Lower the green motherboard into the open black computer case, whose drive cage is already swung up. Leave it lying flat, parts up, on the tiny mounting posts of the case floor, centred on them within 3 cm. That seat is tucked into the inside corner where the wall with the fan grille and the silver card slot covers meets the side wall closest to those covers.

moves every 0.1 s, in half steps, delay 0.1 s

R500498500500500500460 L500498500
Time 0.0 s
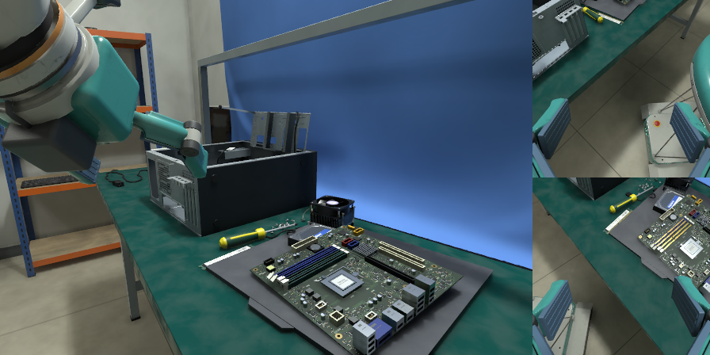C514 R470516325512563577599494490096e420433314 L356514420580555477470504405096e290446374

R505500505499494498460
R515504516497482495460
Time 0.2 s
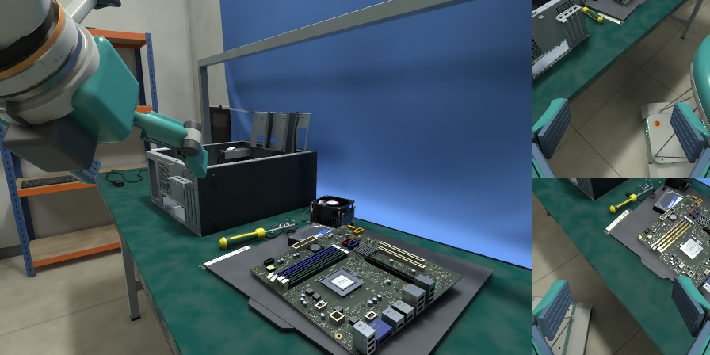C514 R470516325512563577599494490096e420433314 L356514420580555477470504405096e290446374

R526510527494468490500
R538514538491456485460
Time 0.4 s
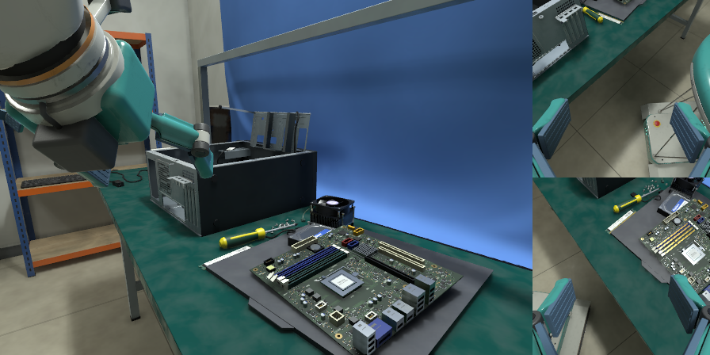C514 R472517327506564577600491499085e421433312 L356514420580555477470504405096e290446374

R544516546490450483465
R547518551490446483500
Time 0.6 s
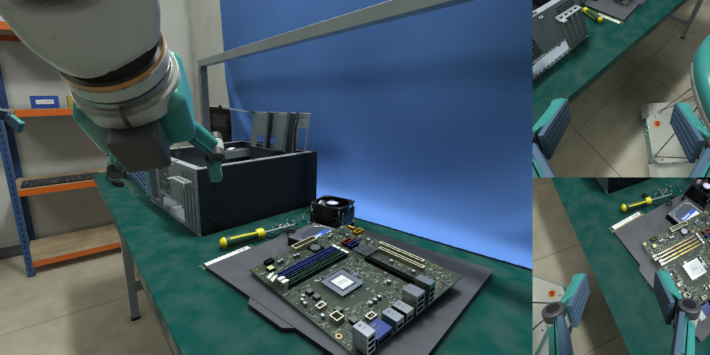C514 R476519332496566575597486518058e425434308 L356514420580555477470504405096e290446374

R547518551490446483500
R547518549490446483500
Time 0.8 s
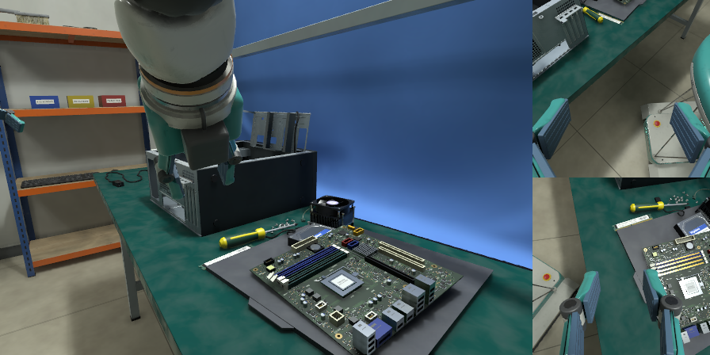C514 R482521338485570570590481538044e432436304 L356514420580555477470504405096e290446374

R549520550488446481500
R551520552488446481500
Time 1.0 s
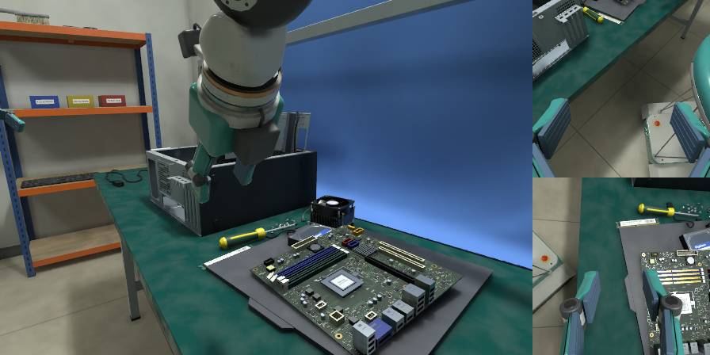C514 R487524343476574563579478557044e440439304 L356514420580555477470504405096e290446374

R551518552490446483500
R551518550490448483500
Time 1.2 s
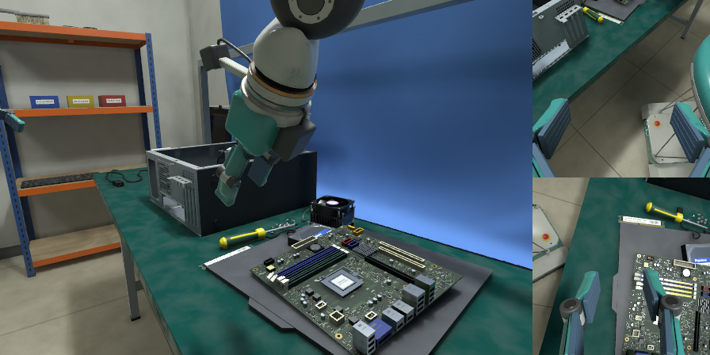C514 R493526349469579553564476573044e448443306 L357514420580555477470504405096e290446374

R551520552490448483500
R551520552490446483500
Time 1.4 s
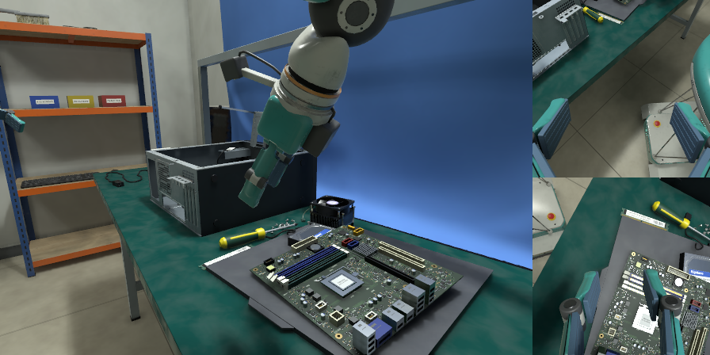C514 R498528355464583543546476585044e455447309 L357514420580555477470504405096e290446374

R553522553490446483500
R555522553490446483500
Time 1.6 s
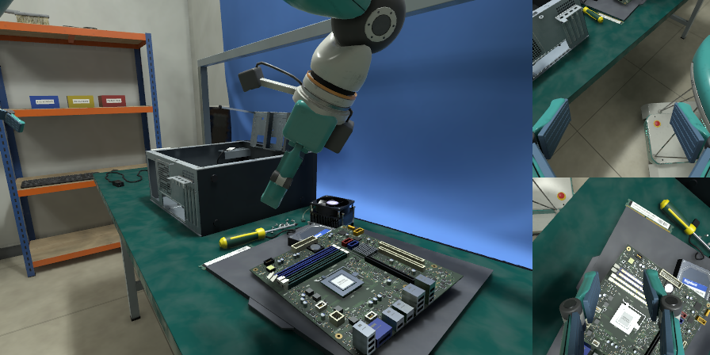C514 R504531360461587531525477594044e463453315 L357514420580555477470504405096e290446374

R555528553490448483500
R551534550490448483500
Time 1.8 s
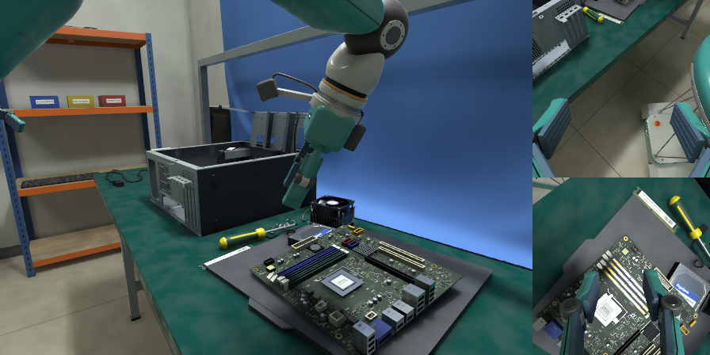C514 R510534366461590519504481598044e469460322 L357514420580555477470504405096e290446374

R545542544492450483500
R538550536492452483500
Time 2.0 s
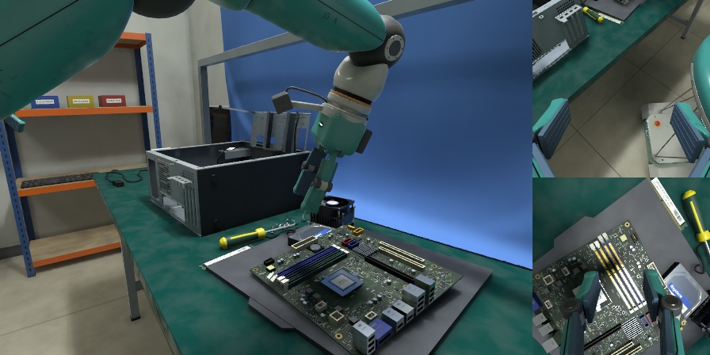C514 R516538372464593508483485597044e474469331 L357514420580555477470504405096e290446374

R531554526492456483500
R524554520493460486500
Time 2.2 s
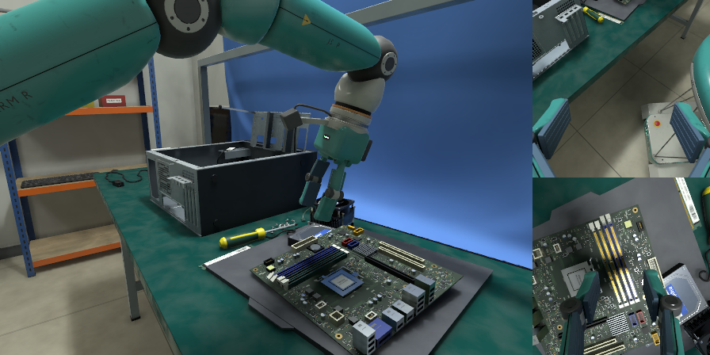C514 R519544376469595499465489593044e476477337 L357514420580556477470504405096e290446374

R515548512495466488500
R509540506494474490500
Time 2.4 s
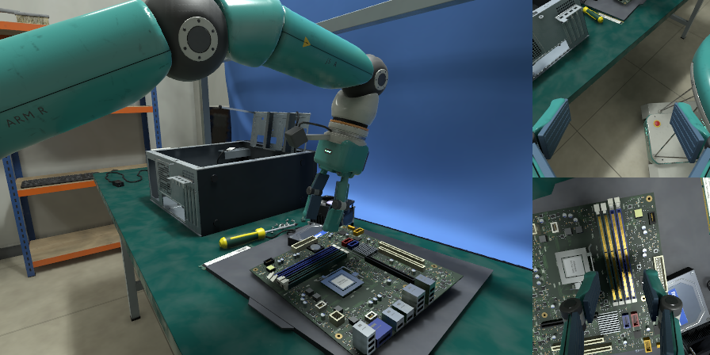C514 R522550378474596492452494587044e477483342 L357514420580556477470504405096e290446374

R504526501497484495500
R502508500499494498500
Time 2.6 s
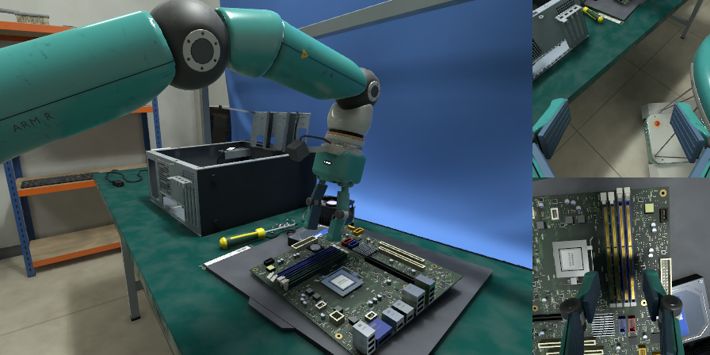C514 R522555378477597488444497583044e477485344 L357514420580556477470504405096e290446374

hold
hold
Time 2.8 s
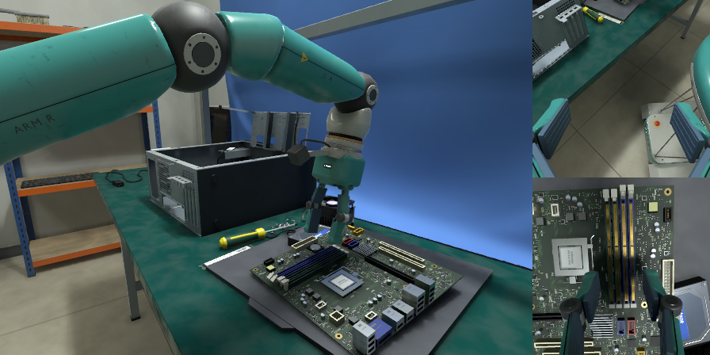C514 R523555378478597487443498582044e477486345 L357514420580556477470504405096e290446374

hold
hold
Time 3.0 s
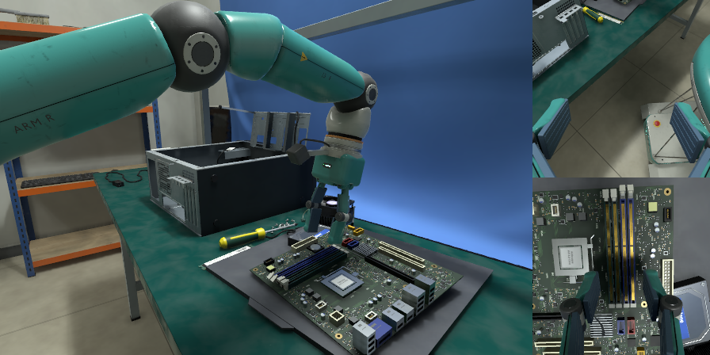C514 R523555378478597487443498582044e477486345 L357514420580555477470504405096e290446374

hold
R499496498
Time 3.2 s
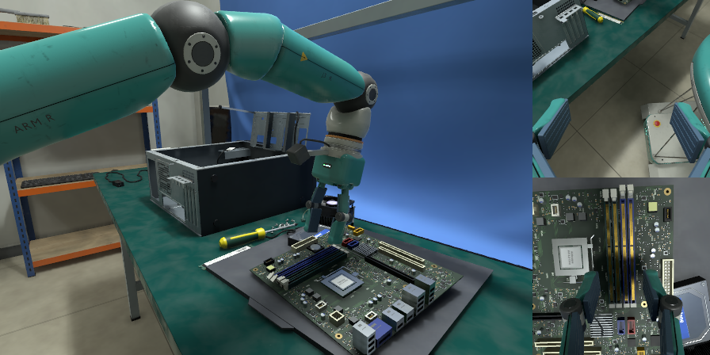C514 R523555378478597488443498582044e477485345 L357514420580556477470504405096e290446374

hold
R500496498
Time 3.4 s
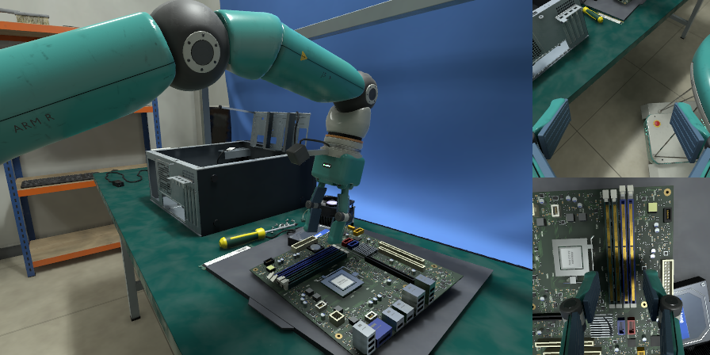C514 R522555378478597488443498582044e477485345 L357514420580555477470504405096e290446374

hold
hold
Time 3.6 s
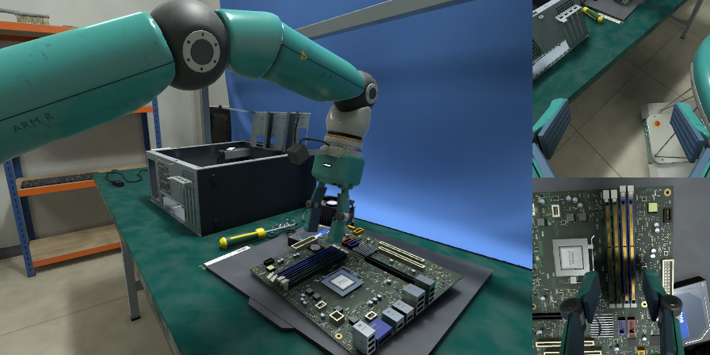C514 R523555378478597488443498582044e477485345 L357514420580555477470504405096e290446374

R500510500
R502524500
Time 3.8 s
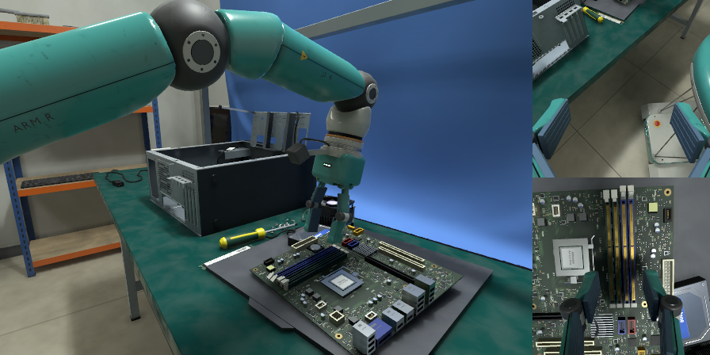C514 R523555378478597488443498582044e477485345 L357514420580555477470504405096e290446374

R502534500
R501534502502498499500
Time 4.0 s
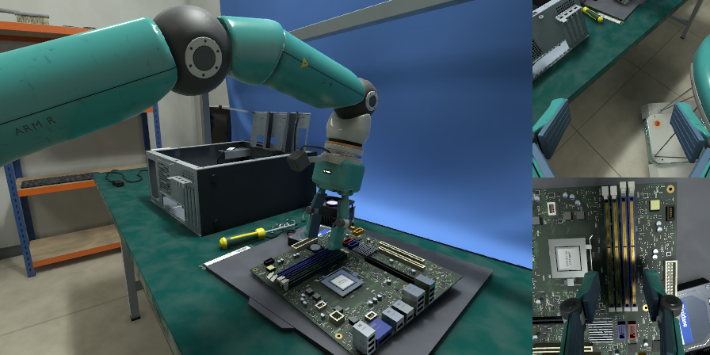C514 R523559378478597488443498582044e478487345 L357514420580556477470504405096e290446374

R501528502
R502522500500500500500
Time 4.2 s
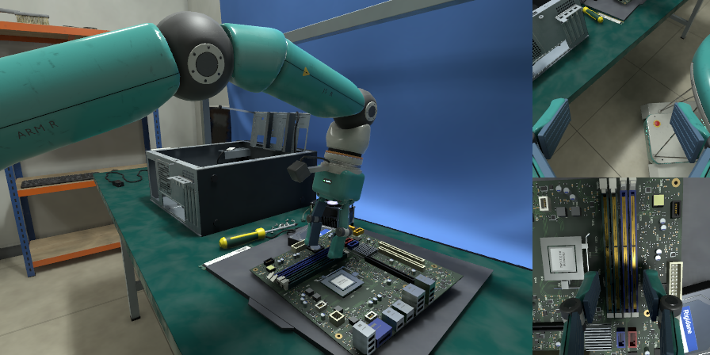C514 R523563379478597488442497582044e478488345 L357514420580556477470504405096e290446374

R502516500
R500512500
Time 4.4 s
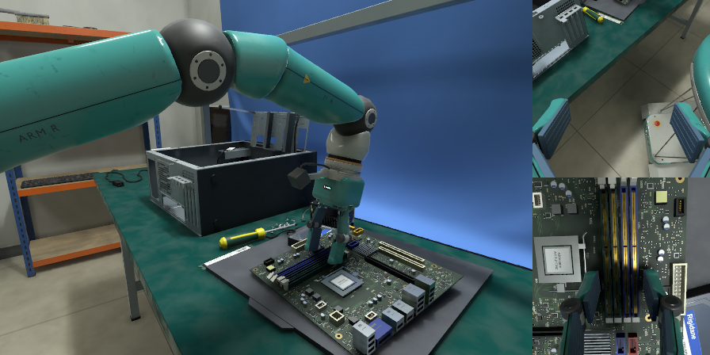C514 R523565379478597488443497582044e479490346 L357514420580556477470504405096e290446374

hold
R500504498
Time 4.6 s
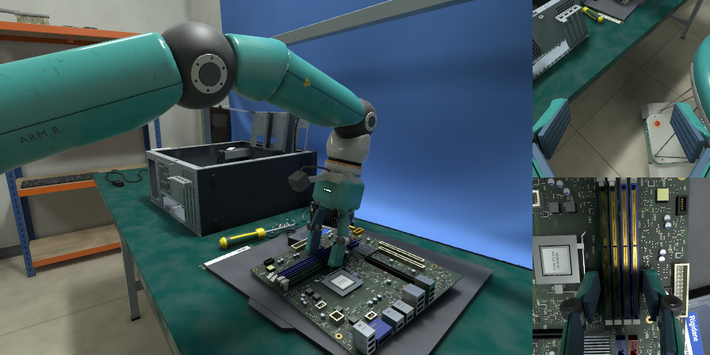C514 R523566379479597488443497582044e479490346 L356514420580555477470504405096e290446374

hold
R500502500500500500477
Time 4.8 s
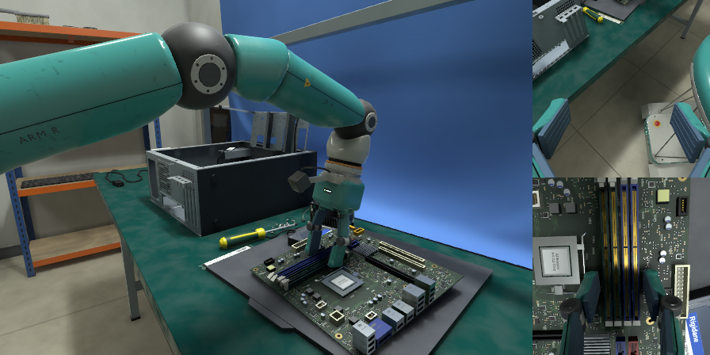C514 R523566379478597488443497582044e479491346 L356514420580555477470504405096e290446374

hold
hold
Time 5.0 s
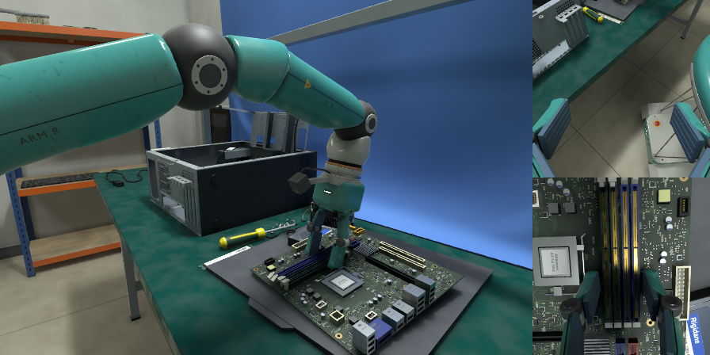C514 R523566379478597488443497582044e479491346 L357514420580555477470504405096e290446374

hold
hold
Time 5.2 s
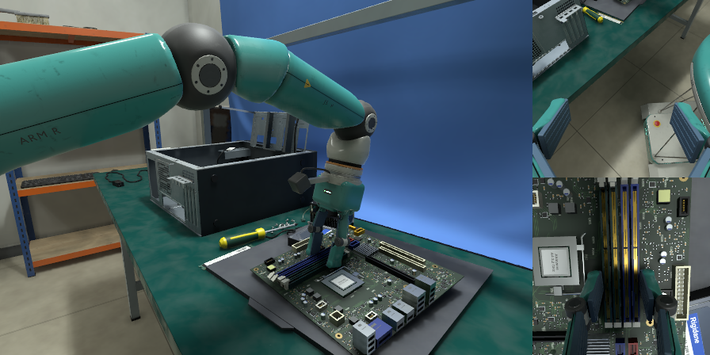C514 R523566379478597488443497582037e479491346 L356514420580555477470504405096e290446374

hold
hold
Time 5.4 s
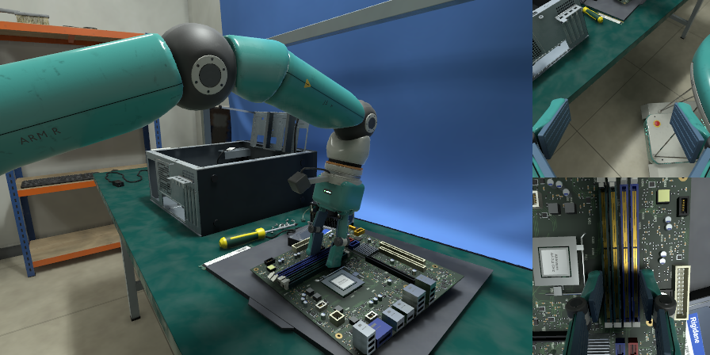C514 R523566379478597488443497582036e479491346 L357514420580555477470504405096e290446374

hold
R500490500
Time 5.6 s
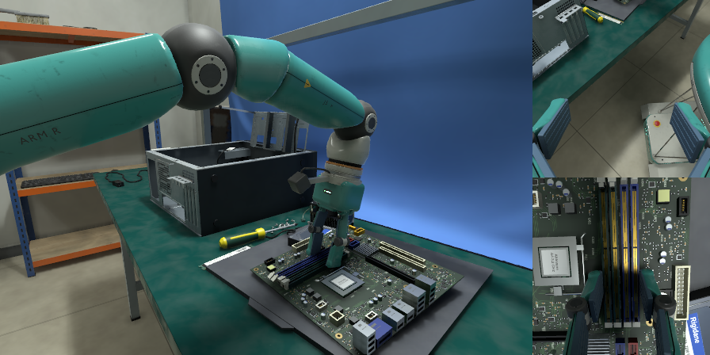C514 R523566379478597488443497582036e479491346 L357514420580555477470504405096e290446374

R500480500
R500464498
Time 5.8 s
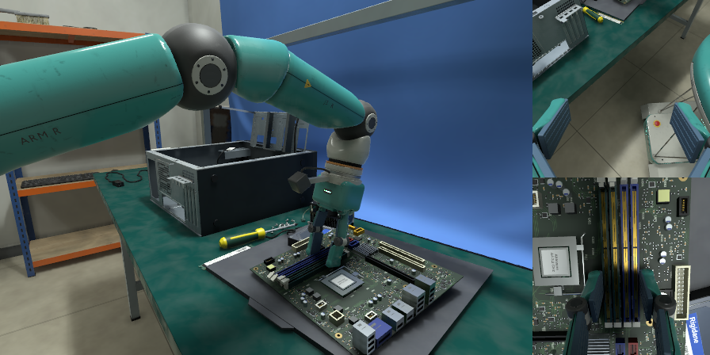C514 R523566379478597489443496582036e479491346 L357514420580556477470503405096e290446374

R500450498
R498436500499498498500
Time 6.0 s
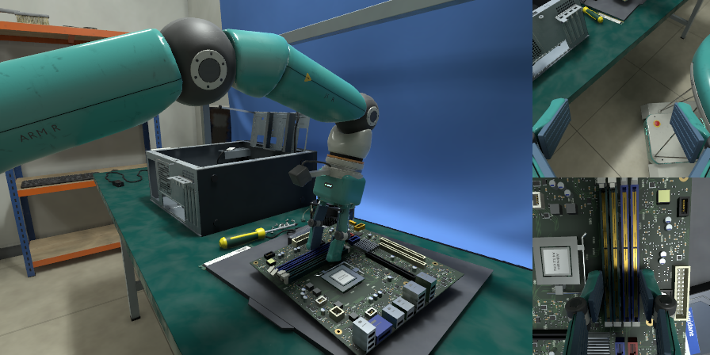C514 R523562379478597489443497582037e479489345 L357514420580556477470503405096e290446374

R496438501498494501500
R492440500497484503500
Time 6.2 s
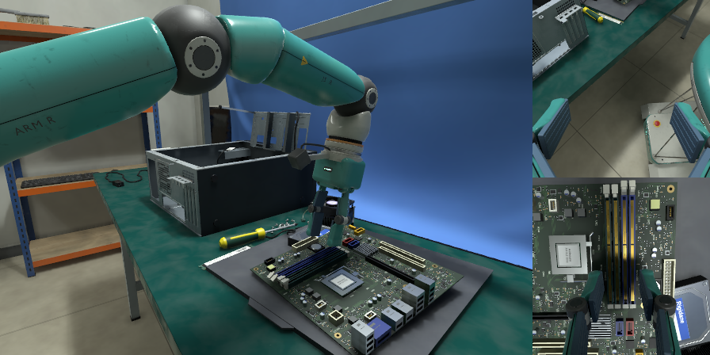C514 R523555379479597488442497581034e478486345 L357514420580556477470504405096e290446374

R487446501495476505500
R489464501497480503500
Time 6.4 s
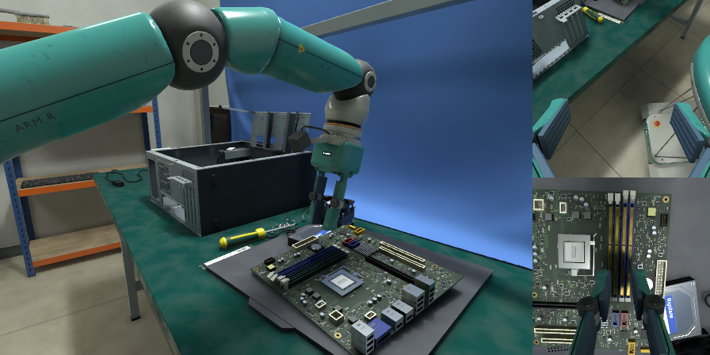C514 R522549379478597485436498577022e477485346 L357514420580556477470504405096e290446374

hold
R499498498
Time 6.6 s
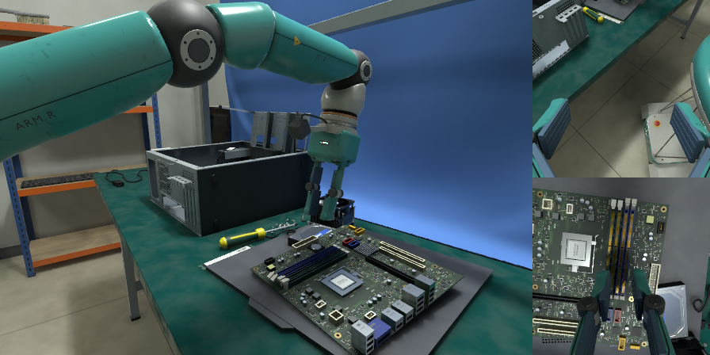C514 R521546379479596483431497573022e476484347 L356514420580555477470504405096e290446374

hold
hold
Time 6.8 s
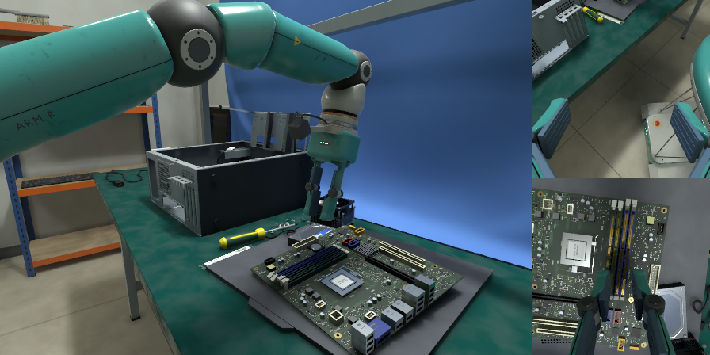C514 R521546379478596483431497573022e475484347 L357514420580556477470504405096e290446374

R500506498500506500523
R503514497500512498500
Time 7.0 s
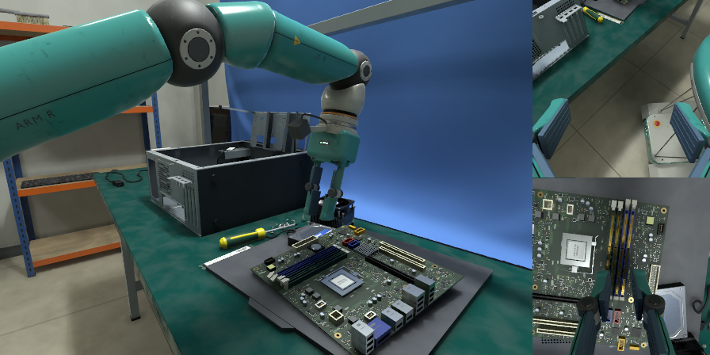C514 R521546379478596483432497573022e476484347 L357514420580555477470504405096e290446374

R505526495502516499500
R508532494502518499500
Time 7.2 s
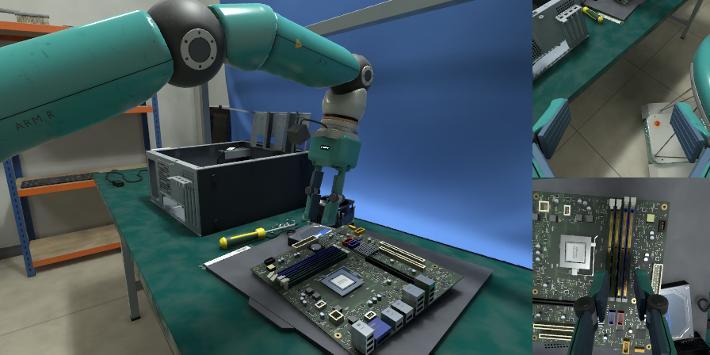C514 R521549379478596484436498577031e476484347 L357514420580556477470504405096e290446374

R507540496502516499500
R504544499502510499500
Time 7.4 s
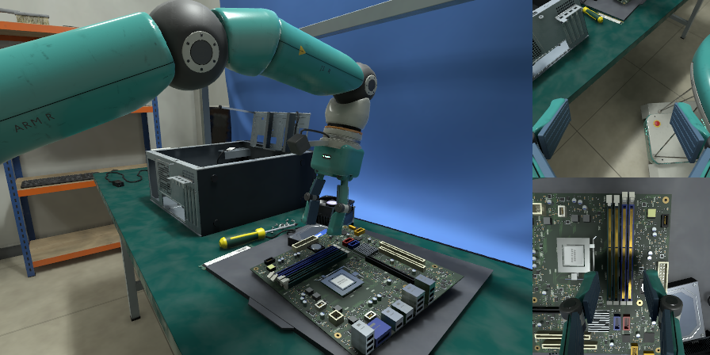C514 R522553378477597487441497581045e477485346 L357514420580555477470504405096e290446374

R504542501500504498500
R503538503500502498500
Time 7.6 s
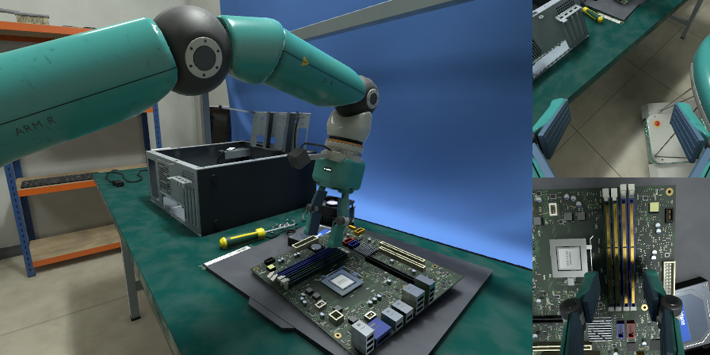C514 R523558378477597488443497582045e478487345 L357514420580556477470504405096e290446374

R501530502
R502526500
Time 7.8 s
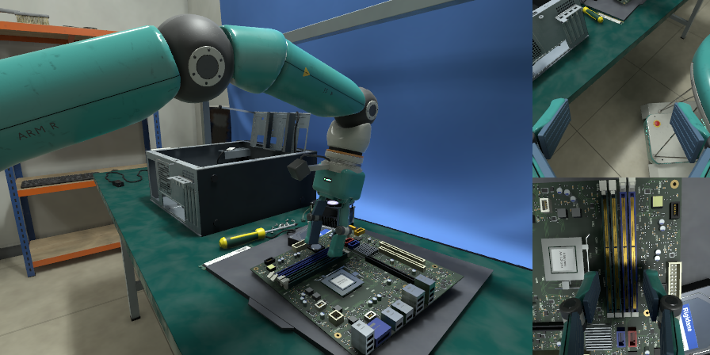C514 R523561379478597488444497583045e478489346 L357514420580556477470504405096e290446374

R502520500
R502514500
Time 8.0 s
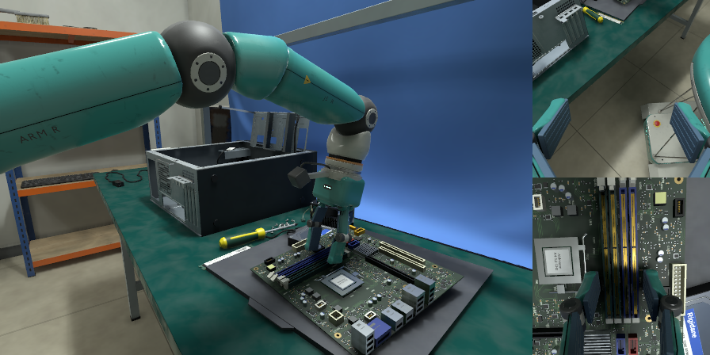C514 R523565379478597488444497583045e479490346 L357514420580555477470504405096e290446374

R500506500
hold
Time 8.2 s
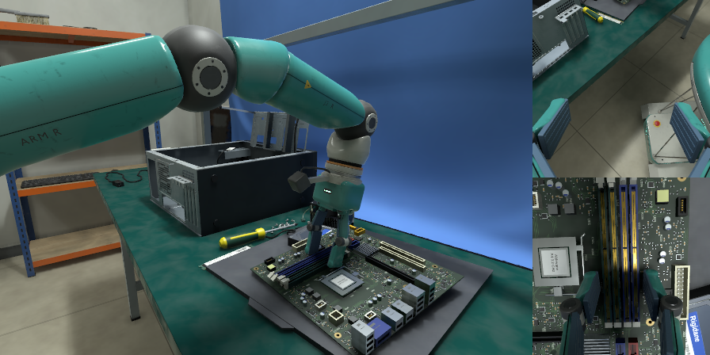C514 R523566379478597488444497583045e479491346 L356514420580555477470504405096e290446374

hold
R502498500500500500490
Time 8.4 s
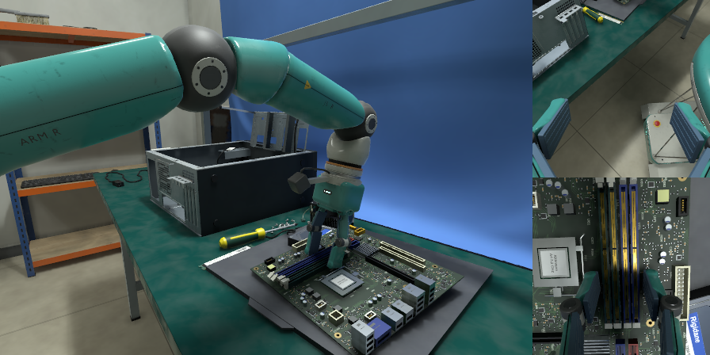C514 R523567379478597488444497583045e479491346 L356514420580555477470504405096e290446374

R502498500500500500490
R502500500500500500490
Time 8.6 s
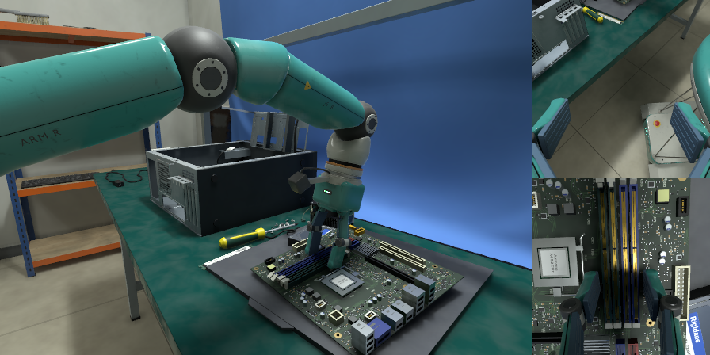C514 R523567379478597488444497583045e479492346 L356514420580555477470504405096e290446374

hold
R500500500500500500485
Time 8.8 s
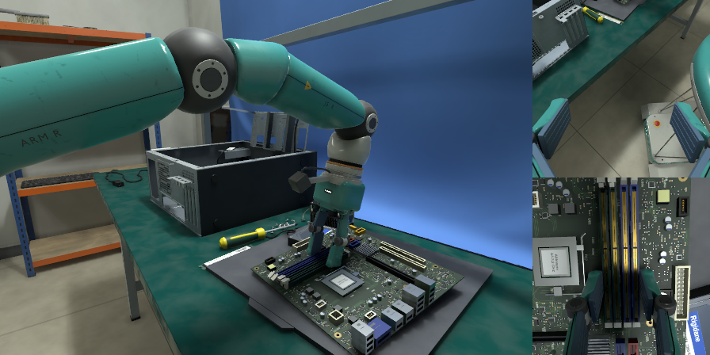C514 R523566379478597488444497583037e479492346 L356514420580555477470504405096e290446374

hold
hold
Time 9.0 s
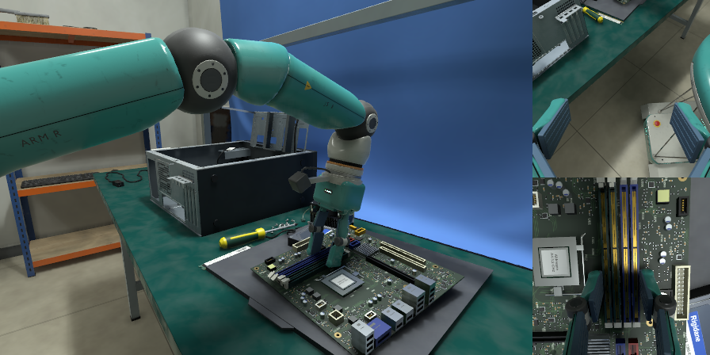C514 R523566379478597488444497583037e479492346 L356514420580555477470504405096e290446374

hold
hold
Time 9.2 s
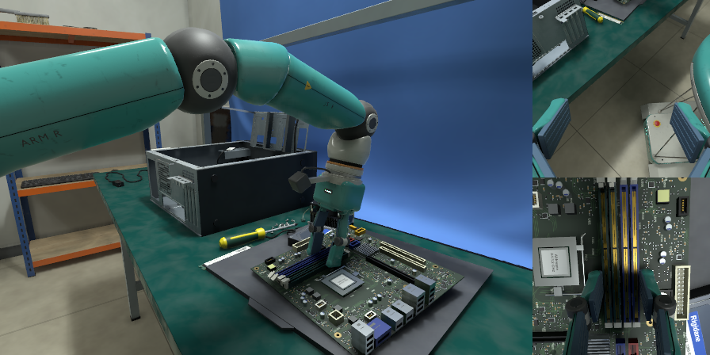C514 R523566379478597488444497583036e479492346 L356514420580555477470504405096e290446374

hold
hold
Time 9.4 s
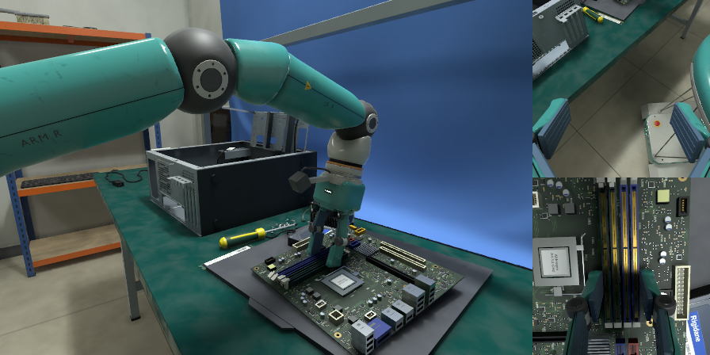C514 R523566379478597488444497583036e479492346 L356514420580555477470504405096e290446374

R500496500
R500492500
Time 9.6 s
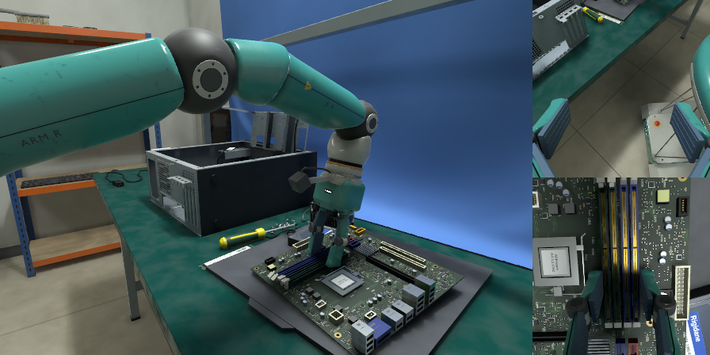C514 R523566379478597488444497583036e479492346 L356514420580555477470504405096e290446374

R500488500
R500482500
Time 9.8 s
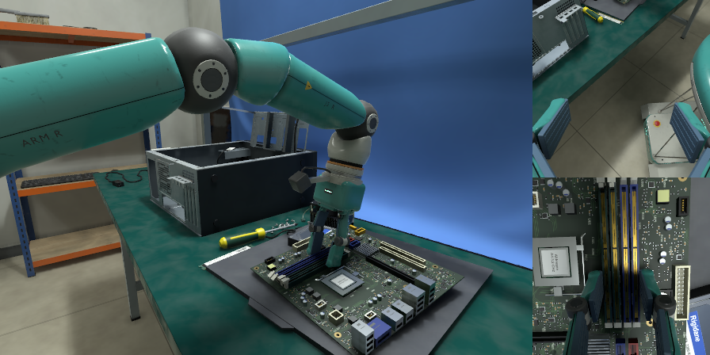C514 R523566379477597488444497583036e479492346 L357514420580556477470503405096e290446374

R500474498
R499470498
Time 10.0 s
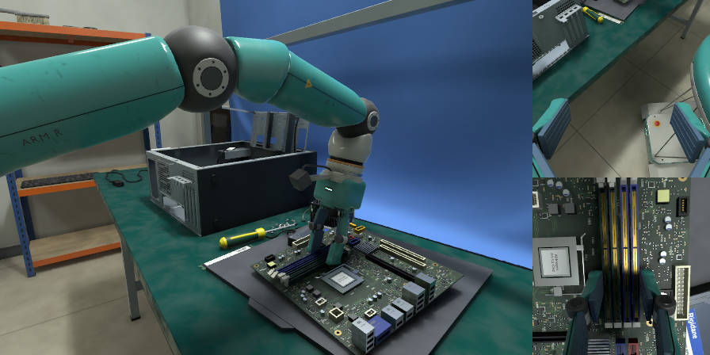C514 R523565379477597489444496583036e479491346 L357514420580556477470503405096e290446374

R499466498
R500468500
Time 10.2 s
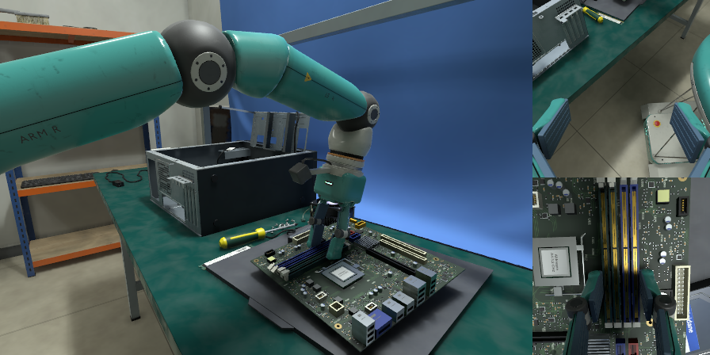C514 R523562379477597489444496583036e479490346 L357514420580556477470503405096e290446374

R500470500497500497500
R499480498
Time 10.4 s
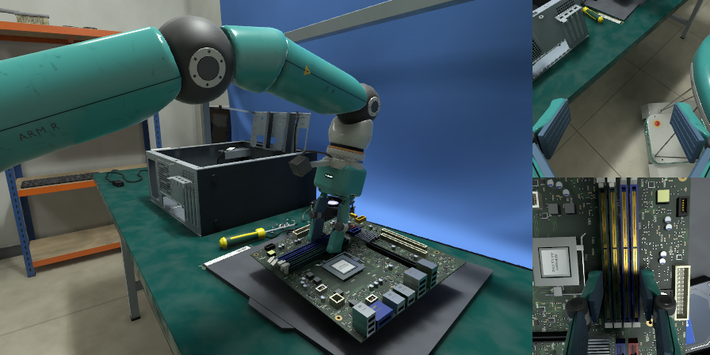C514 R523559379477597489444497583036e478489346 L357514420580556477470504405096e290446374

hold
hold
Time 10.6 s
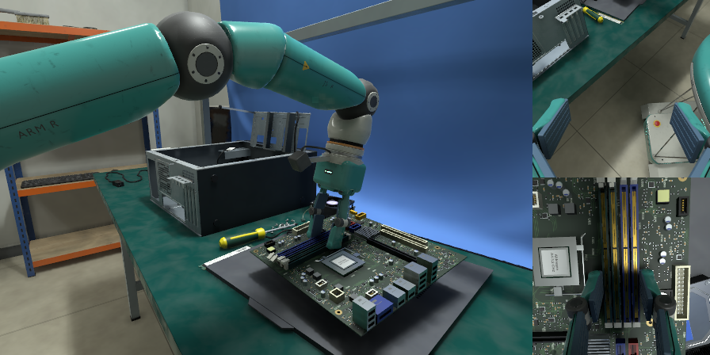C514 R523558379478597488444497583036e478488346 L357514420580556477470503405096e290446374

hold
R500484500
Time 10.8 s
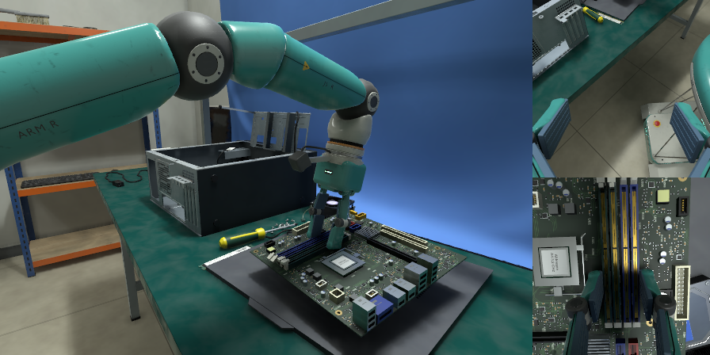C514 R523558379478597488444497583036e478488346 L357514420580556477470503405096e290446374

R500472500
R500458500
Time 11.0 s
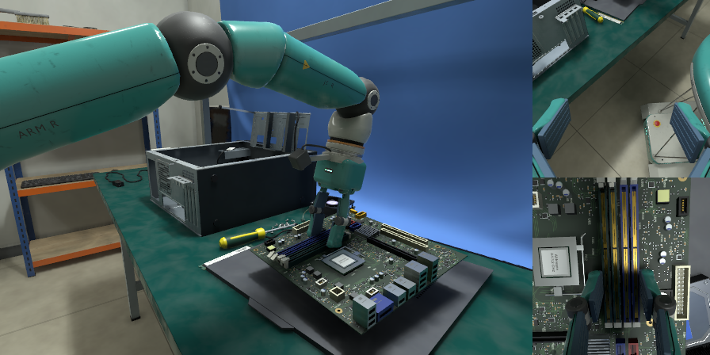C514 R523557379478597488444497583036e478488346 L357514420580556477470503405096e290446374

R499450498
R494448499498494500500
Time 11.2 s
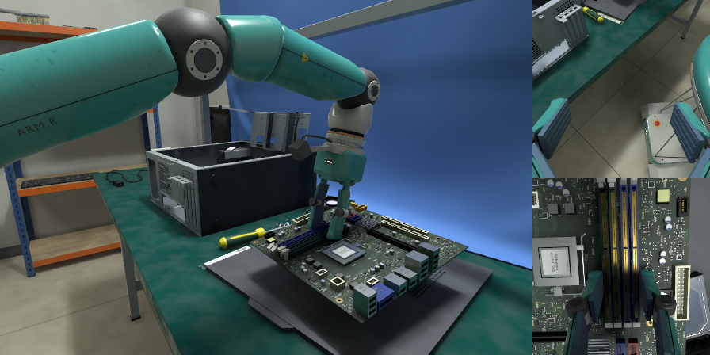C514 R523552379478597488444497583036e477487346 L357514420580556477470503405096e290446374

R488454497496488501500
R484458498495482503500
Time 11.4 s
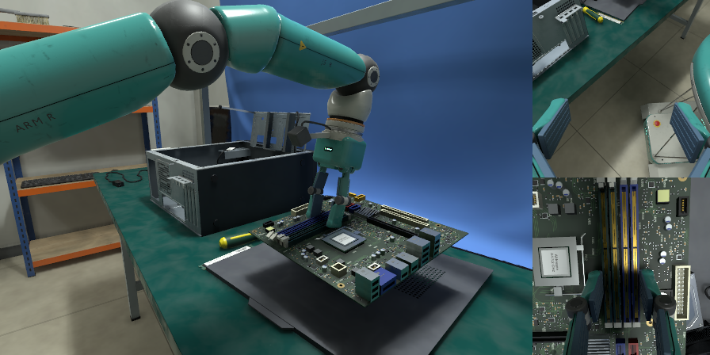C514 R523547379478597487441497581036e477485346 L357514420580556477470504405096e290446374

R482460498495476503500
R478460497493472502500
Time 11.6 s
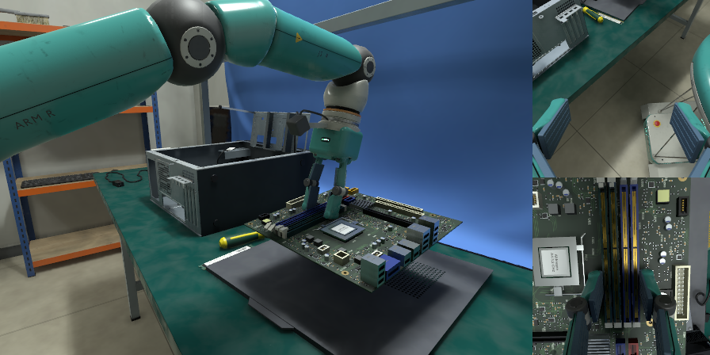C514 R521544379477596484435497576036e476484346 L357514420580556477470503405096e290446374

R475460494491470502500
R474460496493468504500
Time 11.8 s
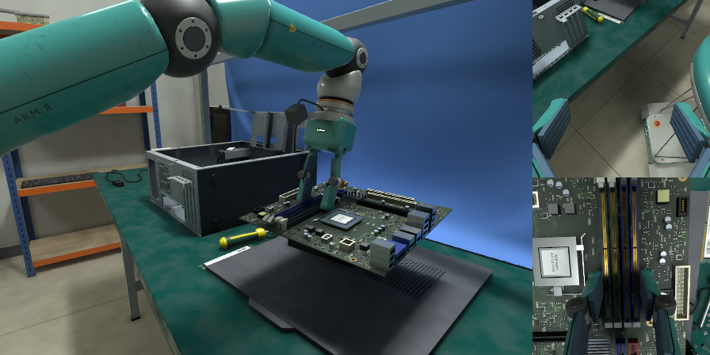C514 R518540379478595479427498568036e474481347 L357514420580556477470503405096e290446374

R475460494493466504500
R475462494491466502500
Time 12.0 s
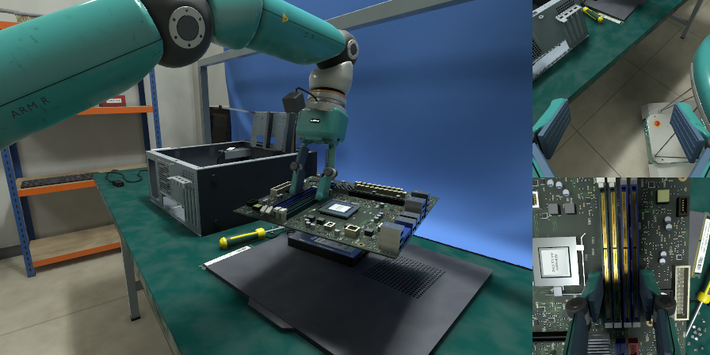C514 R516536378479594475419498558036e472478347 L357514420580556477470503405096e290446374

R477462494491466502500
R477464494489466501500
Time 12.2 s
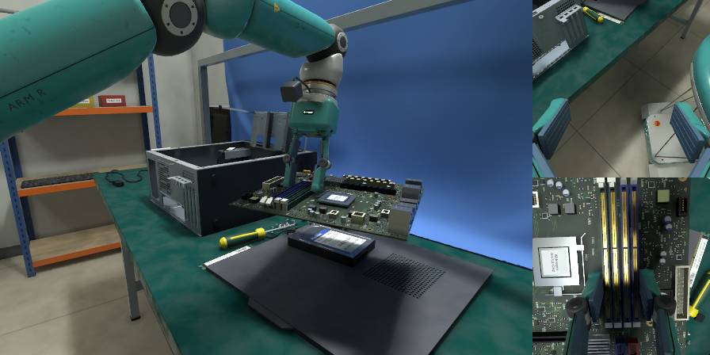C514 R513533378482593469412498547036e470475348 L357514420580556477470503405096e290446374

R477466494490466499500
R479466495492466500500
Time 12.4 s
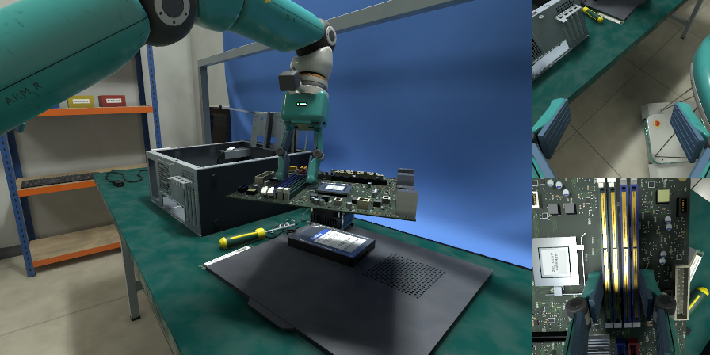C514 R511530377484592465407498538036e468472348 L357514420580556477470503405096e290446374

R480466497492466500500
R480468499492466498500
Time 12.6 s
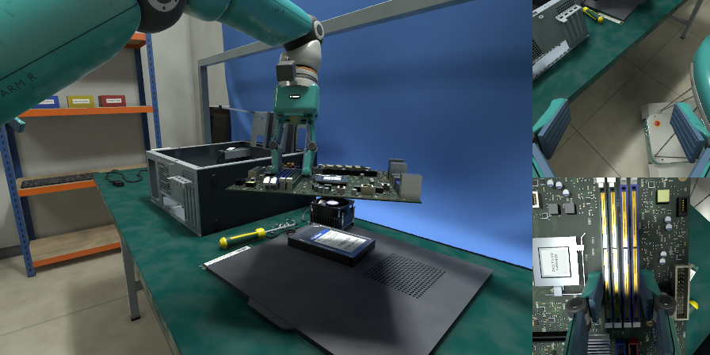C514 R508526377490591459402499522036e465469348 L357514420580556477470503405096e290446374

R479472503492466498500
R480472505494464499500
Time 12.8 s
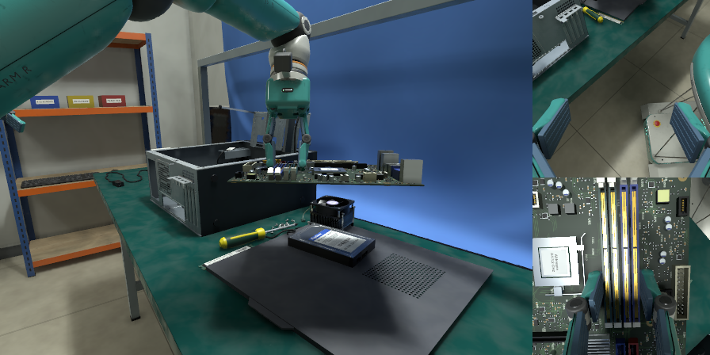C514 R506524377496590456400499508036e463466348 L357514420580556477470503405096e290446374

R482474506494464499500
R482476508495466497500
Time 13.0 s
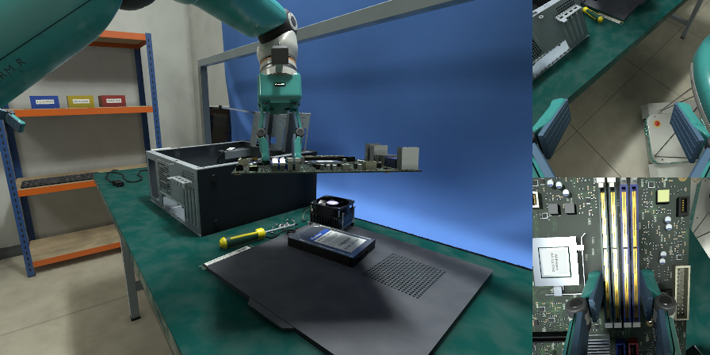C514 R504521378502589454400499494036e460463347 L357514420580556477470503405096e290446374

R483478512495466497500
R484480515495466497500
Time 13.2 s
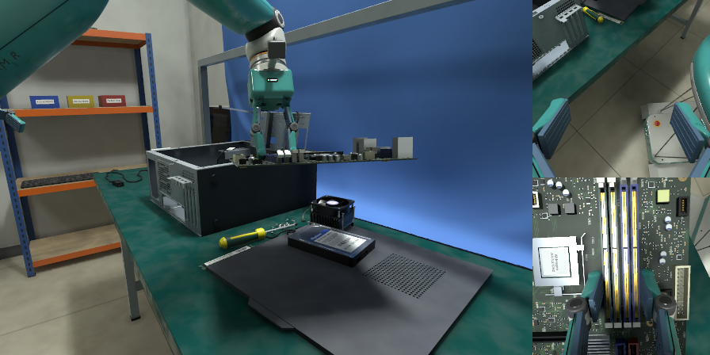C514 R502519379509588453402499481036e458460347 L357514420580556477470503405096e290446374

R484480515495466495500
R483482516497466495500
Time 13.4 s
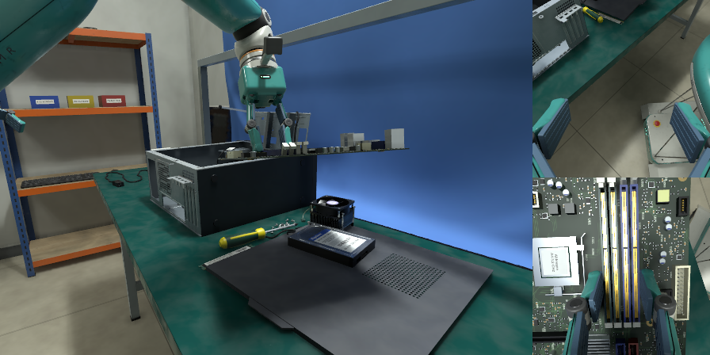C514 R501518380516586452405499468036e456458347 L357514420580556477470503405096e290446374

R485482519497466495500
R486484521497464495500
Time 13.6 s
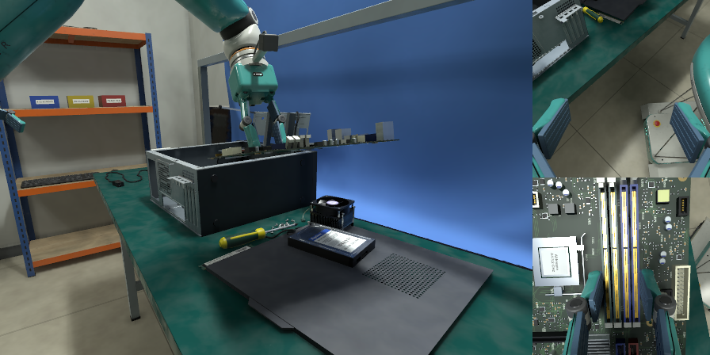C514 R499517382523586454411500455036e453456346 L357514420580556477470503405096e290446374

R486486523497464495500
R487486526499466496500
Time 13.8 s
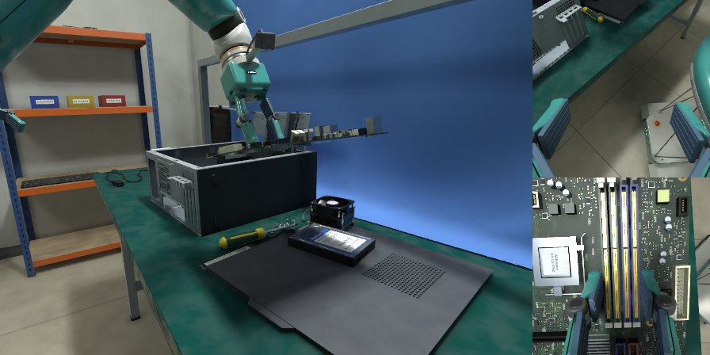C514 R497516385530585456418500443036e451454346 L357514420580556477470503405096e290446374

R487488528499466496500
R489488528499464496500
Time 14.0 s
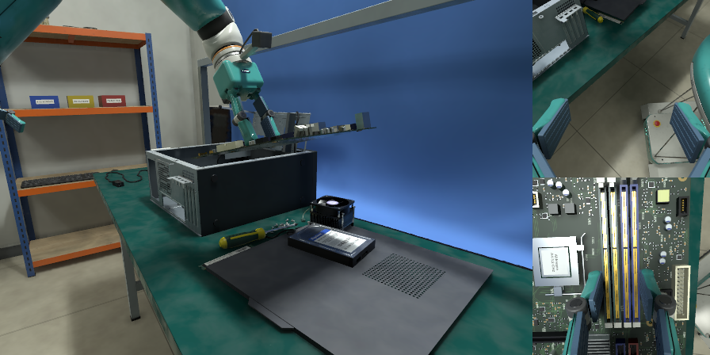C514 R496515387535584459424500435036e449453345 L357514420580556477470503405096e290446374

R488488530499464496500
R490490532501466496500
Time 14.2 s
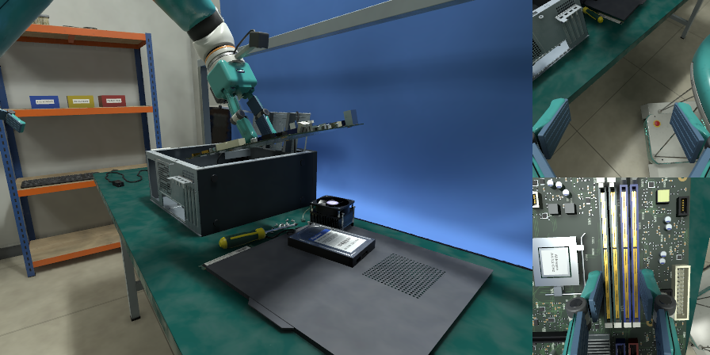C514 R495514391543583465437500423036e448451345 L357514420580556477470503405096e290446374

R489492536501466496500
R491492537501464496500
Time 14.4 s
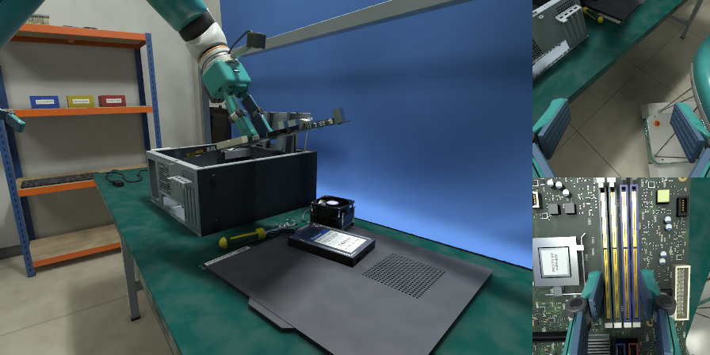C514 R494514395548583470448500415036e446450345 L357514420580556477470503405096e290446374

R490492539501464496500
R490492541501466496500
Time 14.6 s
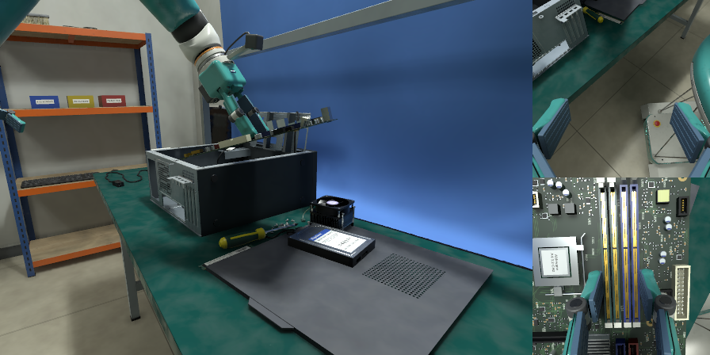C514 R493514400553582477460500408036e445450345 L357514420580556477470503405096e290446374

R489494543501466496500
R491496545501464496500
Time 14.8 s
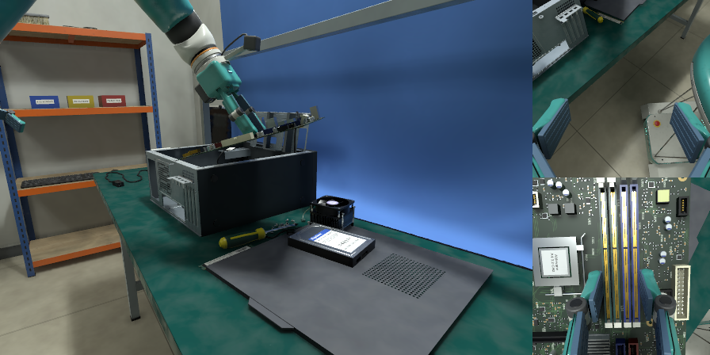C514 R492513404556581484473500404036e444449345 L357514420580556477470503405096e290446374

R490494547501464496500
R489494551503464497500
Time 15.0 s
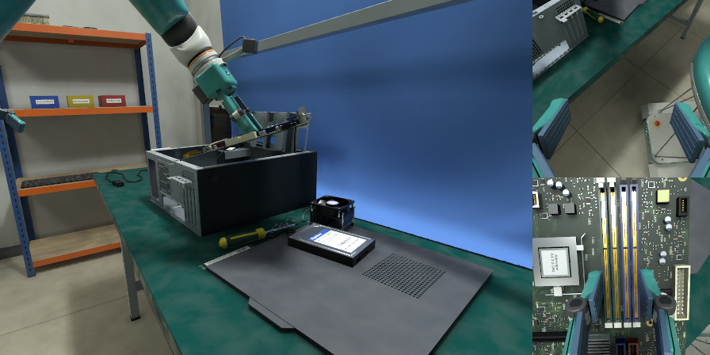C514 R491514409558581491487499401036e443449346 L357514420580556477470503405096e290446374

R488494555503464497500
R489494559503464497500
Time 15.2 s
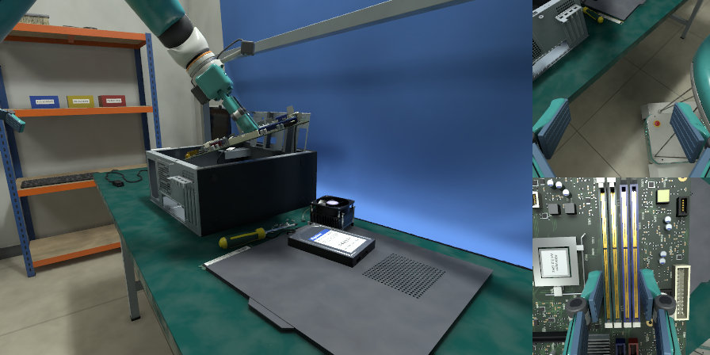C514 R490514415560580500501499400036e443449346 L357514420580556477470503405096e290446374

R488494563505466497500
R485496566505466497500
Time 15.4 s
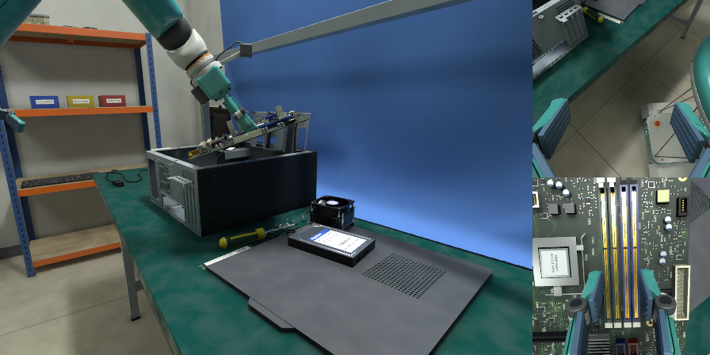C514 R489514422560580508515499401036e442450348 L357514420580556477470503405096e290446374

R484496572503464497500
R481496582503464497500
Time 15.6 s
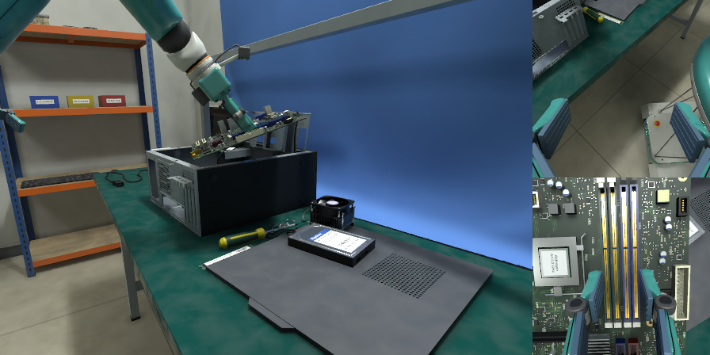C514 R488514430559579516528499404036e442451350 L357514420580556477470504405096e290446374

R479496590505466497500
R477498593504468499500
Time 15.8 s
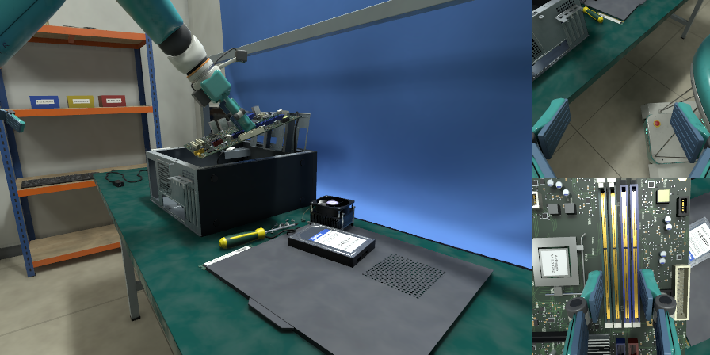C514 R486515440557578524541499409036e441453354 L357514420580556477470504405096e290446374

R475498593504472499500
R477498585504480499500
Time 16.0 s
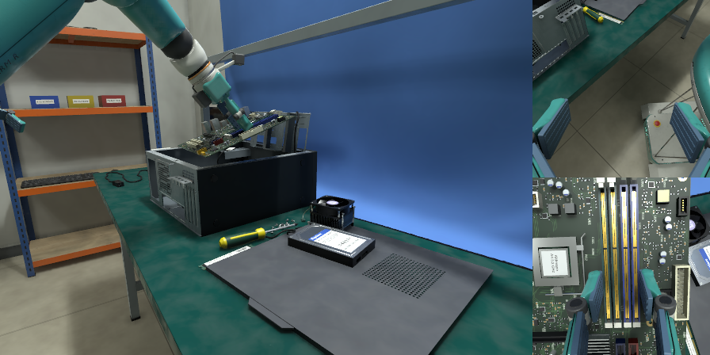C514 R483515450554578531551499414036e440457360 L357514420580556477470504405096e290446374

R480498571504486499500
R483498558
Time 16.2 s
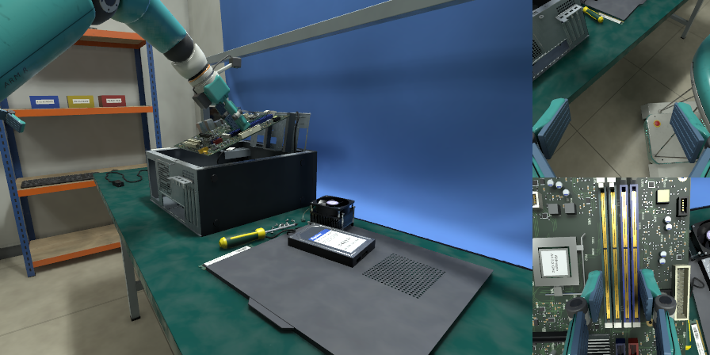C514 R481516459552578535557498418036e439462366 L357514421580556477470504405096e290446374

R486496546504496501500
R489496534
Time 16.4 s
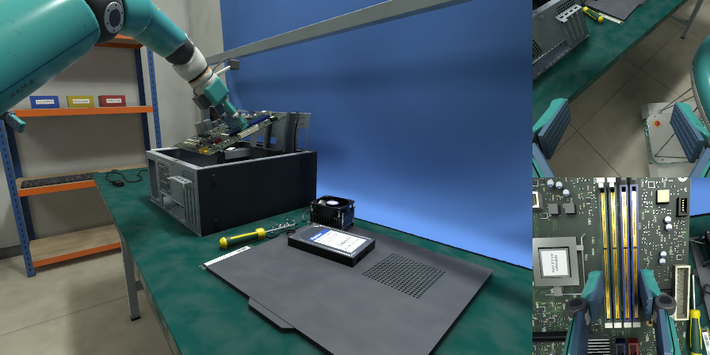C514 R479516465552578536559498419036e437468372 L357514420580556477470503405096e290446374

R494494523
R498494510
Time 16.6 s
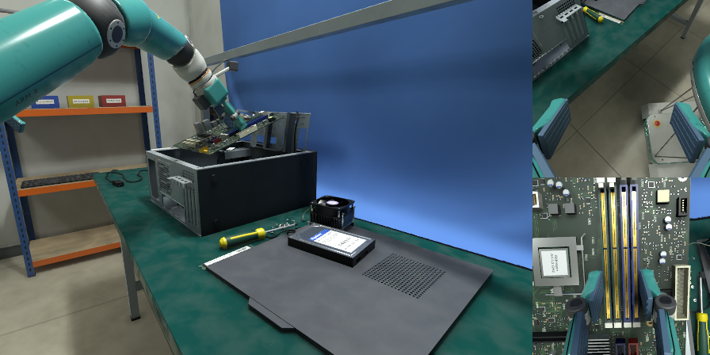C514 R478517469551578537559499420036e435472376 L357514421580556477470503405096e290446374

R498492501
R499492498
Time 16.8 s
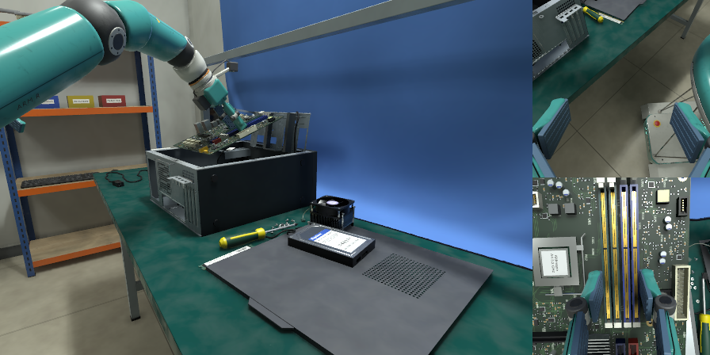C514 R478517470551577537559499420036e435474378 L357514421580556477470503405096e290446374

R499492498503498503500
hold
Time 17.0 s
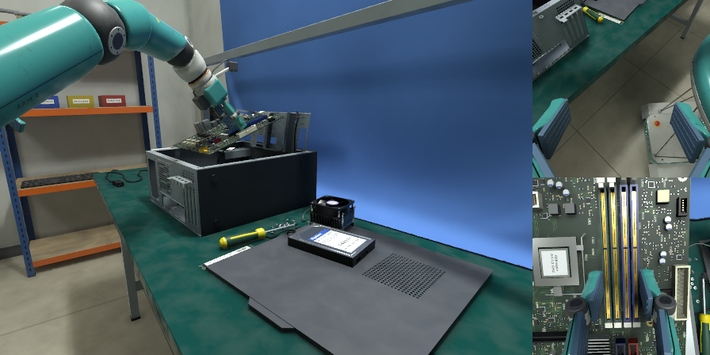C514 R478517470551577537560499420036e435474378 L357514420580556477470503405096e290446374

hold
hold
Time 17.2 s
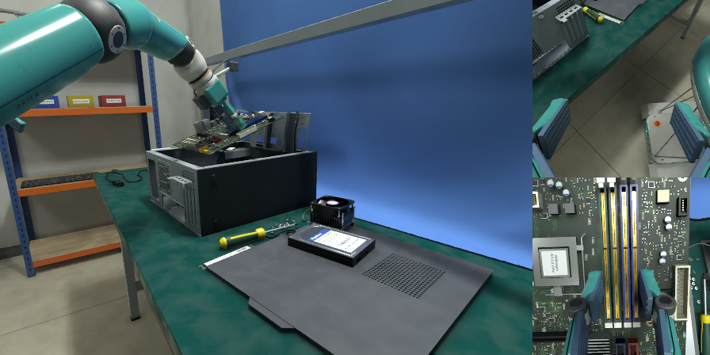C514 R478517470550578538560500420036e435474377 L357514420580556477470503405096e290446374

hold
hold
R499492498
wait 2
R498504500
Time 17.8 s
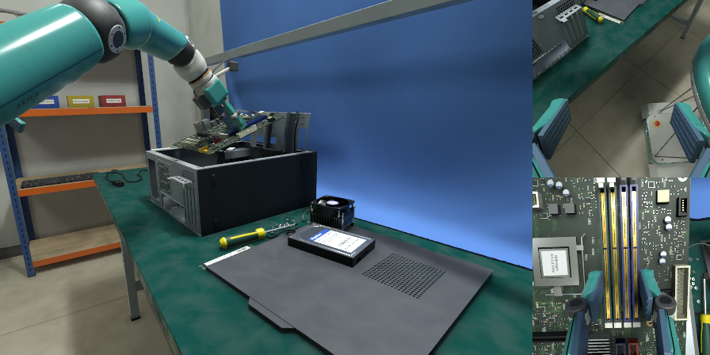C514 R478517470550578537560500420036e435474377 L357514420580556477470503405096e290446374

R499518498504500501500
R499538498
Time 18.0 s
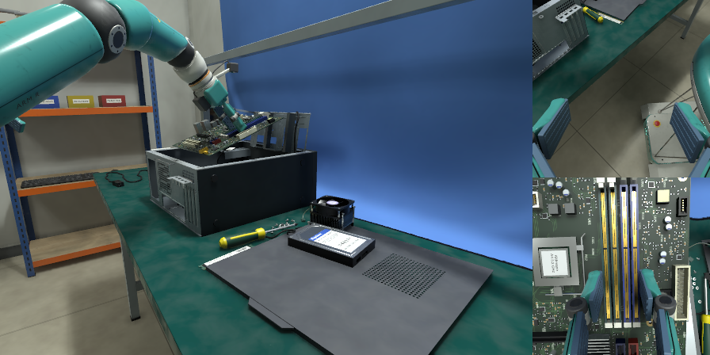C514 R478518470550578538560500420036e435474377 L357514420580556477470503405096e290446374

R499550498
R496566499
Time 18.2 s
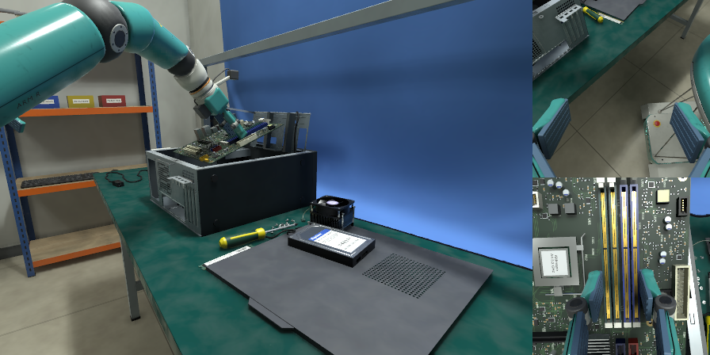C514 R478524470551577538560500420036e436473377 L357514420580556477470503405096e290446374

R498578500
R499582498
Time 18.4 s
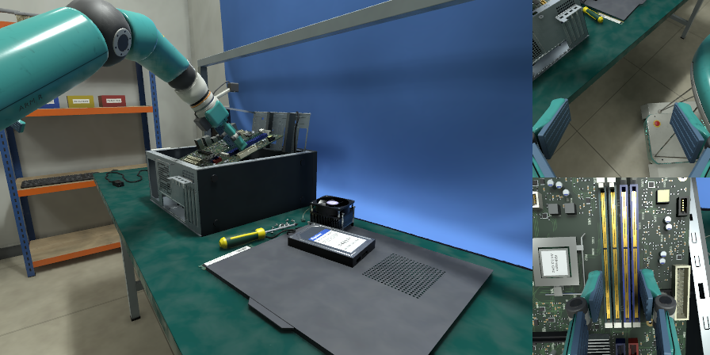C514 R478532470551577538560500420036e437475377 L357514420580556477470503405096e290446374

R499582498501498504500
R499576498498498508500
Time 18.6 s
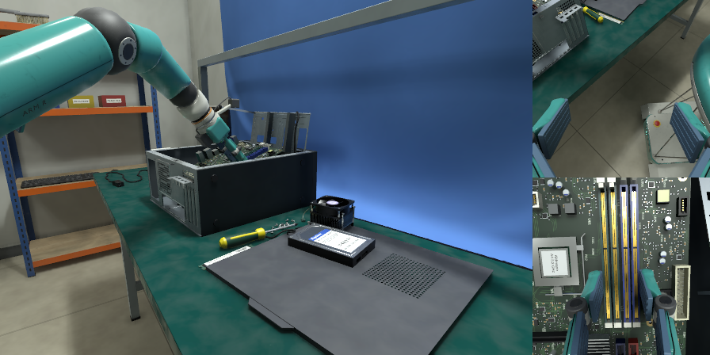C514 R478540470551577538560500420036e438478378 L357514421580556477470503405096e290446374

R500572498495500511500
R499558498493500513500
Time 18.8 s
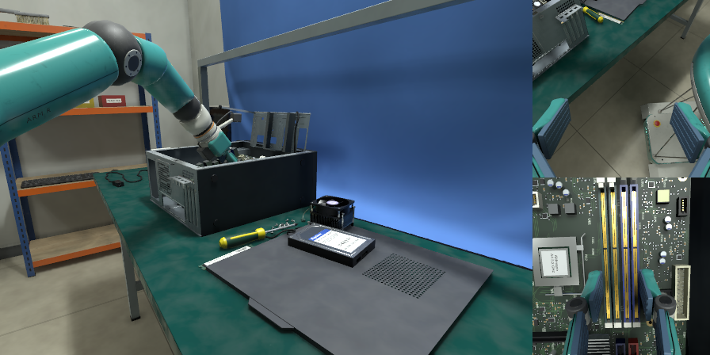C514 R478551470548580536560500420036e439482380 L357514420580556477470503405096e290446374

R498548493492500515500
R496534491492500515500
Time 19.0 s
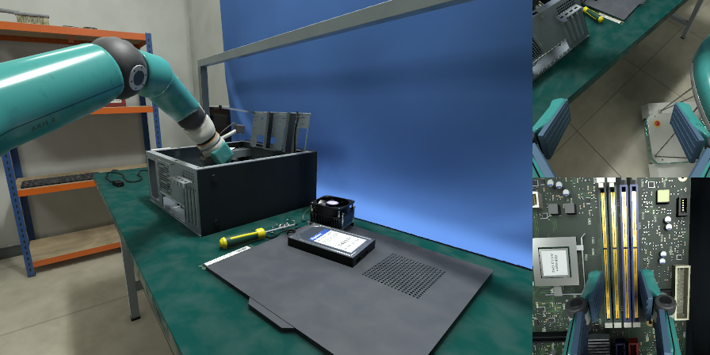C514 R478558469544584533560500420036e440487382 L357514421580556477470503405096e290446374

R495522486493500513500
R494512484495500511500
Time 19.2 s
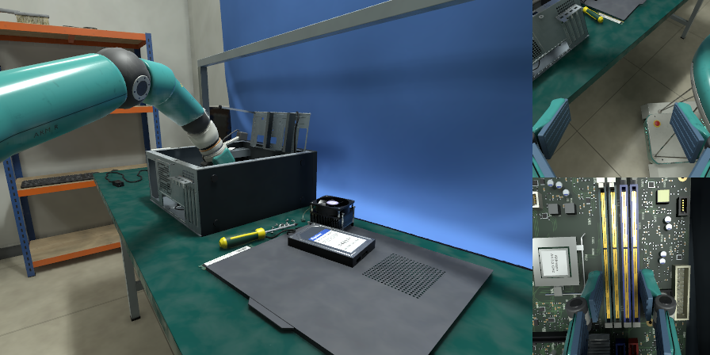C514 R478562468539587530560500420036e440491383 L357514420580556477470503405096e290446374

R493508480495500511500
R491506479495500511500
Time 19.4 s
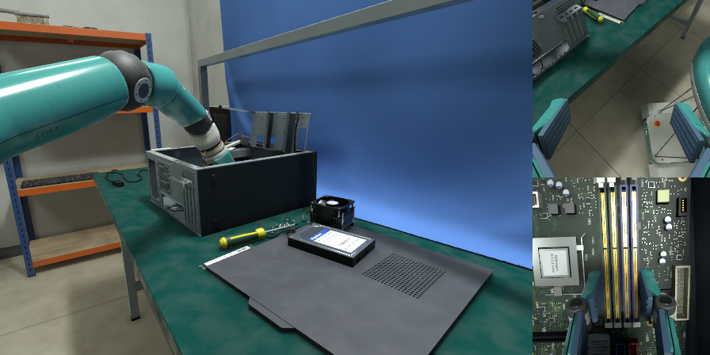C514 R477564467536589528560500420036e441492383 L357514421580556477470503405096e290446374

R490504481495500511500
R492504483496500509500
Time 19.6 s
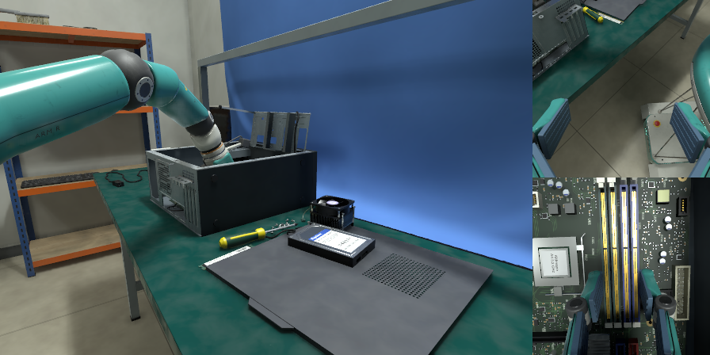C514 R476566464532591525560501420036e442491383 L357514420580556477470503405096e290446374

R495504486496500507500
R496506491
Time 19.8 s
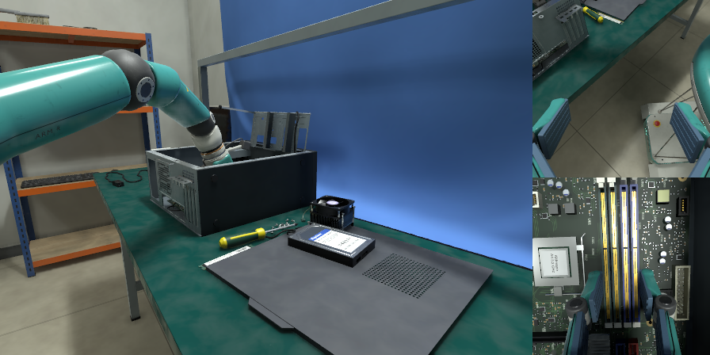C514 R475567463530593523560501420036e442491382 L357514420580556477470503405096e290446374

R497508495501500502500
R497508497501500502500
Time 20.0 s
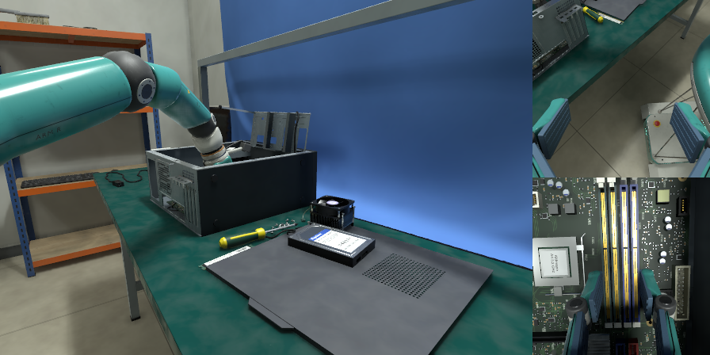C514 R475568462529593522560500420036e443492382 L357514420580556477470503405096e290446374

R499504498
hold
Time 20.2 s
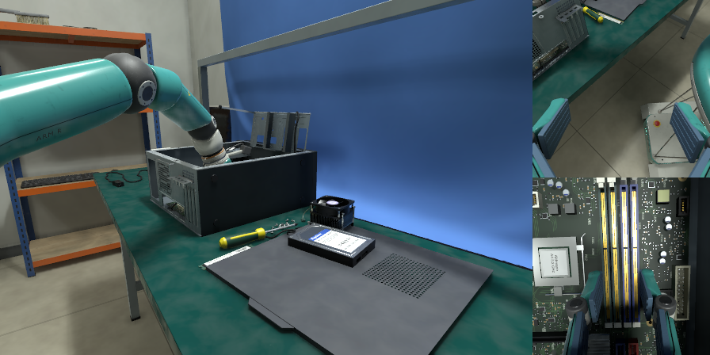C514 R475570462528594522560501420036e443493383 L357514420580556477470503405096e290446374

hold
hold
R498498500500500498510
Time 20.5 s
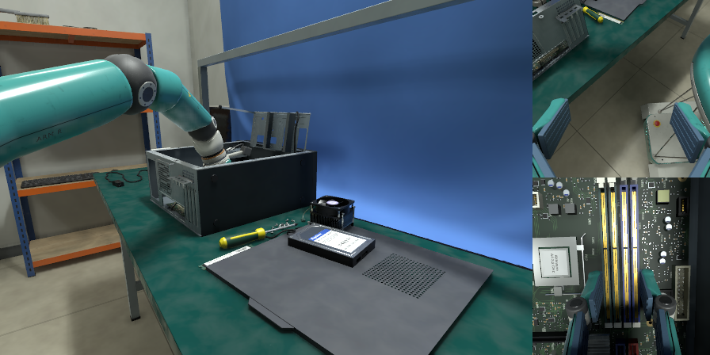C514 R475570462528594521560501420036e443493383 L357514420580556477470503405096e290446374

R500498500500500498508
hold
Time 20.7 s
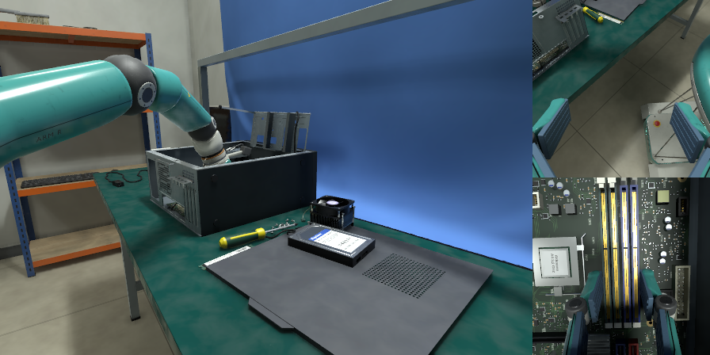C514 R475570462528593521560500420040e443493383 L357514420580556477470504405096e290446374

R500498498
R500488498
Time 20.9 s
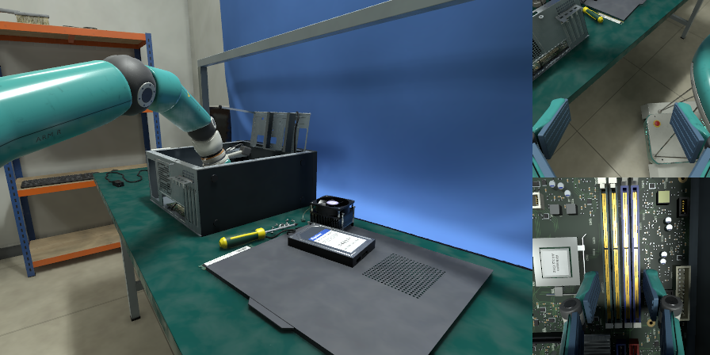C514 R475570462529593521560500420045e443493383 L357514420580556477470504405096e290446374

R499474498
R499456498502498500500
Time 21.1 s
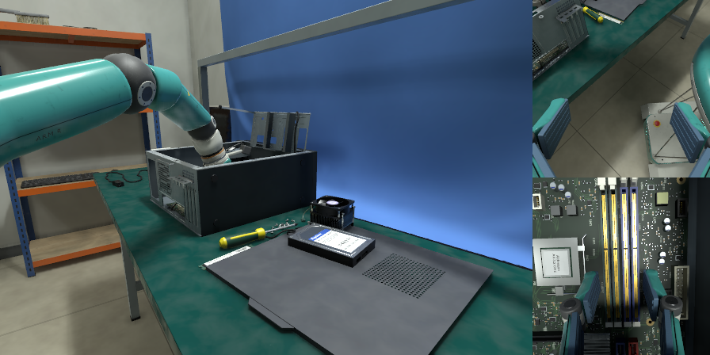C514 R475569462529593522560500420045e443493383 L357514420580556477470503405096e290446374

R499440496
R499426496504500501500
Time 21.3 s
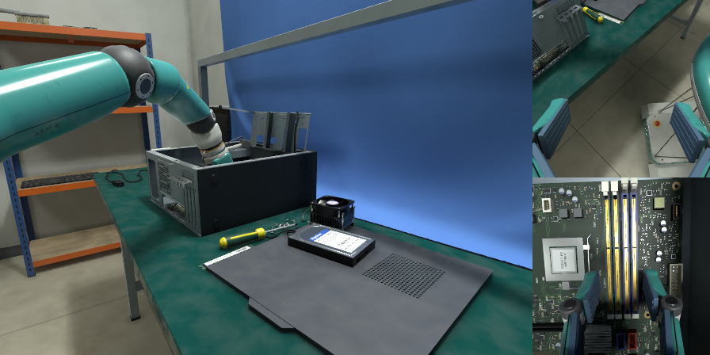C514 R475564462528593523561501420044e443490382 L357514420580555477470503405096e290446374

R495418495506498500500
R494412490508498500500
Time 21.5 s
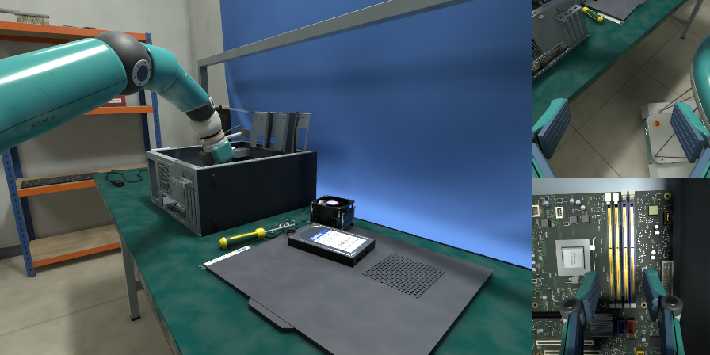C514 R475556462528593524561502421044e442485380 L357514420580555477470503405096e290446374

R493408486512496501500
R491408479516494500540
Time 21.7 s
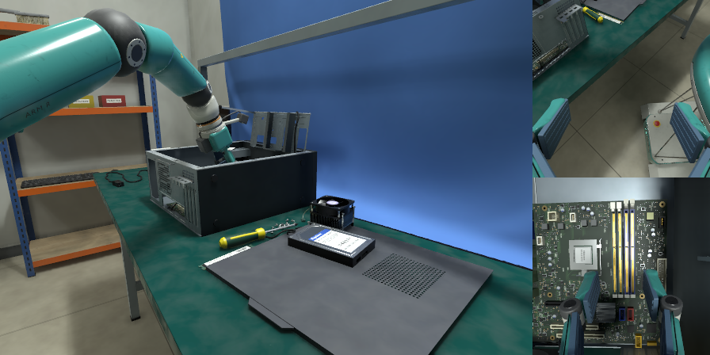C514 R474546460528592528561505421044e442479377 L357514420580555477470503405096e290446374

R486408472523494500540
R484412467527492499540
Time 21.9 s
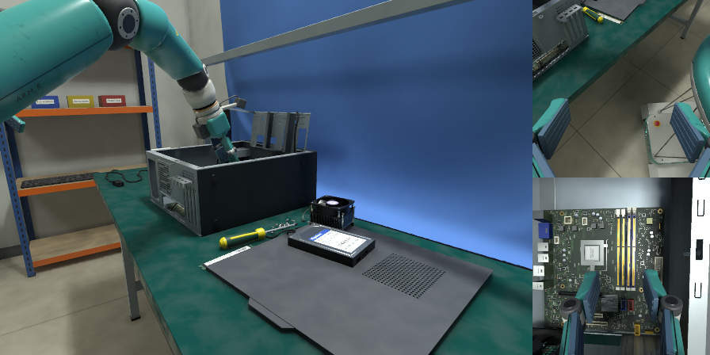C514 R473536458528589535564511423045e443470371 L357514420580555477470503405096e290446374

R484418465529492499540
R485434469525492500536
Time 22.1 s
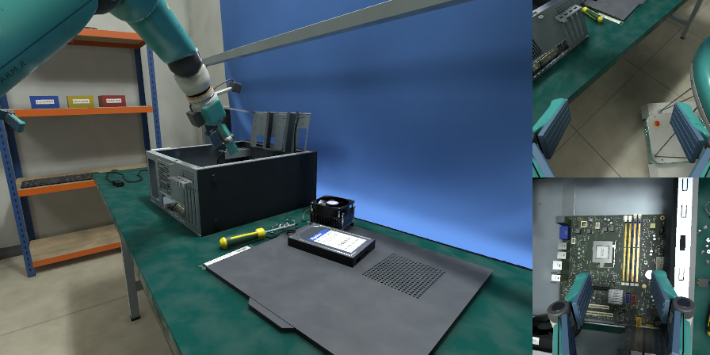C514 R471527454527585546566518427066e443460362 L357514420580555477470503405096e290446374

R489456477518494501500
R493476486510498501500
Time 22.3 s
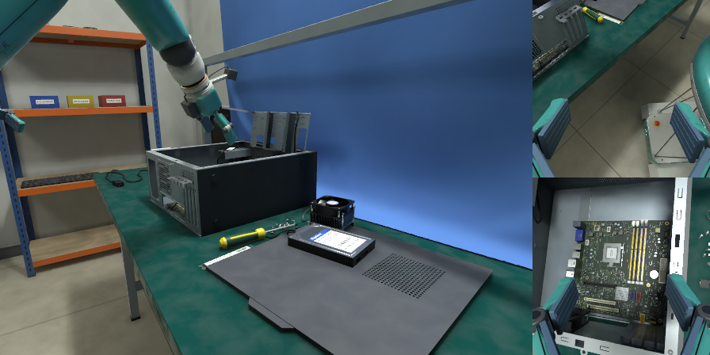C514 R470520451526580554568525431093e443454353 L357514420580555477470504405096e290446374

hold
R500496500
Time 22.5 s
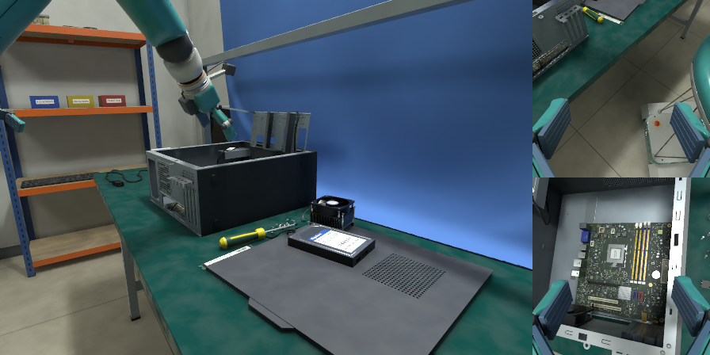C514 R469519450525579556568527432096e443451350 L357514420580555477470503405096e290446374

hold
hold
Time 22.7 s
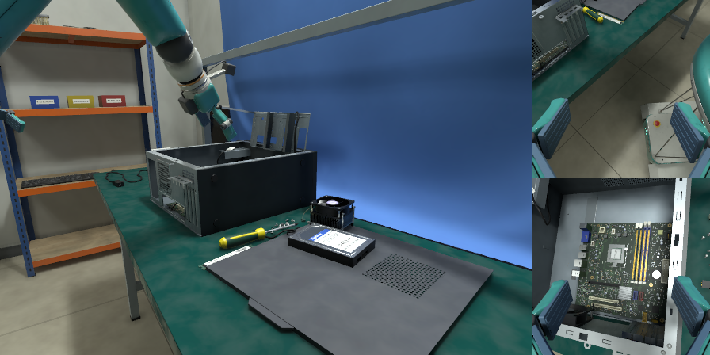C514 R469519450525579556568527432096e443451350 L357514420580555477470503405096e290446374

hold
hold
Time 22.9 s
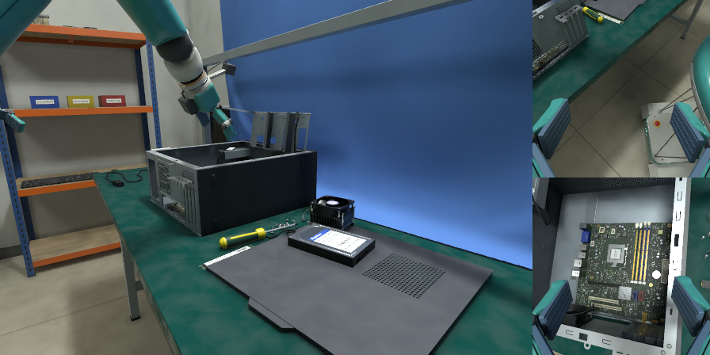C514 R469519450525579556568527432096e443451350 L357514420580556477470504405096e290446374

hold
R500498498
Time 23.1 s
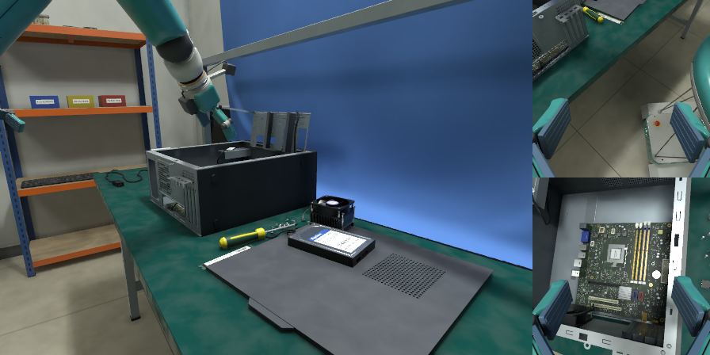C514 R469519450525579556568527432096e443451350 L357514420580556477470504405096e290446374

hold
hold
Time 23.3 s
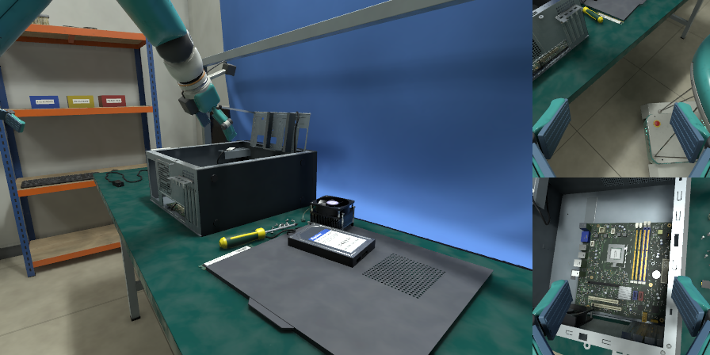C514 R469519450525579556568527432096e443451350 L357514420580556477470504405096e290446374

hold
hold
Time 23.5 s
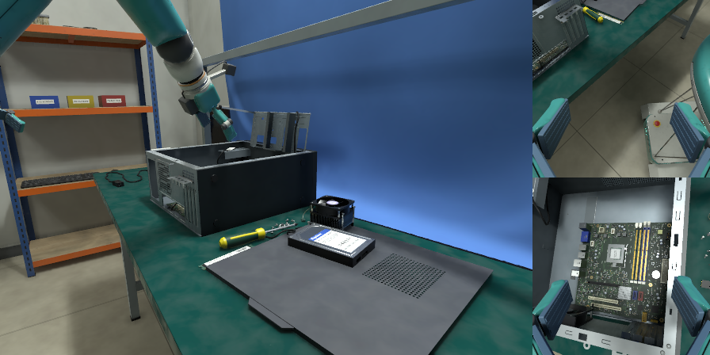C514 R469519450525579556568527432096e443451350 L357514420580556477470504405096e290446374

done
